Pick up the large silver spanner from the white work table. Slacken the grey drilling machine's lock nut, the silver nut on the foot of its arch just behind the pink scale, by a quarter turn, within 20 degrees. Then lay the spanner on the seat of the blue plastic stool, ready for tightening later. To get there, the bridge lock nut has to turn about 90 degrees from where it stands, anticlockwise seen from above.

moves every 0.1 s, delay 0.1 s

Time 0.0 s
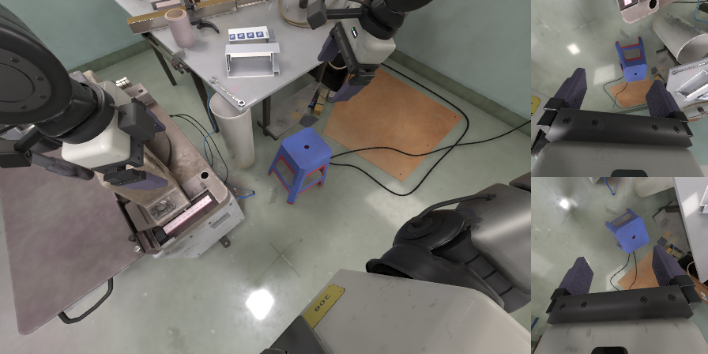C565 R538568342475596514477480595094e618503296 L454567293509599513481489597094e400536224

hold
B500500503
B502500511
B504500523
B506500535
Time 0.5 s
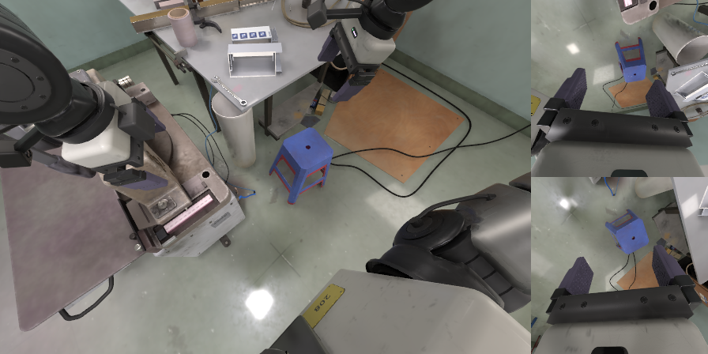C565 R538568342475596514477480595094e618503295 L454567293509599513481489597094e400536225

B507500547
B509499556
B510499565
B512499572
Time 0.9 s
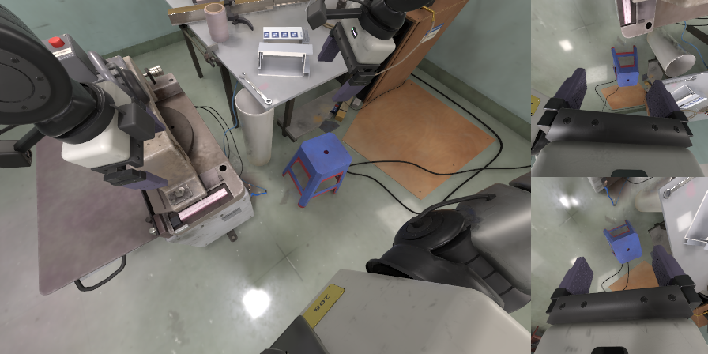C565 R538568342475596514477480595094e618503296 L454567293509599513481489597094e399536224

B513498577
B513496581
B513496584
B513496583
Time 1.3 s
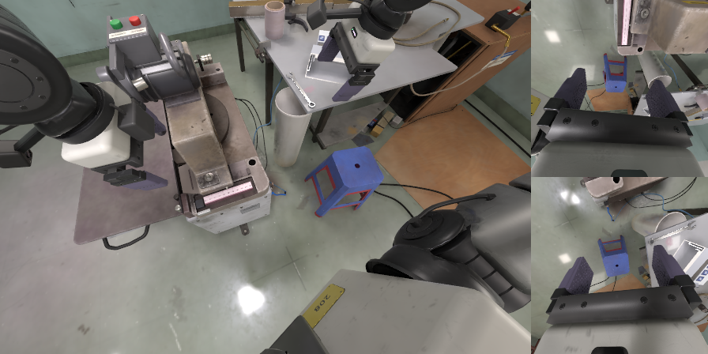C565 R538568342475596514477480595094e618503296 L454567293509599514481488597094e399536224

B513495582
B511494578
B510493573
B509494565
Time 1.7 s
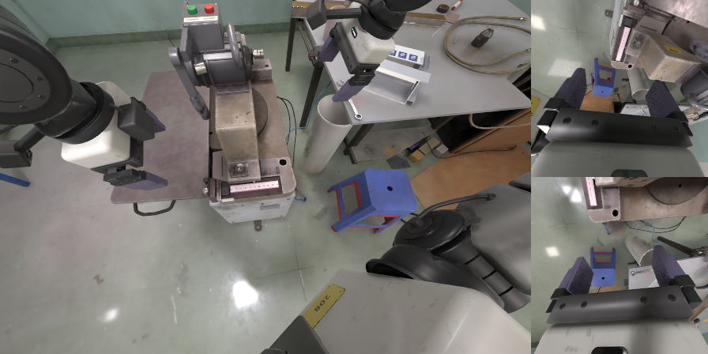C565 R538568342475596514477480595094e620503292 L454567293509599514481488597094e400536226

B508495557
B506495548
B504496537
B503498526
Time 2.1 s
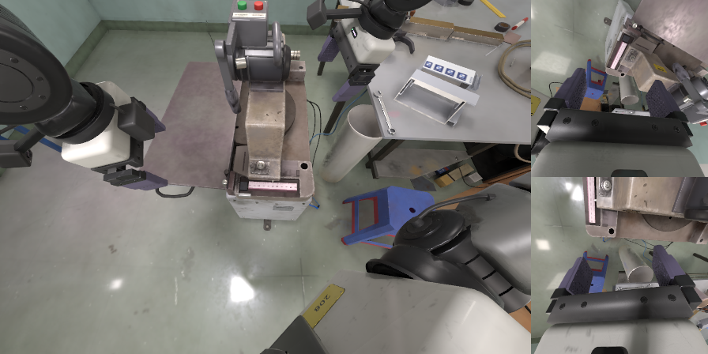C565 R538568342475596514477480595094e618503296 L454567293509599513481488597094e400536224

B501499514
hold
hold
hold
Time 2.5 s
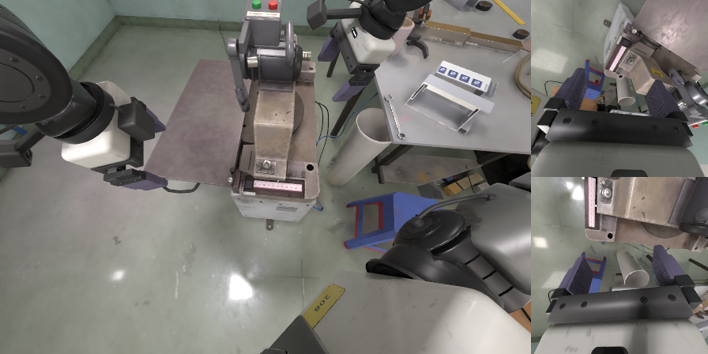C565 R538568342475596514477480595094e618503296 L454567293509599513481489597094e399536224

hold
R501501501500499500467
R510505503499496499500
R520509506499492499500
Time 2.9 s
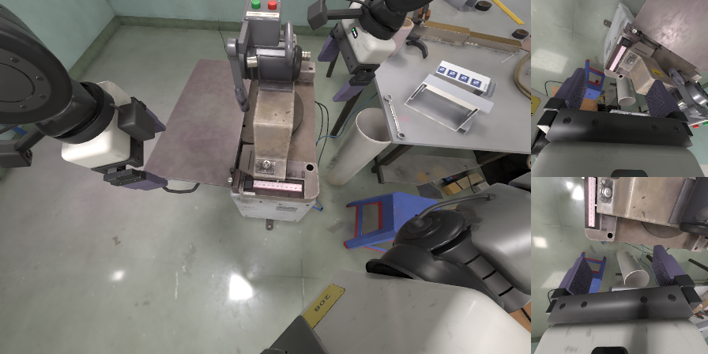C565 R538568342475596514476480595093e618504296 L454567293509599513481489597094e400536224

R531514509499487499500
R538518510498484498500
R542521511497482497500
R543522513498481497500
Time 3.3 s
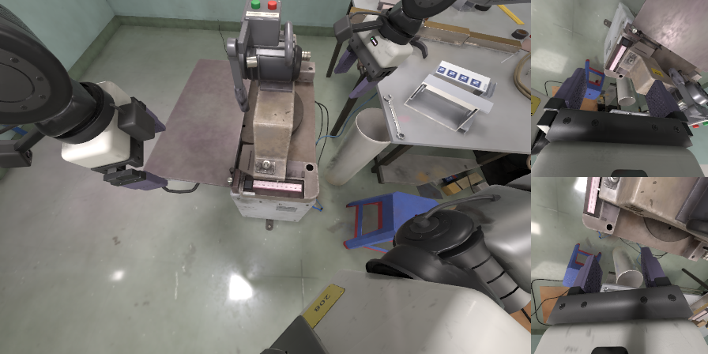C565 R553575347475597506455483588061e631518297 L454567293509599513481489597094e399536224

R544522513498481498500
R544521513498481497500
R544521513497482497500
R545521513497482497500
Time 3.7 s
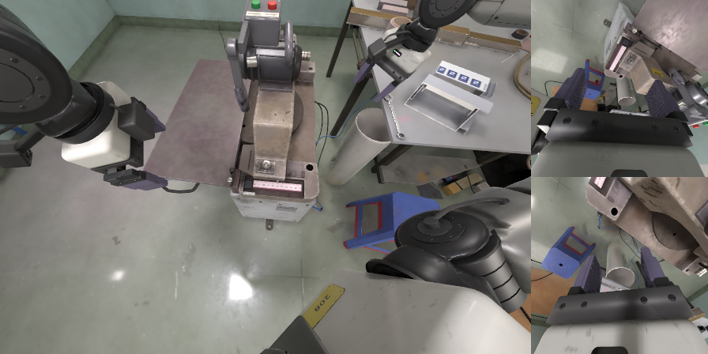C565 R569583351477597497435487575061e637527296 L454567293509599513481489597094e399536224

R545521513498481497500
R546521513498481497500
R546521513498481497500
R546521513498481497500
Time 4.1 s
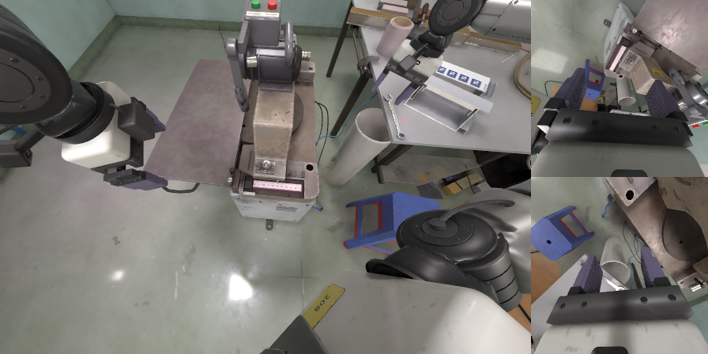C565 R590593357482598487416492553061e641534295 L454567293509599513481489597094e400536224

R545521513498481497500
R545521513498482497500
R546521513498482497500
R546520514498481497500
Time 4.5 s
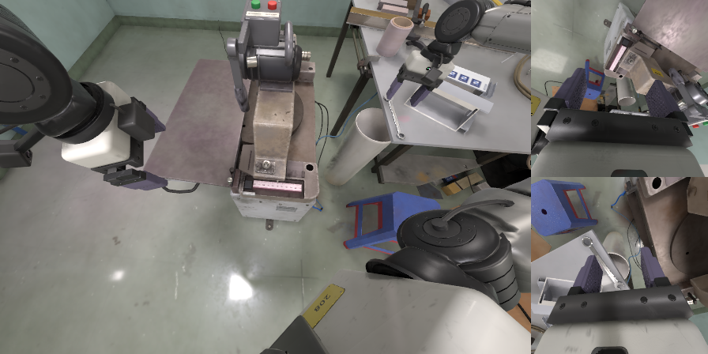C565 R608601362490598481405496529061e642538297 L454567293509599513481489597094e400536224

R543519513498482497500
R539517512498484497500
R531514509498488498500
R522509506499491498500
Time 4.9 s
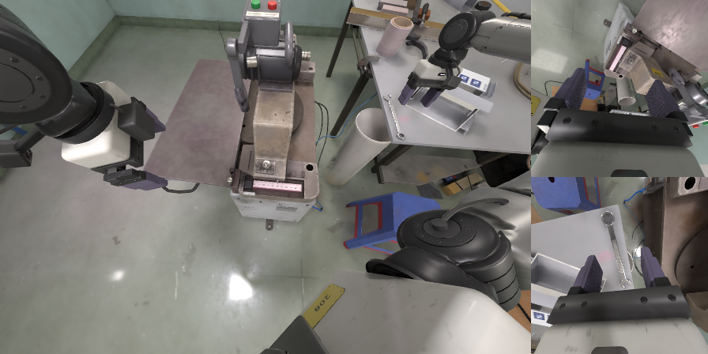C565 R622608366497597476400499509061e642542300 L454567293509599513481489597094e400536224

R512505503
hold
hold
hold
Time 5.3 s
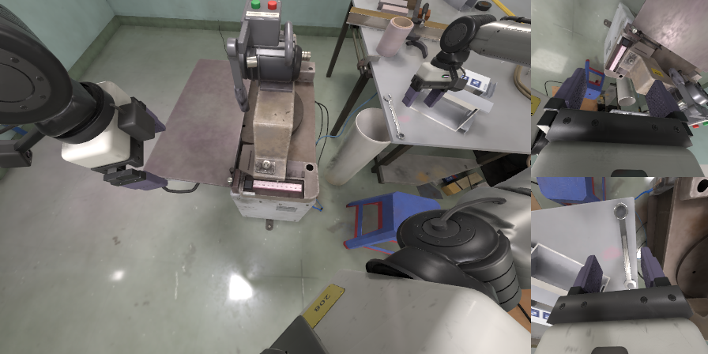C565 R626610367499597476400500503061e641543301 L454567293509599513481489597094e400536224

R499509505500501500478
R498520510
R496531515500502500500
R495534517500503500500
R496533514
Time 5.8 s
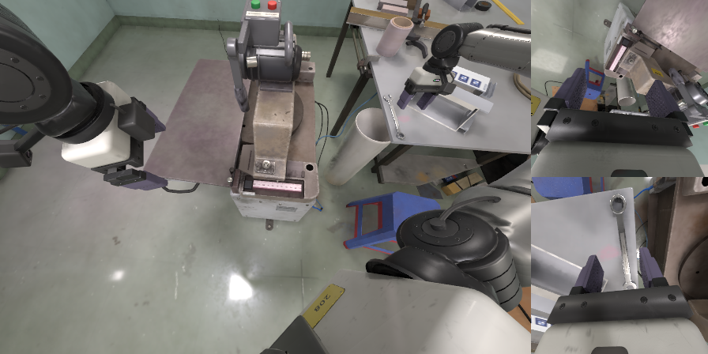C565 R625619372498597476400500506049e639551307 L454567293509599513481489597094e400536224

R498527509500502500500
R499521503
R500517499
R500513498
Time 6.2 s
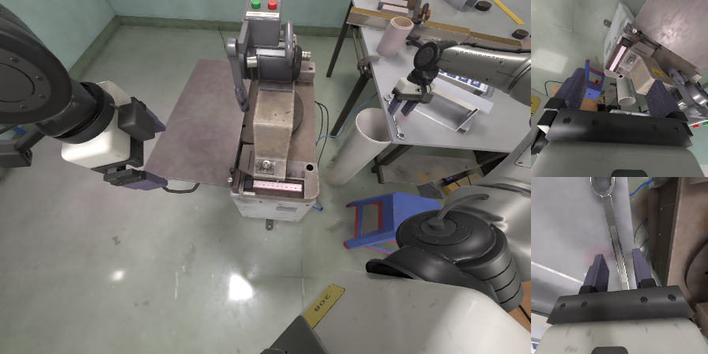C565 R624629375498597475400500508039e638556311 L454567293509599513481489597094e400536224

R500510499
hold
hold
R499504500
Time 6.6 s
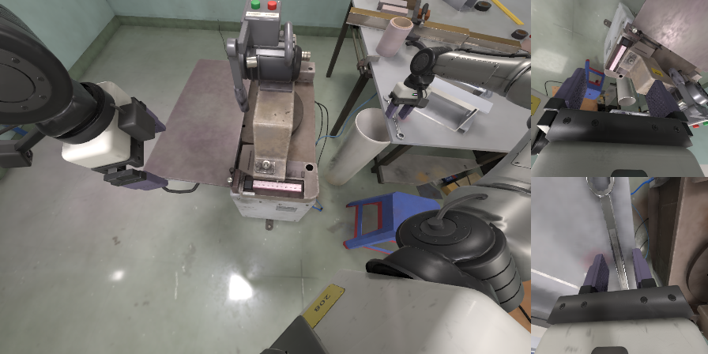C565 R624631375498597476400500508039e638556311 L454567293509599513481489597094e399536224

R499502500500500500461
R499501500
hold
hold
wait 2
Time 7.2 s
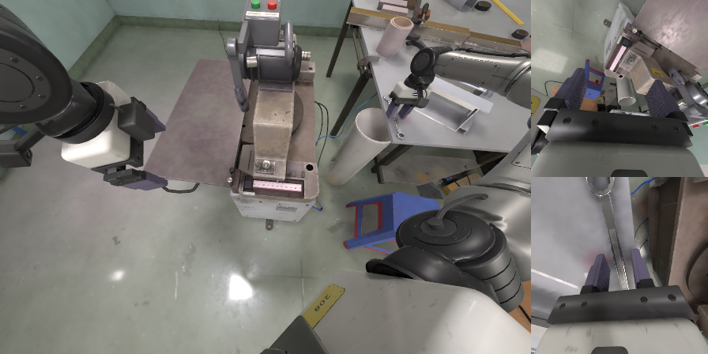C565 R624631375498597476400500508027e638556311 L454567293509599513481489597094e399536224

hold
hold
R498499499
R500490499500498500500
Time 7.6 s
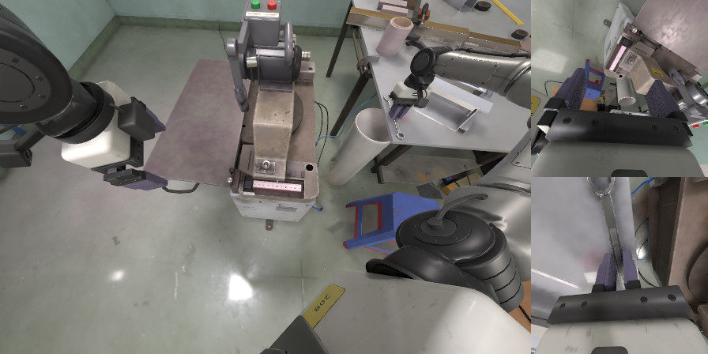C565 R624631375498597476400500508014e638556311 L454567293509599513481489597094e400536224

R501479500500496500500
R502477501500490500500
R502483501500484500500
R501488501500481500500
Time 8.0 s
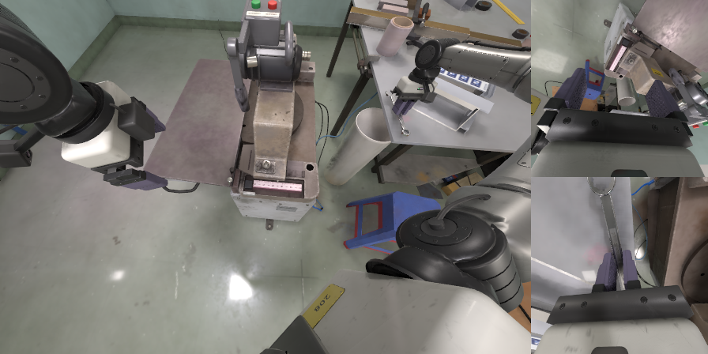C565 R625624375500597476400500498014e638554309 L454567293509599513481489597094e400536224

R501488500500480500500
R502488500500480500500
R503488501500480500500
R502489501500480500500
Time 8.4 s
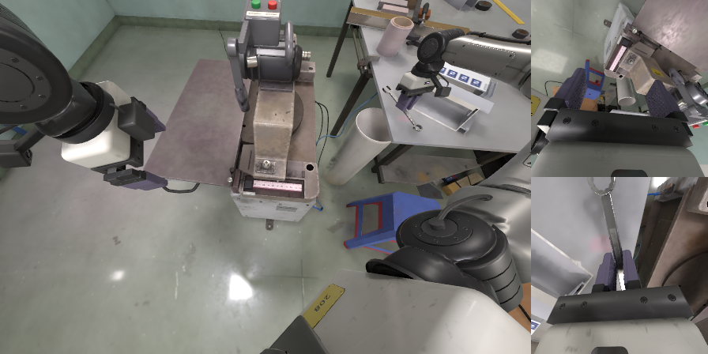C565 R625619375507597477405500470014e639552309 L454567293509599513481489597094e400536224

R502489501500480500500
R501489501500480500500
R502489501500480500500
R502490501500480500500
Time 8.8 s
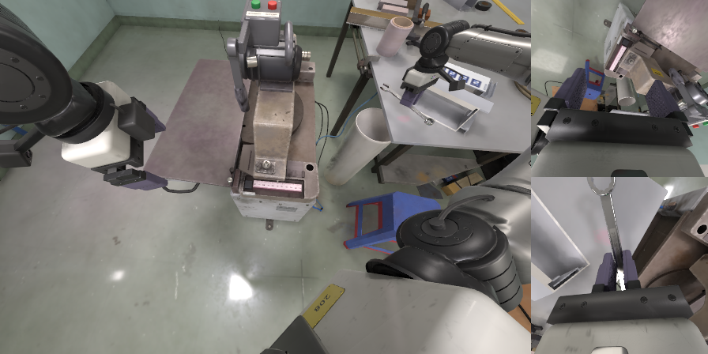C565 R626615375513597480417500444014e639550307 L454567293509599513481489597094e400536224

R502491501500480500500
R501493501500480500500
R501494501500480500500
R501496501500480500500
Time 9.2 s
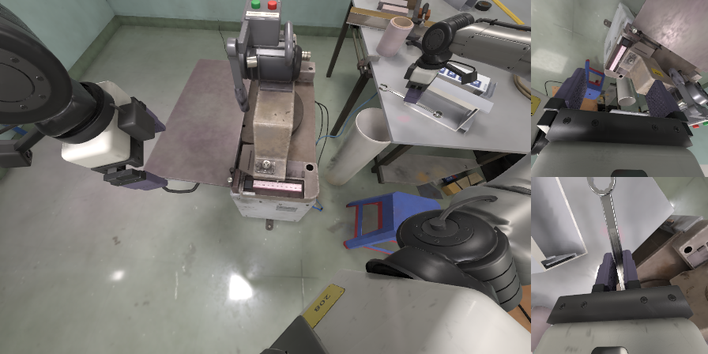C565 R626612375518597484434500425014e640549306 L454567293509599513481489597094e400536224

R501498501500480500500
R501499501501480500500
R501499501500480500500
R502500501500480500500
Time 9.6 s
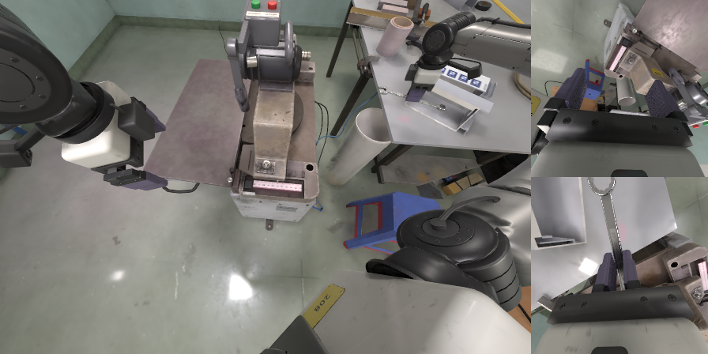C565 R627611376522597490458500409014e640547305 L454567293509599513481489597094e400536224

R501500502500480500500
R501499502500480500500
R501499501500480500500
R501500501500480500500
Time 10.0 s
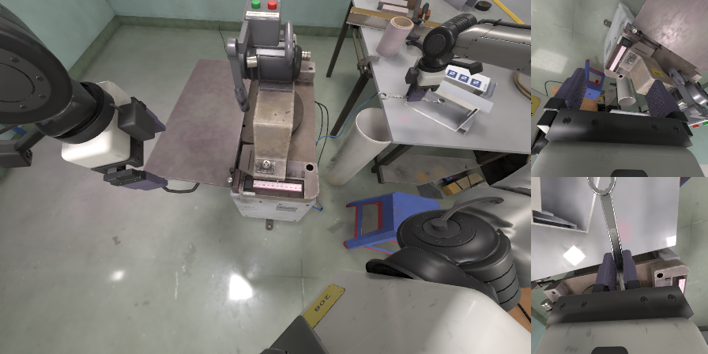C565 R627611376524597497489500401014e641545302 L454567293509599513481489597094e400536224

R501500501500480500500
R500499502500480501500
R500499501500480500500
R501500501500480500500
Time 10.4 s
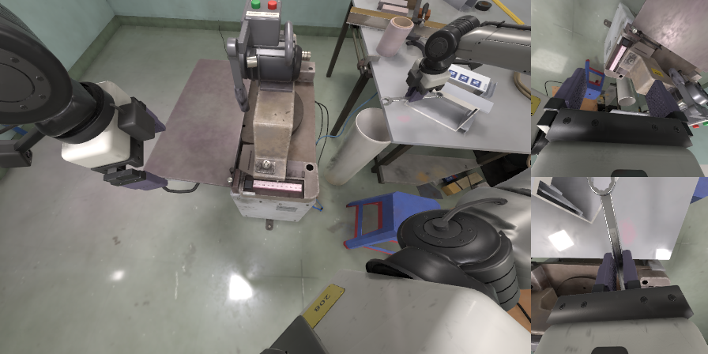C565 R628611377523597504518500402014e642543300 L454567293509599513481489597094e400536224

R501500501500480500500
R500499501500480500500
R500499501500480500500
R500499502500480500500
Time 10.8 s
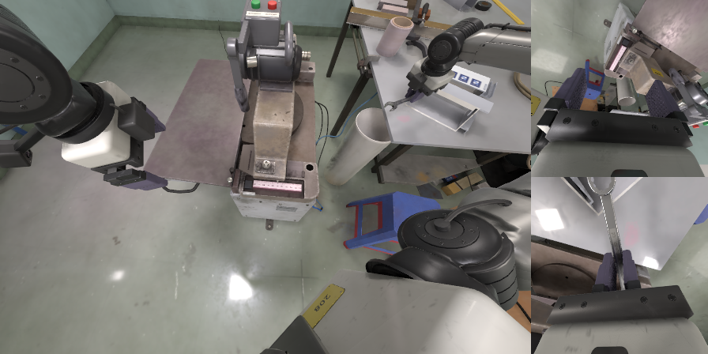C565 R628611377522597511545500411014e643542298 L454567293509599513481489597094e400536224

R501500501500480501500
R501500501500480500500
R500499501500480500500
R500499501500480500500
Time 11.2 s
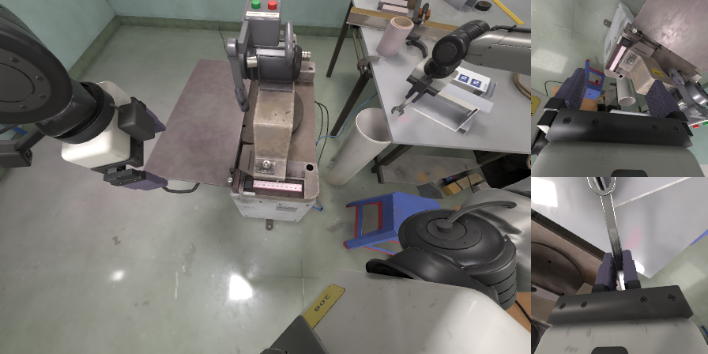C565 R628611378518597516566500425014e644542296 L454567293509599513481489597094e400536224

R500500501500480500500
R500500501500479500500
R500500501500480500500
R500499501500481501500
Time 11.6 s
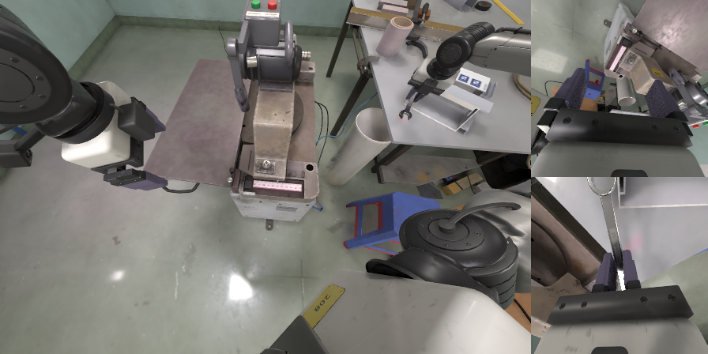C565 R628611378512597521587500451014e645541294 L454567293509599513481489597094e400536224

R500499501500483501500
R500499500500487500500
R500500500500491500500
R499500500500495500500
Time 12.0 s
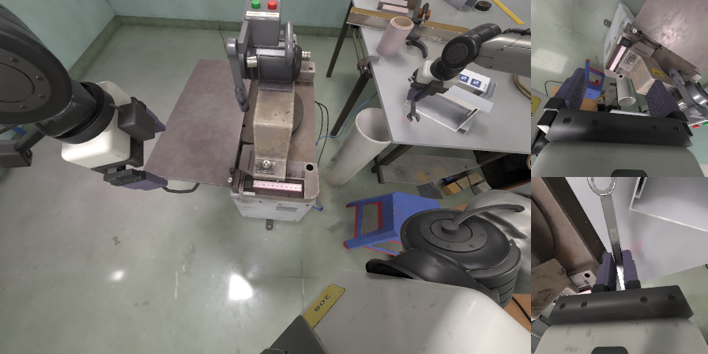C565 R628611378507597523596500470014e646542292 L454567293509599513481489597094e400536224

hold
R500499500
hold
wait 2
R500512500500496500500
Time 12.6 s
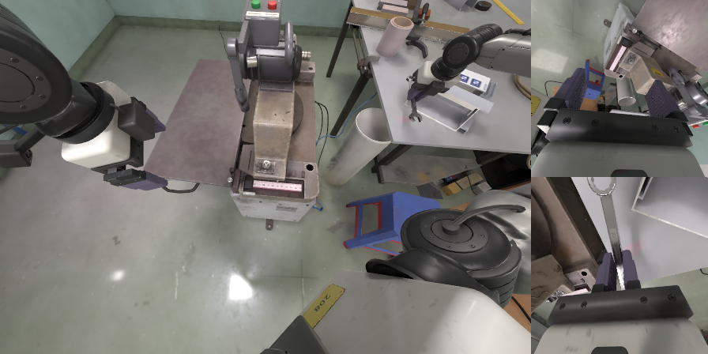C565 R628611378506597523596500473014e646542292 L454567293509599513481489597094e400536224

R500524500500492500500
R499535500500492500500
R500536500
R500531500500498500500
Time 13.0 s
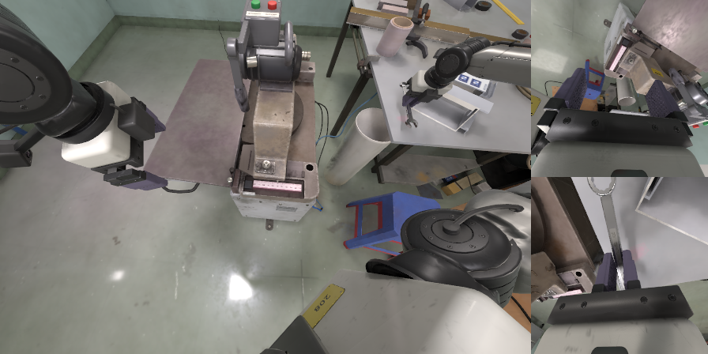C565 R628621378504597524598500482014e646546295 L454567293509599513481489597094e400536224

R500523500
R501516500
R501512500500500500526
R500506500
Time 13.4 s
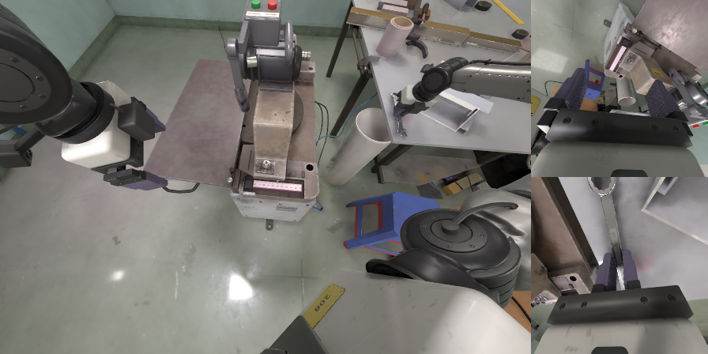C565 R628631378504597524598500483014e645548298 L454567293509599513481489597094e400536224

hold
hold
hold
hold
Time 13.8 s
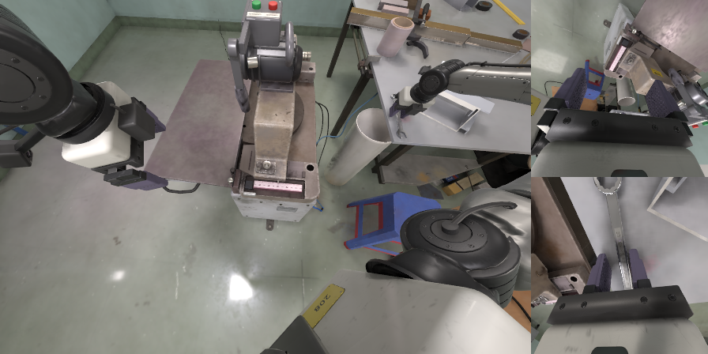C565 R627631378503597524598501483039e645548298 L454567293509599513481489597094e400536224

R506503499501500499500
R505502500504500498500
R504501502508500498500
R505498504512500497500
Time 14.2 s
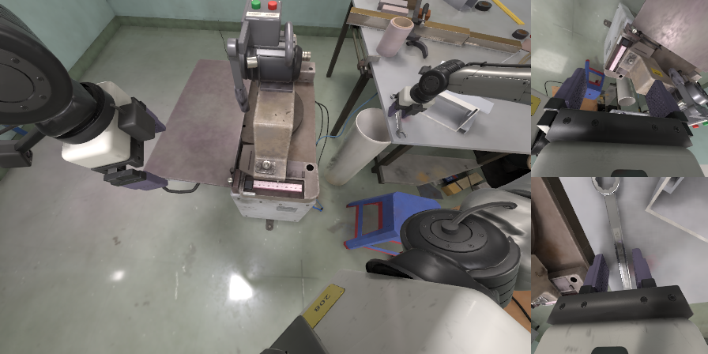C565 R627631378505596527598500482041e645547297 L454567293509599513481489597094e400536224

R504497507515500497500
R503496509518500497500
R501495508518500497500
R500496505517499497500
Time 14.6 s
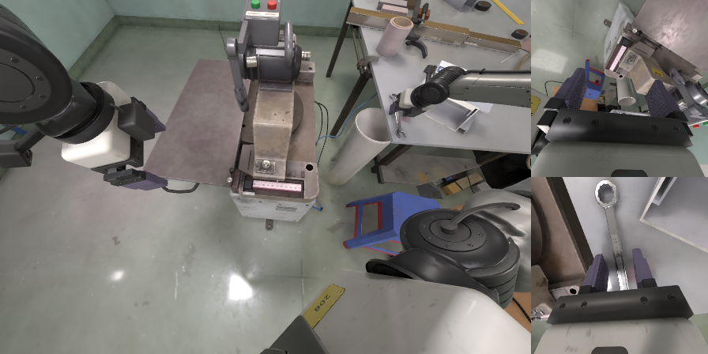C565 R628629381509588547598500482040e646544294 L454567293509599513481489597094e400536224

R501498505516499497500
R501498505513500498500
R500499504509500499500
R499502502506500499500
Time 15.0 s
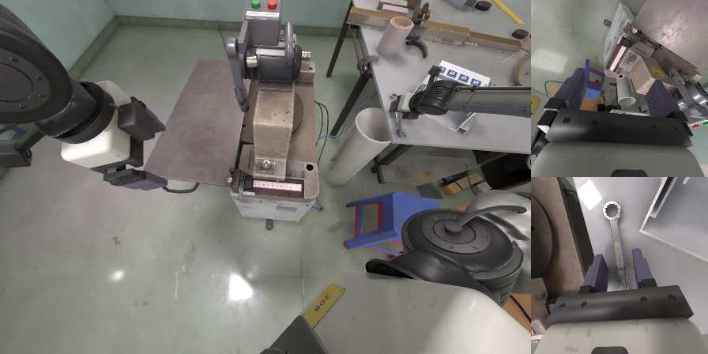C565 R629628383511577563598500482040e648547291 L454567293509599513481489597094e400536224

R500506501
R500505500
hold
hold
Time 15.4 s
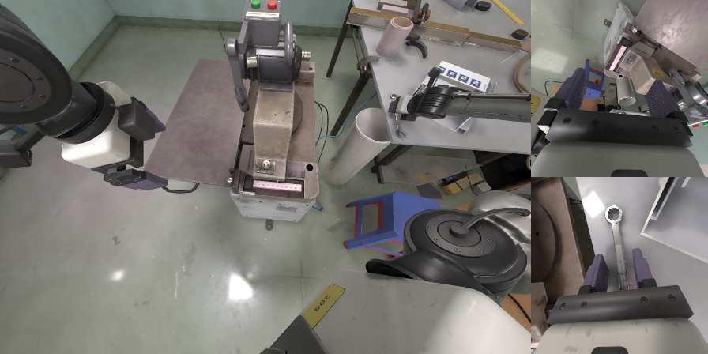C565 R628629383512574566598500483040e649548290 L454567293509599513481489597094e399536224

hold
R500503500
R500502500500500500460
R500501500
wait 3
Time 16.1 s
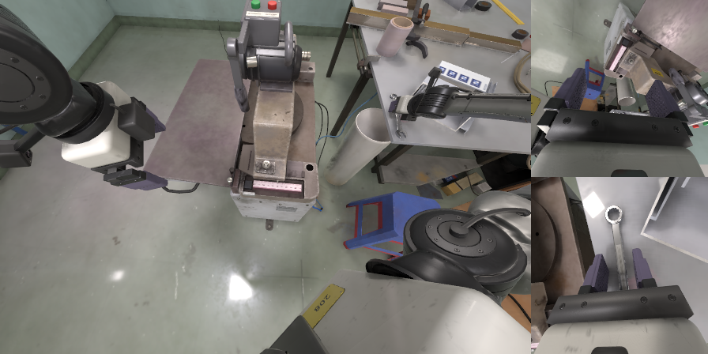C565 R628629383512574566598500483032e649548290 L454567293509599513481489597094e400536224

hold
hold
hold
R500499500
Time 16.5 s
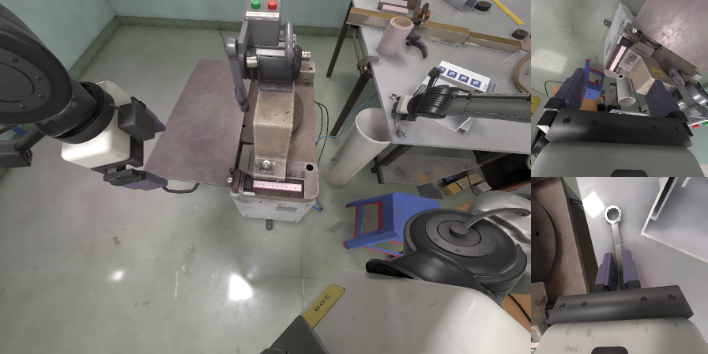C565 R628629383512574566598500482014e649548290 L454567293509599513481489597094e400536224

R500488500e501495495
R499474498e501487490
R494461495e501480485
R486455492499501500500e499478486
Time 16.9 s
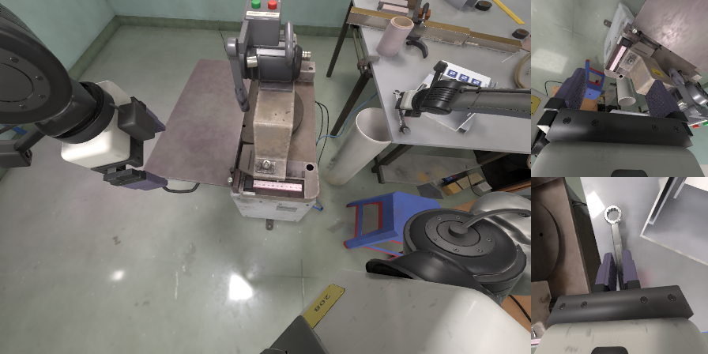C565 R628620382512574566598500482014e649544287 L454567293509599513481489597094e400536224

R474460489499503500500e500485488
R466470487500505500500
R469481488500504500500
R477487492500503500500
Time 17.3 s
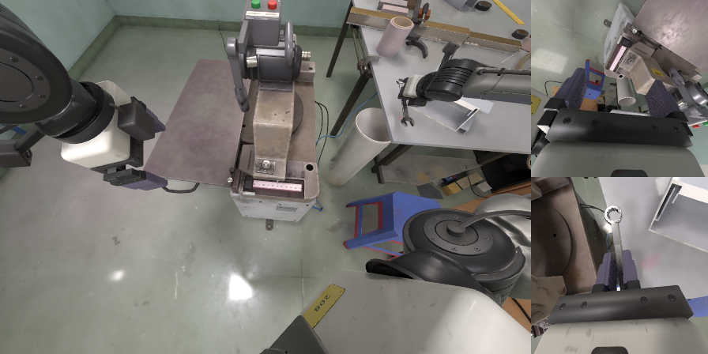C565 R616607377515574565597500477014e649539284 L454567293509599513481489597094e400536224

R489493496
R496498499
hold
hold
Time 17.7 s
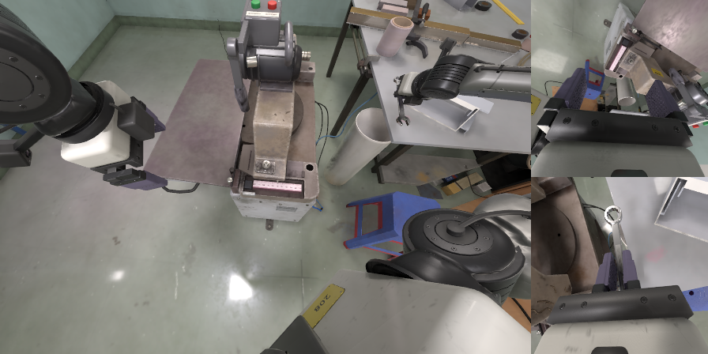C565 R613605376516574565597500476014e648539284 L454567293509599513481489597094e400536224

hold
B499501499
B495506497
B486515492
B475525487
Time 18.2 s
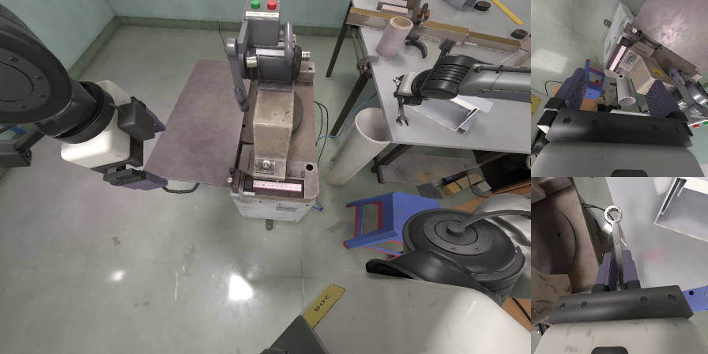C565 R613605377516574565597500476014e648539284 L454567293509599514481488597094e399536224

B466534482
B459541478
B454544475
B453544475
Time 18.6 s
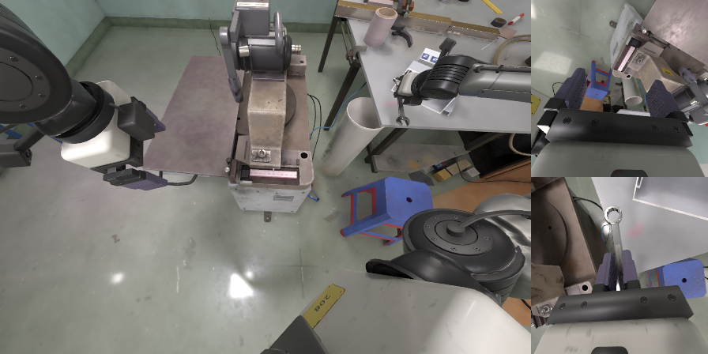C565 R613605376516574565597500476014e649539280 L454567293509599513481489597094e400536222

B455541477
B459536479
B466528483
B476519488
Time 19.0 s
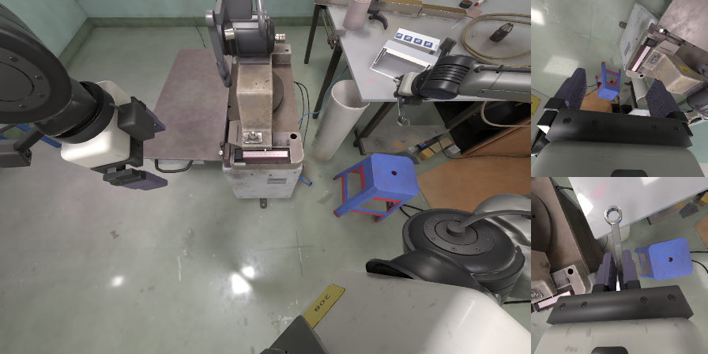C565 R613605376516574565597500476014e649539282 L454567293509599513481489597094e400536223

B488510494
hold
hold
hold
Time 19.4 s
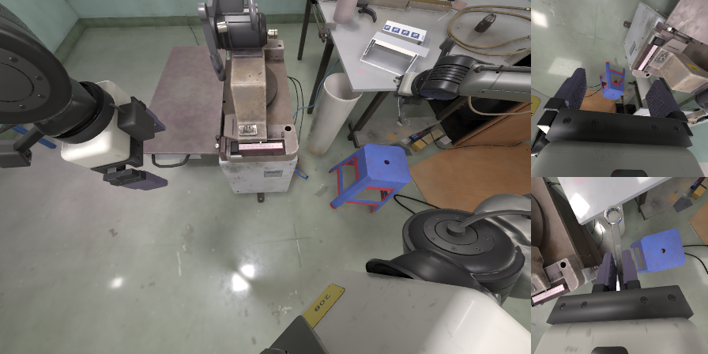C565 R613605376516574565597500476014e649539285 L454567293509599513481489597094e400536224

hold
hold
hold
hold
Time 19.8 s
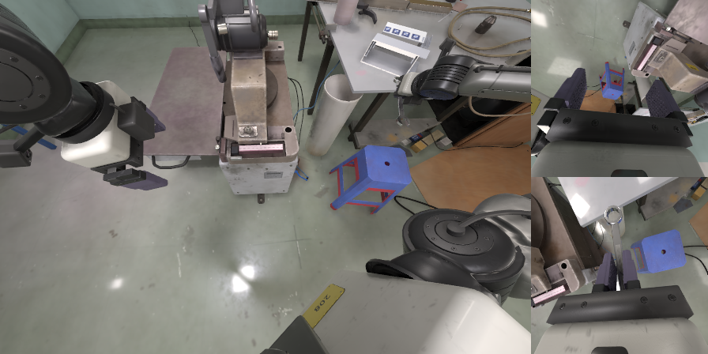C565 R613605376516574565597500476014e648539285 L454567293509599513481489597094e399536224

hold
hold
hold
R487503499499501500500
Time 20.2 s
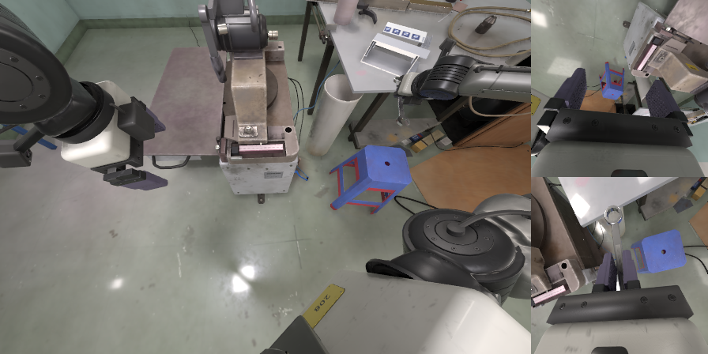C565 R613605376516574565597500476014e648539284 L454567293509599513481489597094e400536224

R473506498
R458510496499502501500
R449512495498503501500
R444513494498504501500
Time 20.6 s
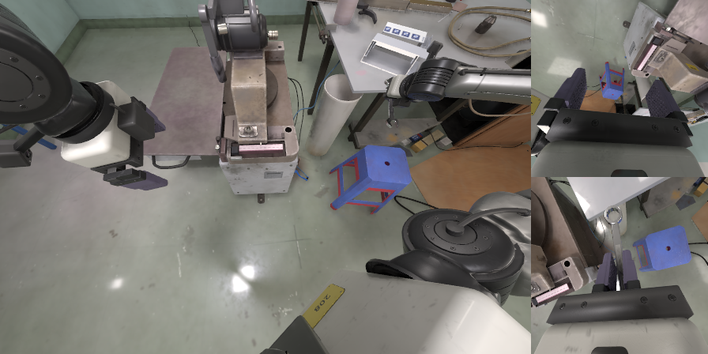C565 R601608375517575564597500474014e646545294 L454567293509599513481489597094e400536224

R442513495498504501500
R442513495498503501500
R442513495498503501500
R443514494498503501500
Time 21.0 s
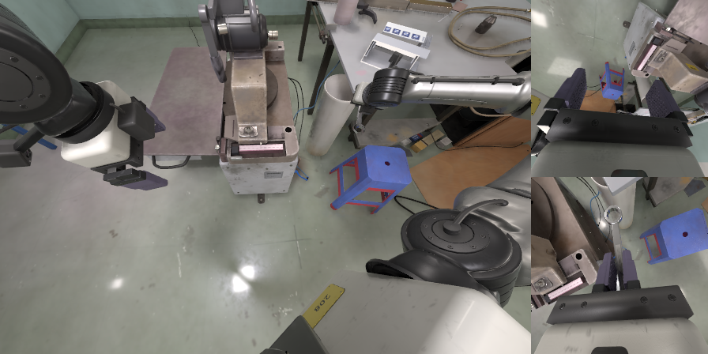C565 R578614373519577560595500469014e638560311 L454567293509599513481489597094e400536224

R443514494498503501500
R443514494497503501500
R442513495498504501500e453545535
R442513495498504500500
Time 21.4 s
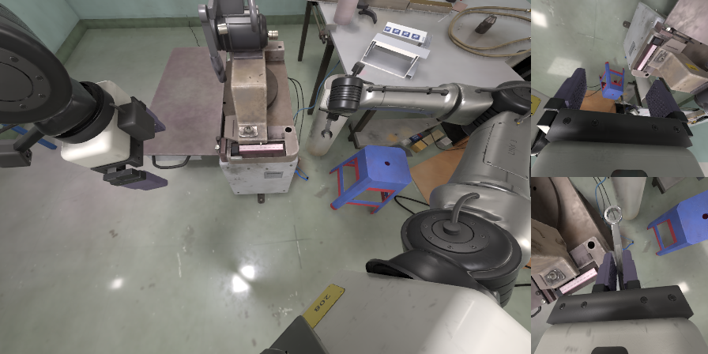C565 R557619371521579557594501465014e627576323 L454567293509599513481489597094e400536224

R442513495498503500500
R443514494498503501500
R443514494498503501500
R443513494498503501500
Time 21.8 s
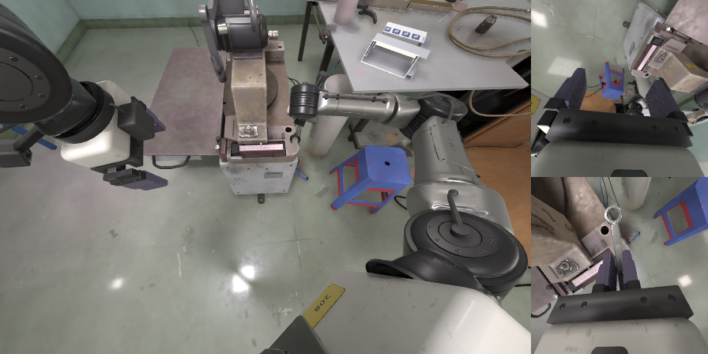C565 R534624369523581554592500460014e604591335 L454567293509599513481489597094e400536224

R442513494498503501500e442516512
R442513494498503501500e443503512
R443513494498503501500e444491512
R446512494498503501500e447485510
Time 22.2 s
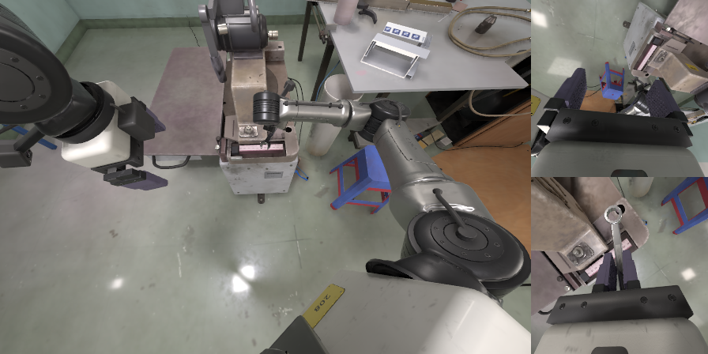C565 R507631367525583550590500455014e574597342 L454567293509599513481489597094e400536224

R451511495498503501500e451488505
R462508496e462497500
R474506497499501501500e474501498
R487504498
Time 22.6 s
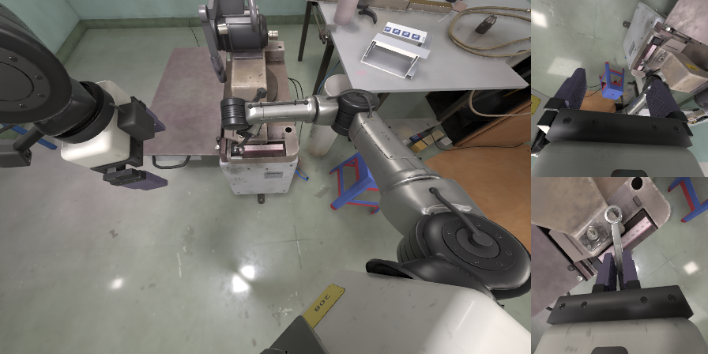C565 R489635365526584547588499452014e558595343 L454567293509599513481489597094e400536224

hold
hold
hold
R496509504
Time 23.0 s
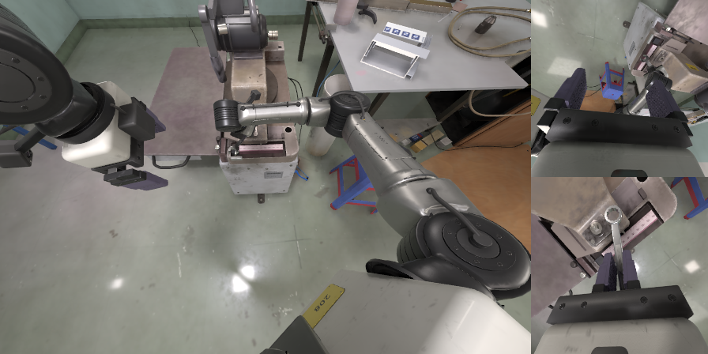C565 R487636365526585547588500452014e557595343 L454567293509599513481489597094e400536224

R491520508
R488530511
R487532512
R488528511
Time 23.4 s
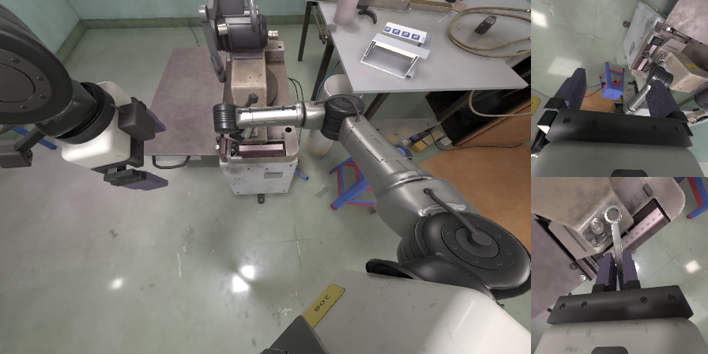C565 R483644368526585546588499452014e552599341 L454567293509599513481489597094e400536224

R491521508
R495510504
R499503501
hold
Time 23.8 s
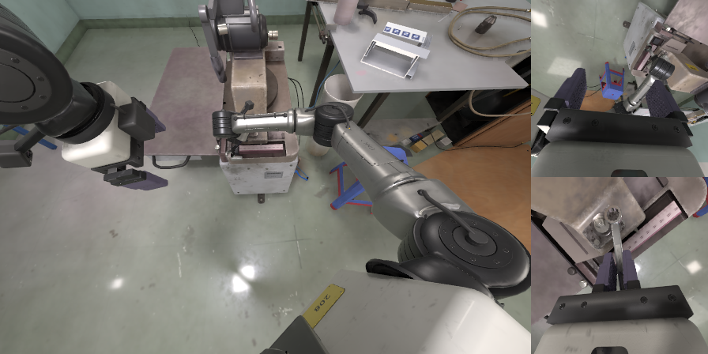C565 R480652371526585547588500452014e549601339 L454567293509599513481489597094e400536224

hold
R491502506
R482505512
R480506512
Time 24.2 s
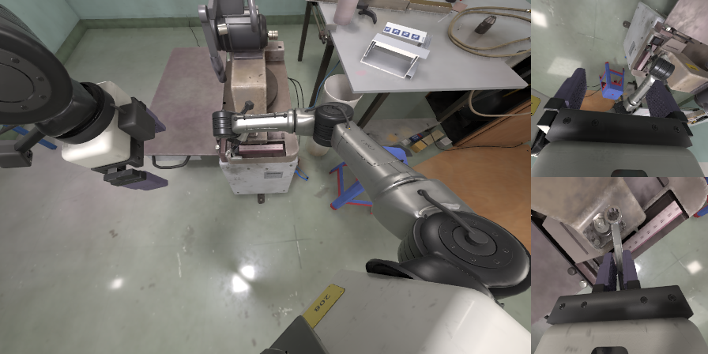C565 R478653372526585547588500452014e545602339 L454567293509599513481489597094e399536224

R486506509
R494508506
R500510504
R501509502
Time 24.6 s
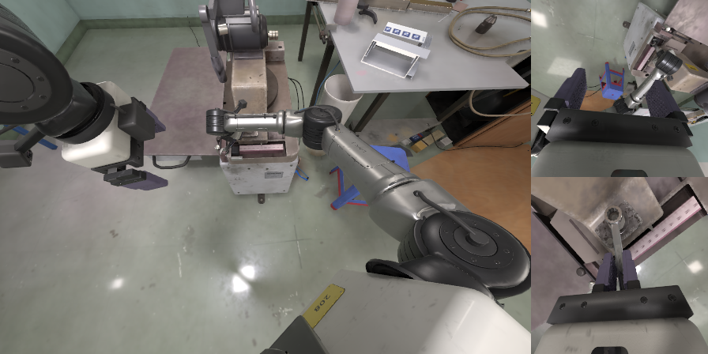C565 R474656376526585547588500452014e540603337 L454567293509599513481489597094e400536224

R501506502
R500504501
R500504500
R499503498
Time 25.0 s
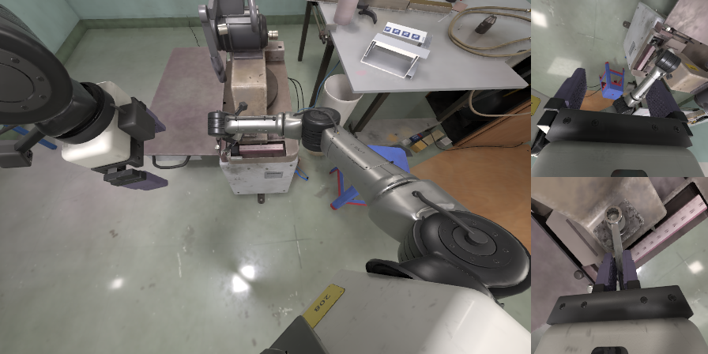C565 R474658376526585547588500452014e540604336 L454567293509599513481489597094e400536224

R498502497
R498501496
R499501497
R498502497
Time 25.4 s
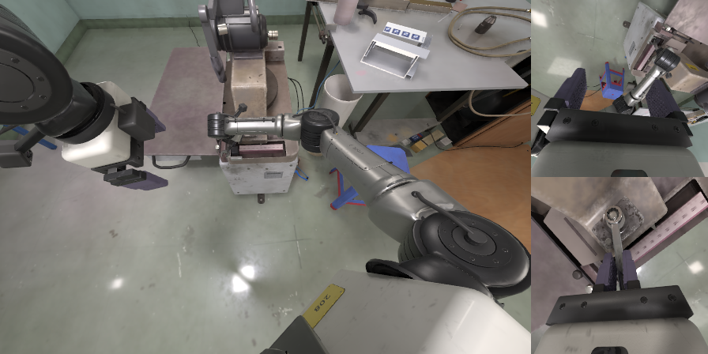C565 R474659376526584547588500452014e540604336 L454567293509599513481489597094e400536224

R497502497
R498503496
R500502496
R499503497
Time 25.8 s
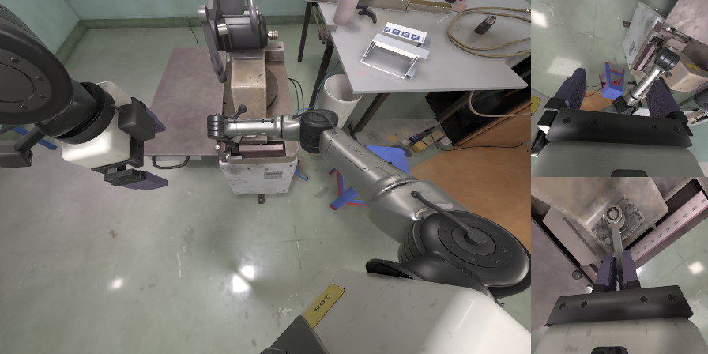C565 R473660375526584547588500452014e540605336 L454567293509599513481489597094e399536224

R498504498
R499505499
R500505499
R500506499
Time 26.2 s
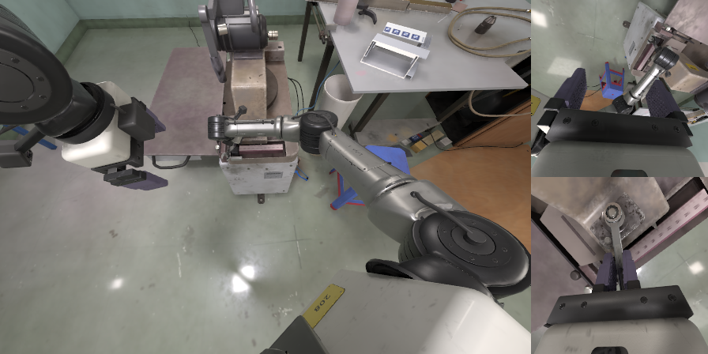C565 R474662375526584547588500452014e539605335 L454567293509599513481489597094e400536224

R500508499
R500510499
R500510499
R500506499
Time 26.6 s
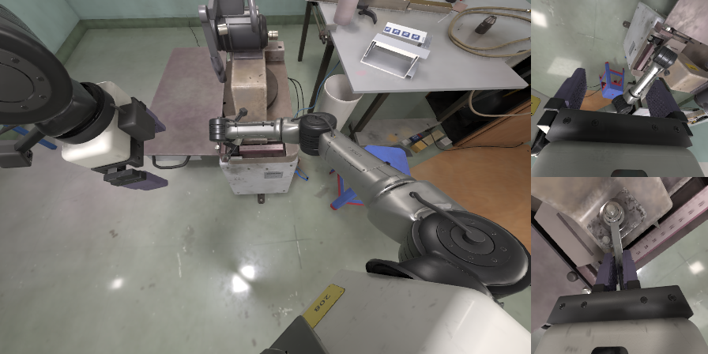C565 R474665375526584547588500452014e539606335 L454567293509599513481489597094e400536224

hold
hold
R500504499
R500508500499500500511
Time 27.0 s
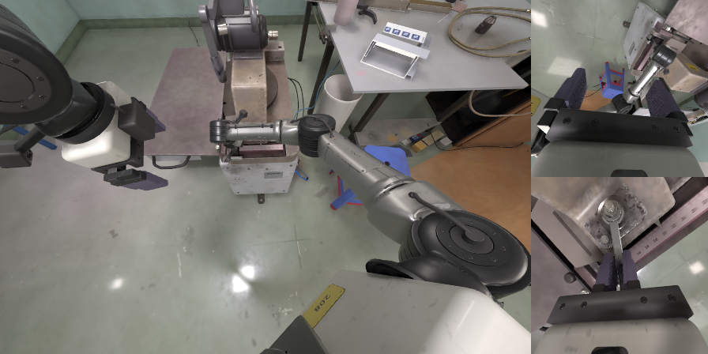C565 R473666375526584547588500452014e538607334 L454567293509599513481489597094e400536224

R500507500
hold
R500501499
hold
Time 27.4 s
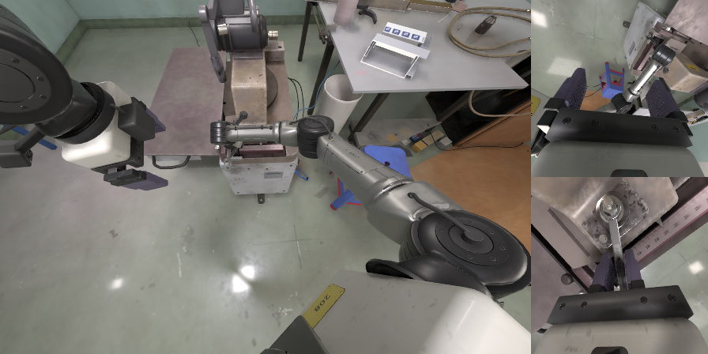C565 R473668375526585546588499452024e538608334 L454567293509599513481489597094e400536224

hold
R499499499501500500536
R494498489504500499500
R488498477507500497519
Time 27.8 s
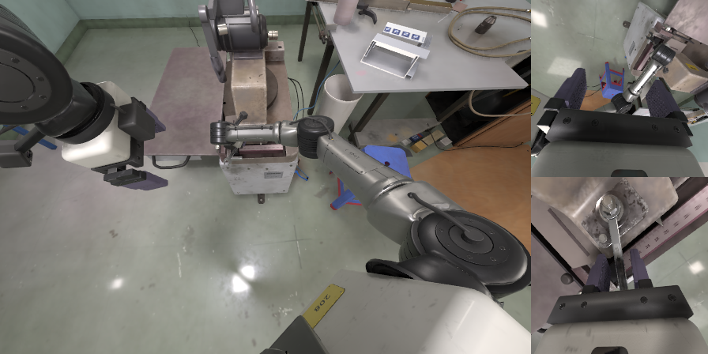C565 R473668374526584548588500452042e537608333 L454567293509599513481489597094e399536224

R482499467509499495500
R480501463509499494500
R481506464507500496500e477506487
R484511469504500498500
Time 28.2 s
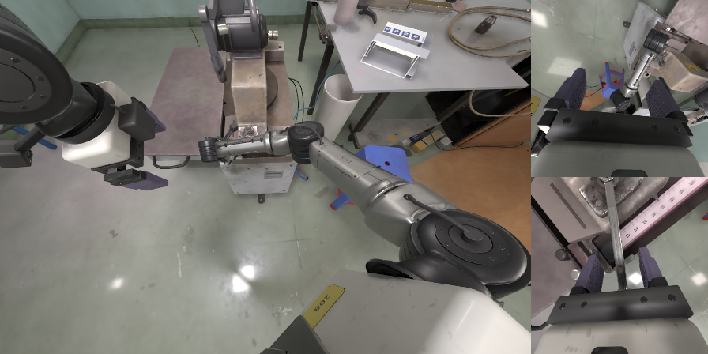C565 R465669360531576558588500453052e529611329 L454567293509599513481489597094e400536224

R488512476502500499500
R491511482
R494508489
hold
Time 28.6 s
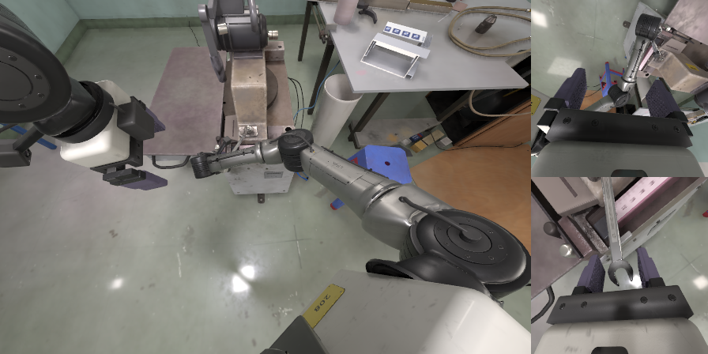C565 R461673352532574559588500453052e525613325 L454567293509599513481489597094e400536224

R500500500
R501499502500500500460
R501499501500500500460
R500500500500500500460
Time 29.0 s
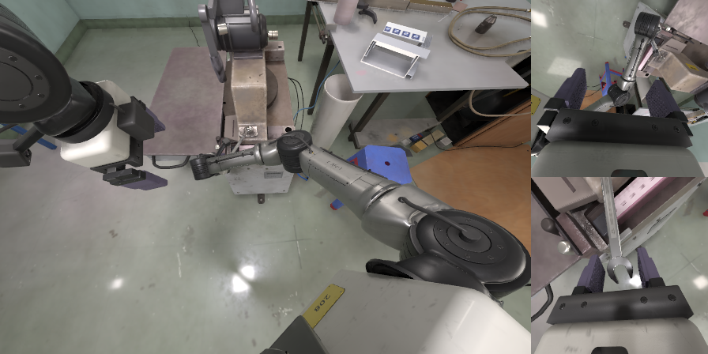C565 R461673352532574559588500453049e524613325 L454567293509599513481489597094e400536224

R500500499500500500460
R500500500500500500460
R500500500
R501500499500499500500
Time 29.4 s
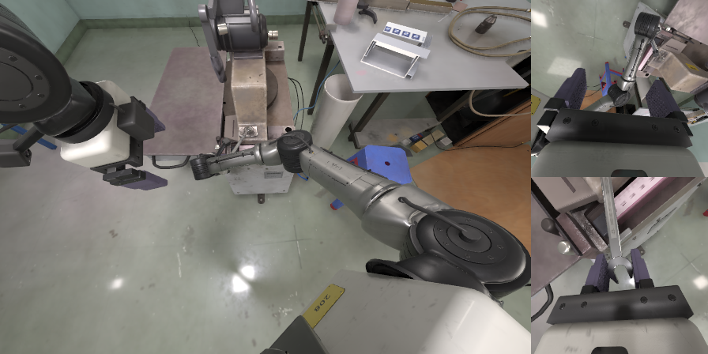C565 R461673352532574559588500453035e524613325 L454567293509599513481489597094e400536224

R509497496500496500500
R519494492500492500500
R526493490500490500500
R530495490500491499500
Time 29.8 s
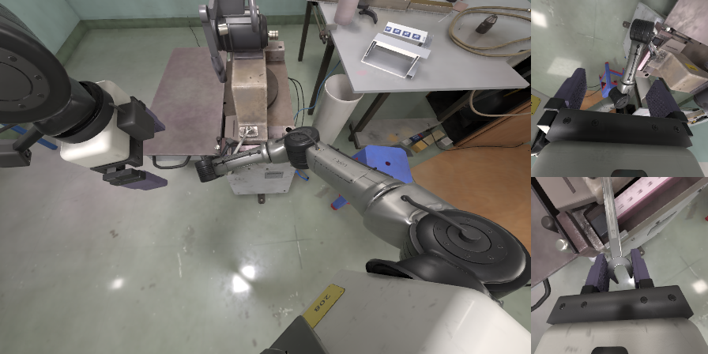C565 R466670349524574562593501463035e534613329 L454567293509599513481488597094e400536224

R532499491500492498500
R536502492500492498500
R549504494500489498500
R565505495500485497500
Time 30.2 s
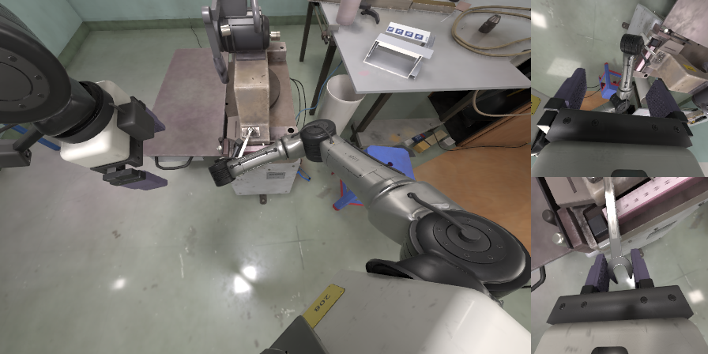C565 R472669348514575565597503476036e544612332 L453567293508599514481488597094e401536223

R580506499500483495500
R516503497500502499500 B500500500
hold
hold
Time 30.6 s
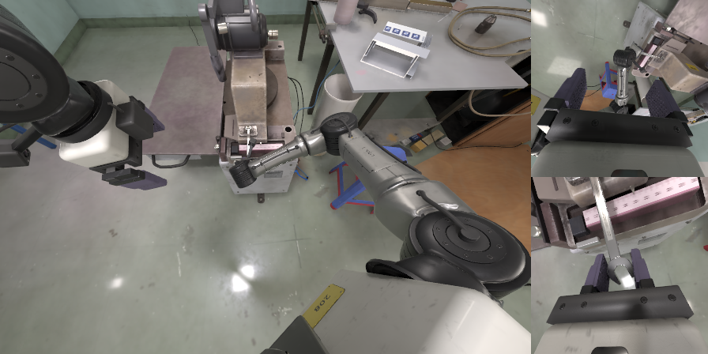C565 R480669347507574567599503487036e555609337 L455568293510599513481489598094e397536224

R486499501
R497500502500499500500
R510501501500497499500
R514502501500493498500
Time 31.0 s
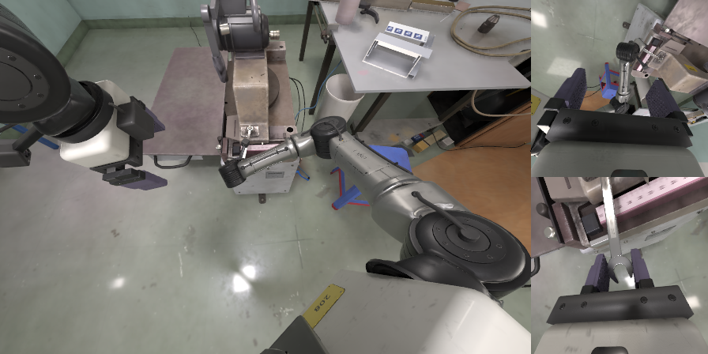C565 R477669347507575566599504485035e550611335 L454567293509599513481489597094e400536224

R513502501500490497500
R513502502500488497500
R516502502500486497500
R523501503501483498500
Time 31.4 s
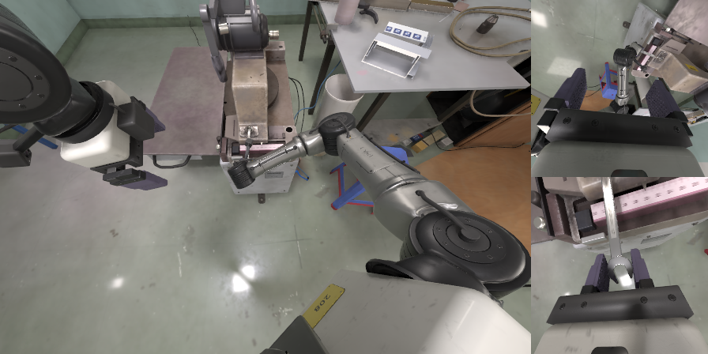C565 R482670347500575566600501499035e556609337 L454567293509599513481489597094e400536224

R527500505501481499500
R529500507500481499500
R529500509500483499500
R529500512500484500500
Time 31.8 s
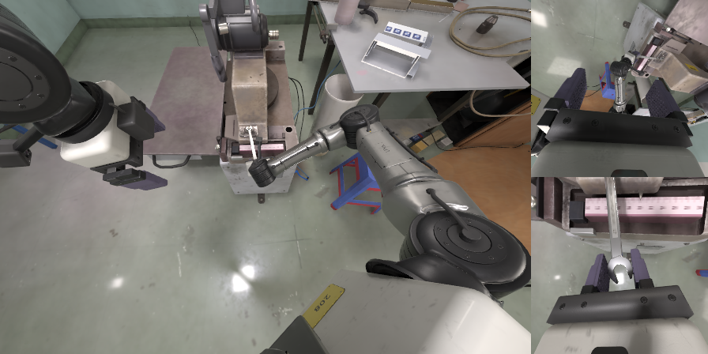C565 R493670348482575564596500527035e571604340 L454567293509599513481489597094e400536224

R529499514500485500500
R529499516501487499500
R528499519501489499500
R527500521501490500500
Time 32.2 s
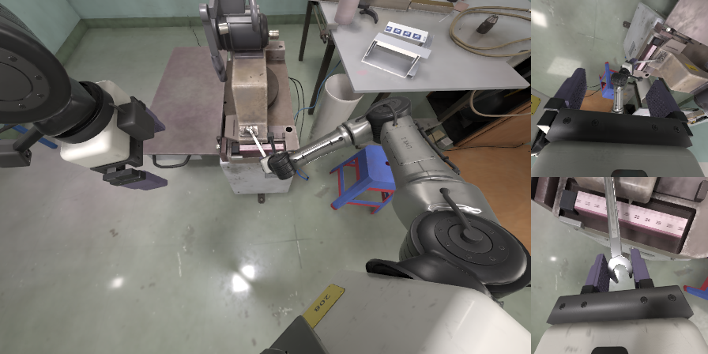C565 R503670352468575558588500548035e587598339 L454567293509599513481489597094e400536224

R526499523500489500500
R525499524500489500500
R523499525500489500500
R521500526501489500500
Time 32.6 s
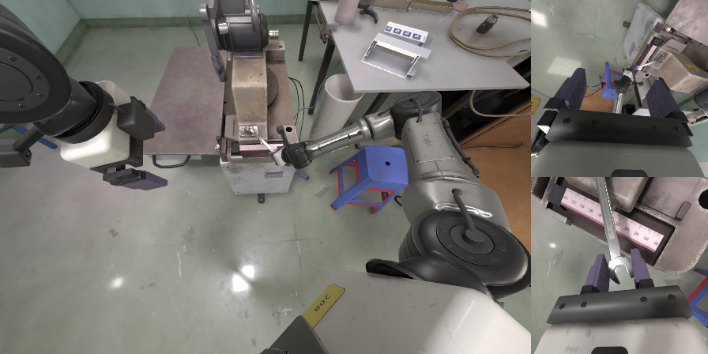C565 R513670360458575552578500563036e600592337 L454567293509599513481489597094e400536224

R519499528501489500500
R517499529501489500500
R515500528500491500500
R509505519500496499500
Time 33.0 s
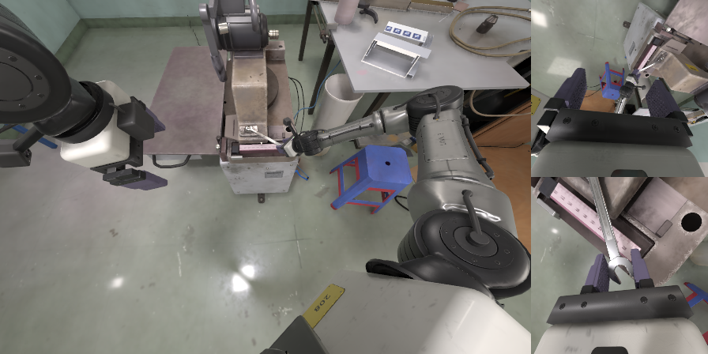C565 R521670370447574541562501578036e607585335 L454567293509599513481489597094e400536224

R504509510500501499521
hold
R502503503
hold
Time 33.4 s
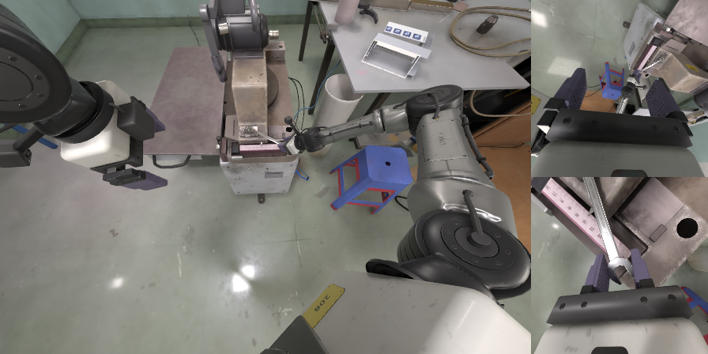C565 R522673372447574540561500579038e607586335 L454567293509599513481489597094e400536224

R501500502
hold
R496498500500499500500
R487493505500497500500
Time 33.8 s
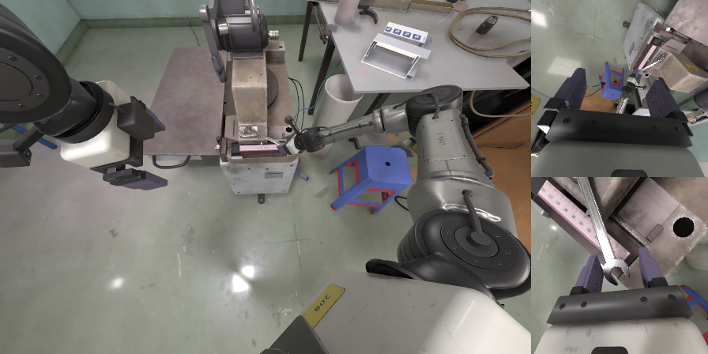C565 R522673372448575542563500578057e607586335 L454567293509599513481489597094e400536224

R477487510501494500485e481489511
R467485514501492501500
R463488516502492502500
R464494516502492504500
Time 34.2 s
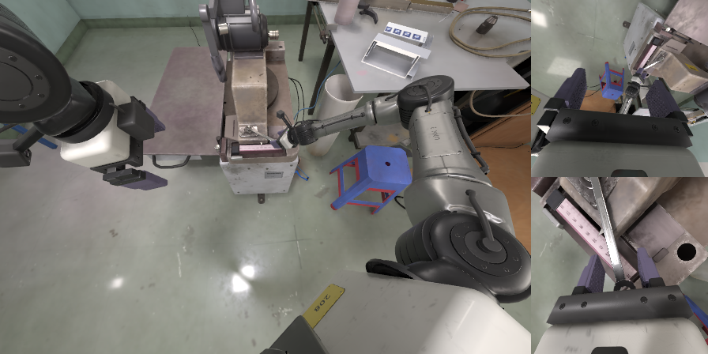C565 R510667377443573537554500584043e597582340 L454567293509599513481489597094e400536224

R467498515502493504500
R473500513502494504500
R479499510502495503500
R490500505
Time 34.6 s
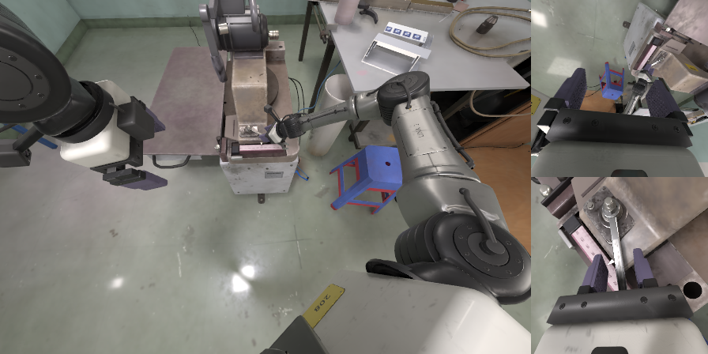C565 R498667383436569534547500589042e587584343 L454567293509599513481489597094e400536224

hold
hold
hold
R500500498500503501488
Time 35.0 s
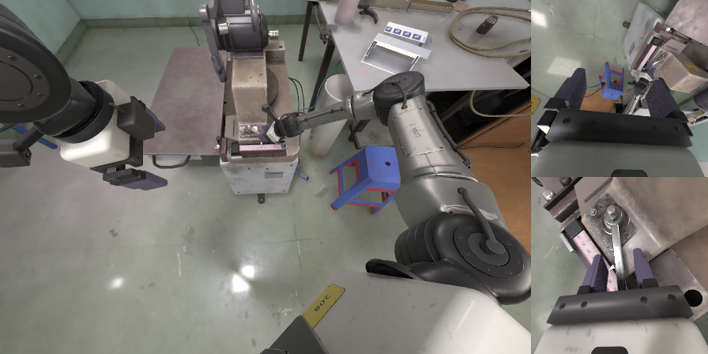C565 R498667383436569533546500589042e586584343 L454567293509599513481489597094e400536224

R501500497500505501460
R502501497500504501460
R501500499500501501460
hold
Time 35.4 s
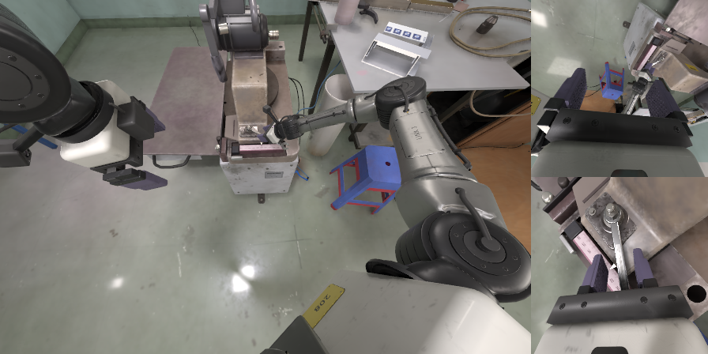C565 R498667382436568536550500587033e588586342 L454567293509599513481489597094e400536224

R499499501500500500467
hold
hold
hold
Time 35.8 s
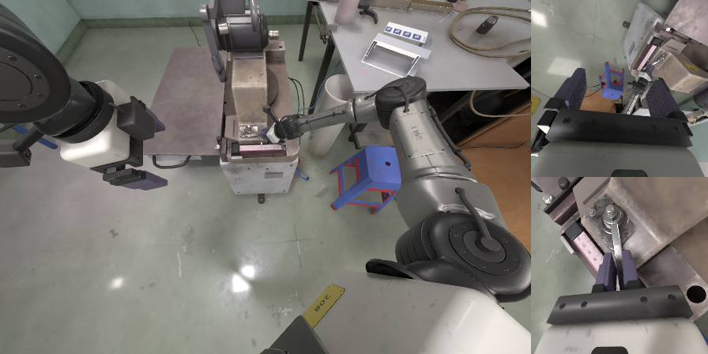C565 R498667382436568536550500587014e588586342 L454567293509599513481489597094e400536224

hold
R500499499499500498500
R500497499498500496500
R499496499497500494500
R500495500497499495500
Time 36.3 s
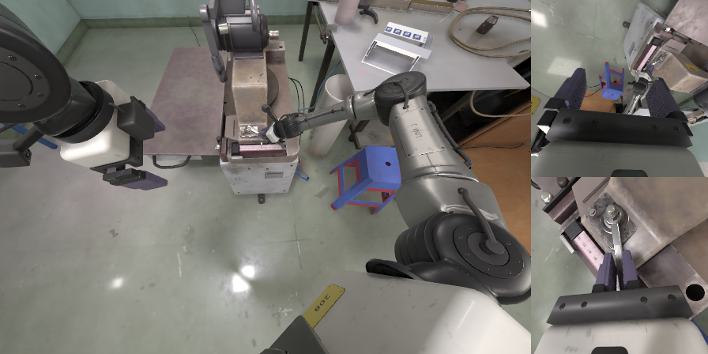C565 R498666382439571535550500586014e587584343 L454567293509599513481489597094e400536224

R501494501498500497500
R501492501
R501491500500500499500
R501489500
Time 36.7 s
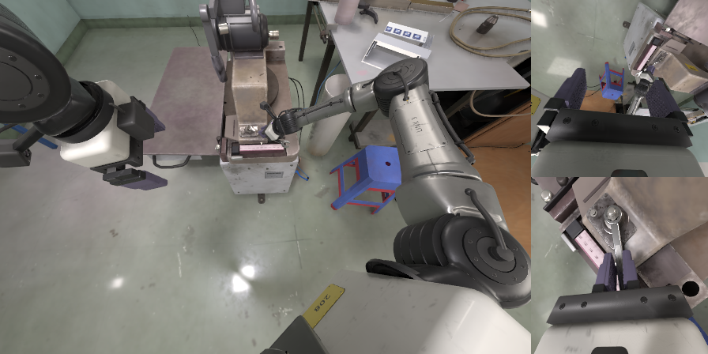C565 R498663382442574533550500587014e583576345 L454567293509599513481489597094e400536224

R501487500
R501485500
R500484500
R500484498e506492499
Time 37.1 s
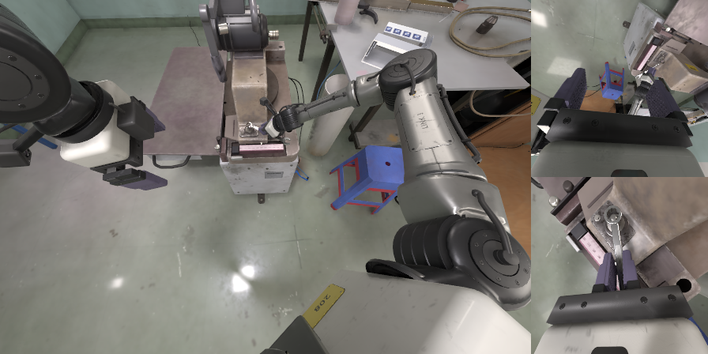C565 R498658382442574534550500587014e584571345 L454567293509599513481489597094e400536224

R501485489500503500500e517503496
R503487478500505500500
R506487466500508500500
R506484462500509501500
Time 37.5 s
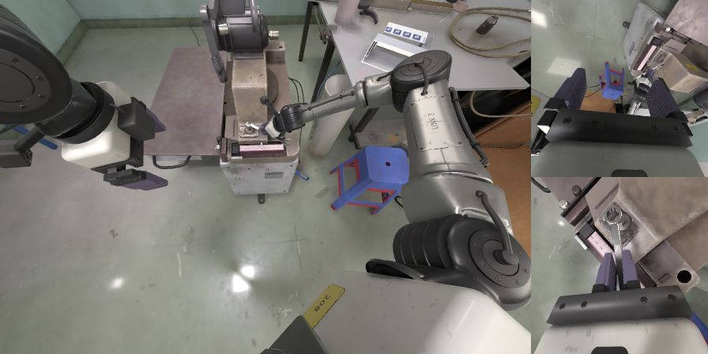C565 R499653376444574536554500584014e589572344 L454567293509599513481489597094e400536224

R505486468500507501500
R503490477500505500500
R501495489
R500498496
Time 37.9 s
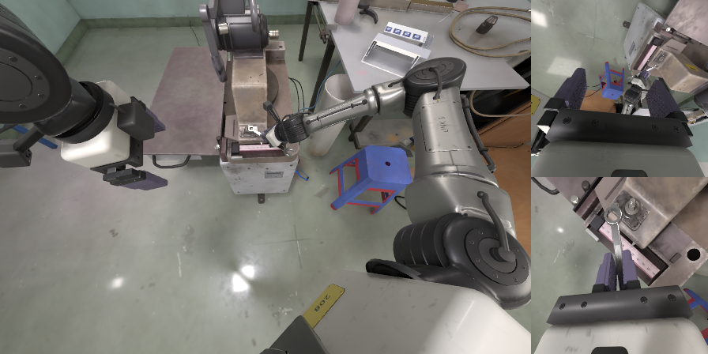C565 R501648364447574542562500579014e597574341 L454567293509599513481489597094e400536224

hold
hold
R512503500500504500500
R526507499500508500500
R542512497499512500500
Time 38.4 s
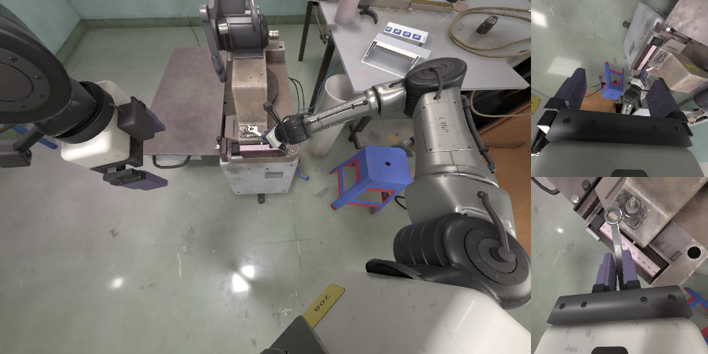C565 R502648364448574543563500578014e598574341 L454567293509599513481489597094e400536224

R551514497500515500500
R556515497500516500500
R556515497500517500500
R556515497500517500500
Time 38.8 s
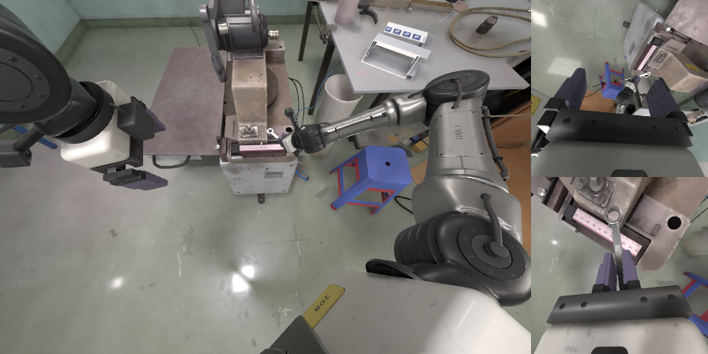C565 R524654363458574553579500562014e615577332 L454567293509599513481489597094e400536224

R556516497500517500500
R557516497500517500500
R557515497499517500500
R558515497499517500500
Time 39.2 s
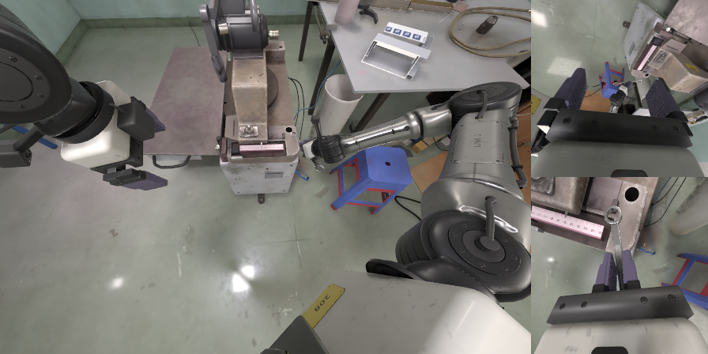C565 R544660361470574561590501543014e624577326 L454567293509599513481489597094e400536224

R558515497500517499500
R557516498500518499500
R557516500500519500500
R557516501500519500500
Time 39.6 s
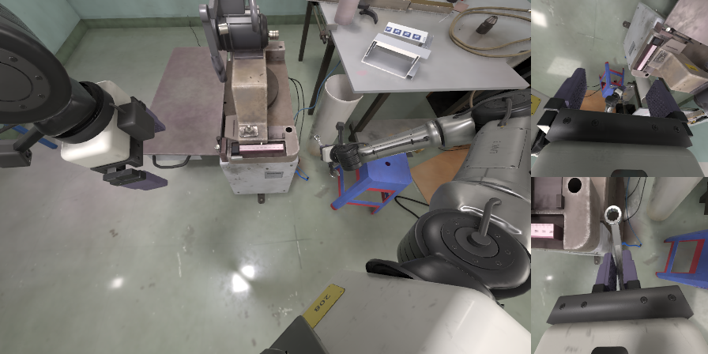C565 R571667360488574566599501517014e633575317 L454567293509599513481489597094e400536224

R557515502500519500500
R556515503500520500500
R555515504499520500500
R553515505499520499500
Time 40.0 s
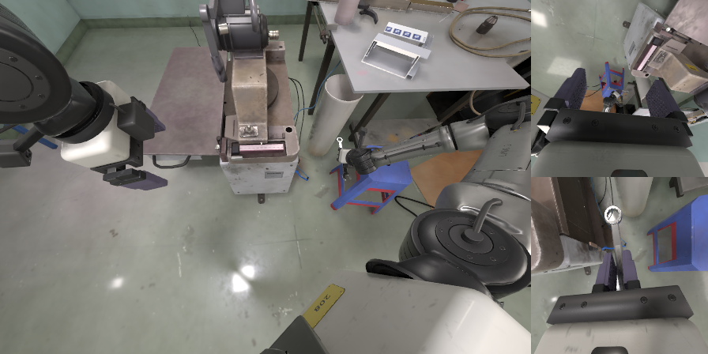C565 R594673361507574567599501489014e636573314 L454567293509599513481489597094e400536224

R551514506500520499500
R549513507500520500500
R548513508500519500500
R548513509500519500500
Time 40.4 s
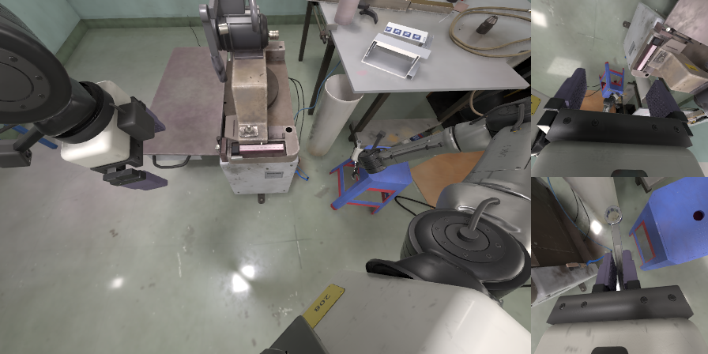C565 R612678363523574563594501465014e637573313 L454567293509599513481489597094e400536224

R547513509500519499500
R546513508500520500500
R545513508499520500500
R543512508499519500500
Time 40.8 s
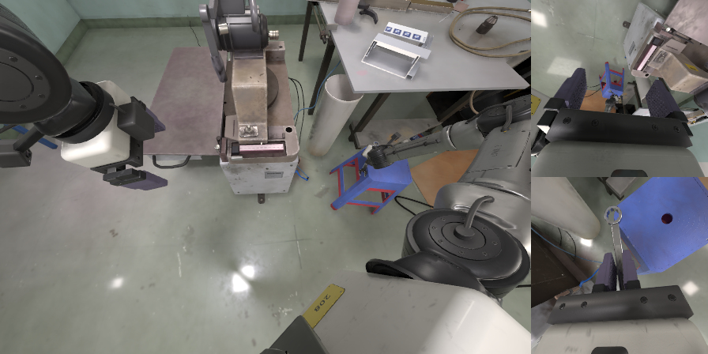C565 R632684366539574554581501441014e635575315 L454567293509599513481489597094e400536224

R538510508500517500500
R530508505500513500500
R521506503500509500500
R511503501
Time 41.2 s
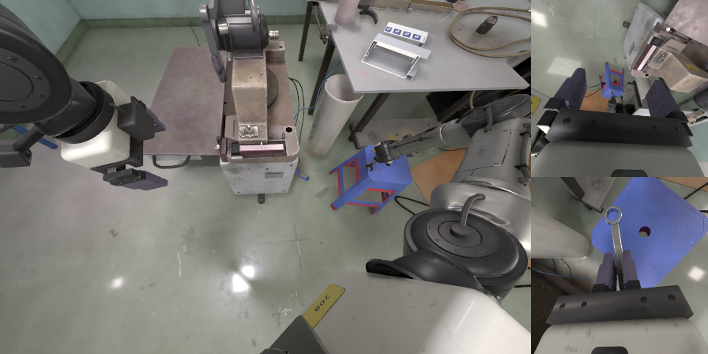C565 R649689369551575542563501422014e631580319 L454567293509599513481489597094e400536224

hold
hold
hold
R510505502
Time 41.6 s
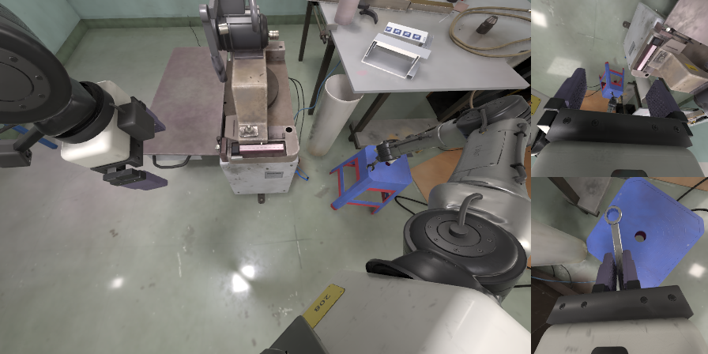C565 R651690370552575541561501421014e631580319 L454567293509599513481489597094e400536224

R522512503
R534520504
R540524505
R540527506
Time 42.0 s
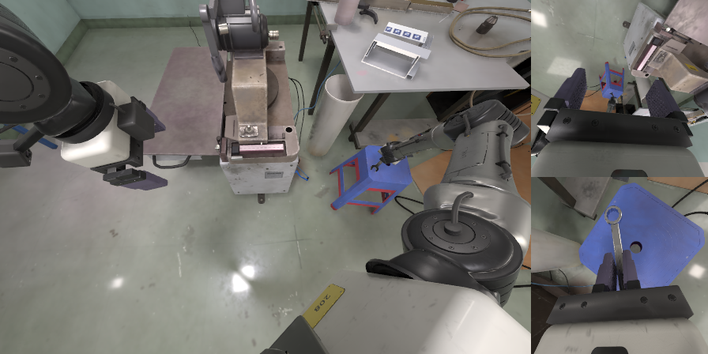C565 R661696371552575541561501421014e628585320 L454567293509599513481489597094e400536224

R536529506
R523528505e483547495
R511525503e486542492
R503519501e489531493
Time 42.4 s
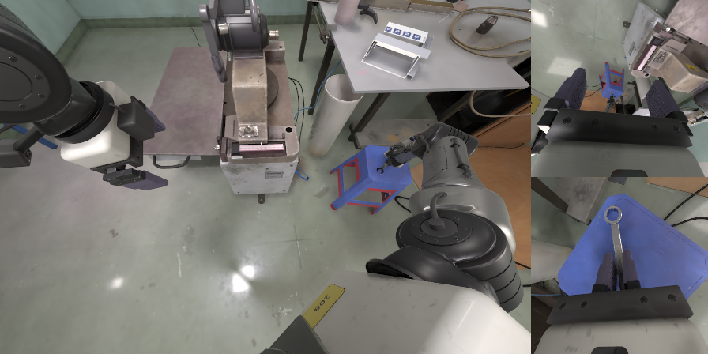C565 R674708373552575541561501421014e619606320 L454567293509599513481489597094e400536224

R500513501e491522495
R500507501e495512497
Re498505499
hold
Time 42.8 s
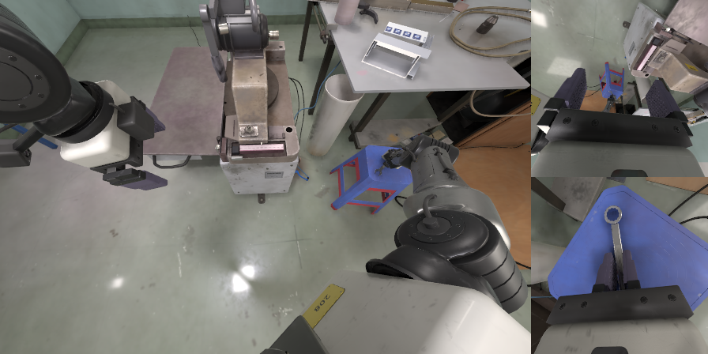C565 R674711373552575541561501421014e617611318 L454567293509599513481489597094e400536224

hold
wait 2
R500502500500501500515
hold
hold
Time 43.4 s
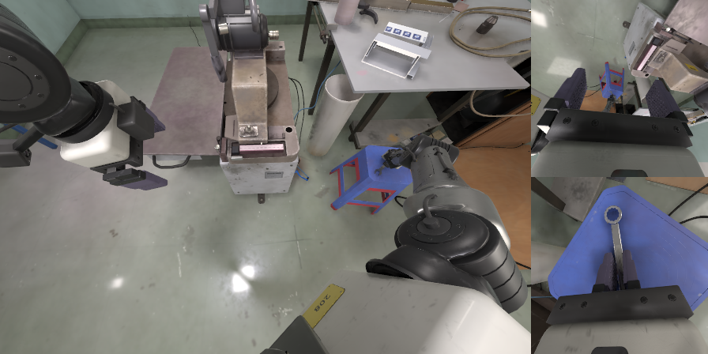C565 R674711374553575541561501421014e616611319 L454567293509599513481489597094e400536224

hold
hold
hold
R501500496500499499540
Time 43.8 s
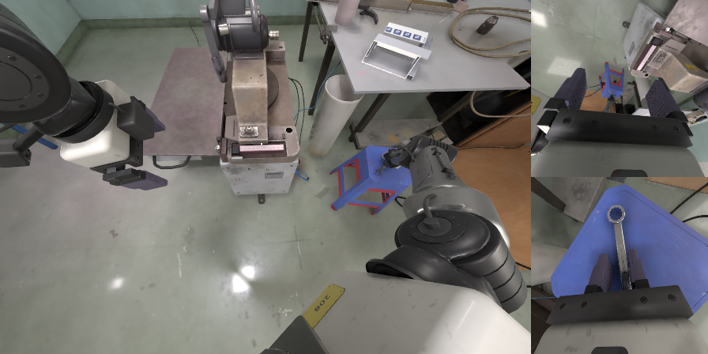C565 R674711374553575541561501420028e616612318 L454567293509599513481489597094e400536224

R499490495499499499540
R496476494500500500540
R491461494500500500540
R486452491500500500539
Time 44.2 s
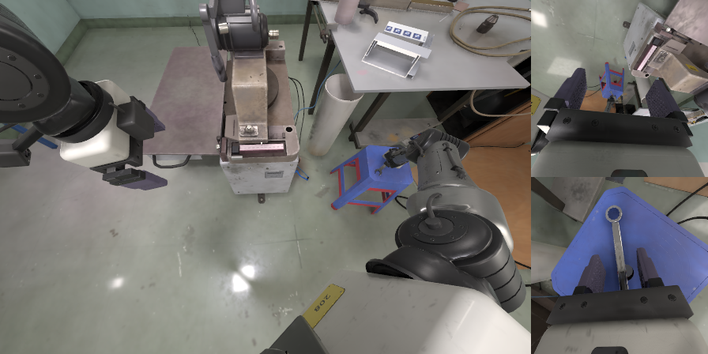C565 R673707372553574541561500421055e620604320 L454567293509599513481489597094e400536224

R482448487
R481450484500500501500
R481453484
R483456487
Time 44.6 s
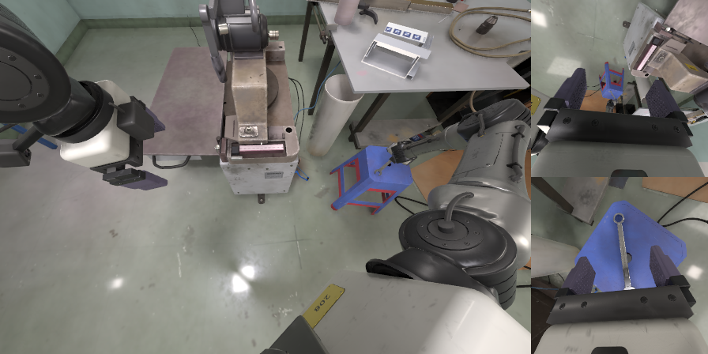C565 R665685366553574541561500421094e636574314 L454567293509599513481489597094e400536224

R487465491
R490475494
R494487496
hold
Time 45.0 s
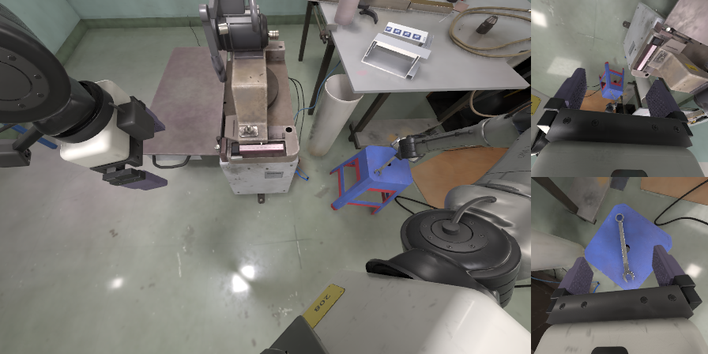C565 R660672363553575541561500421094e642564307 L454567293509599513481489597094e400536224

hold
hold
hold
hold
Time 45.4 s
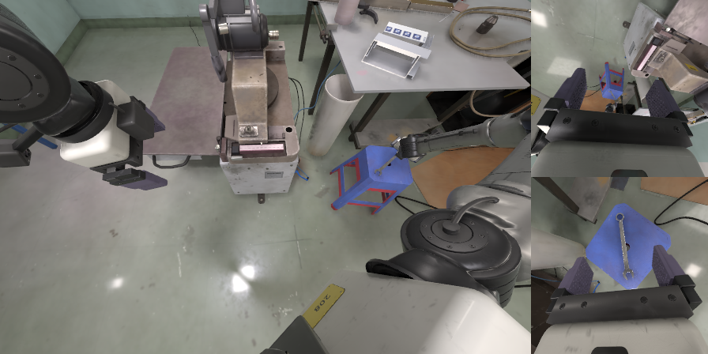C565 R660672363553575541561500421094e642564307 L454567293509599513481489597094e400536224

hold
hold
hold
hold
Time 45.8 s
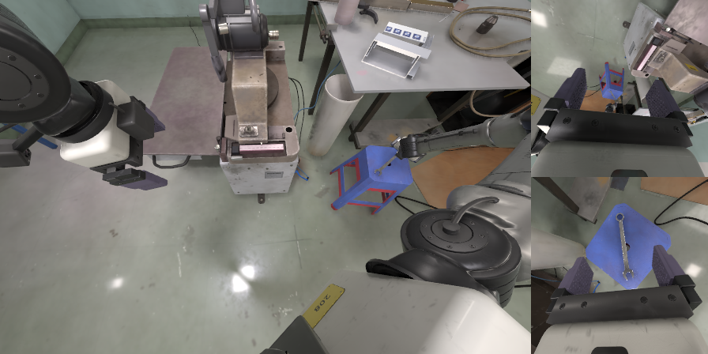C565 R660672363553575541561500421094e642564307 L454567293509599513481489597094e400536224

done
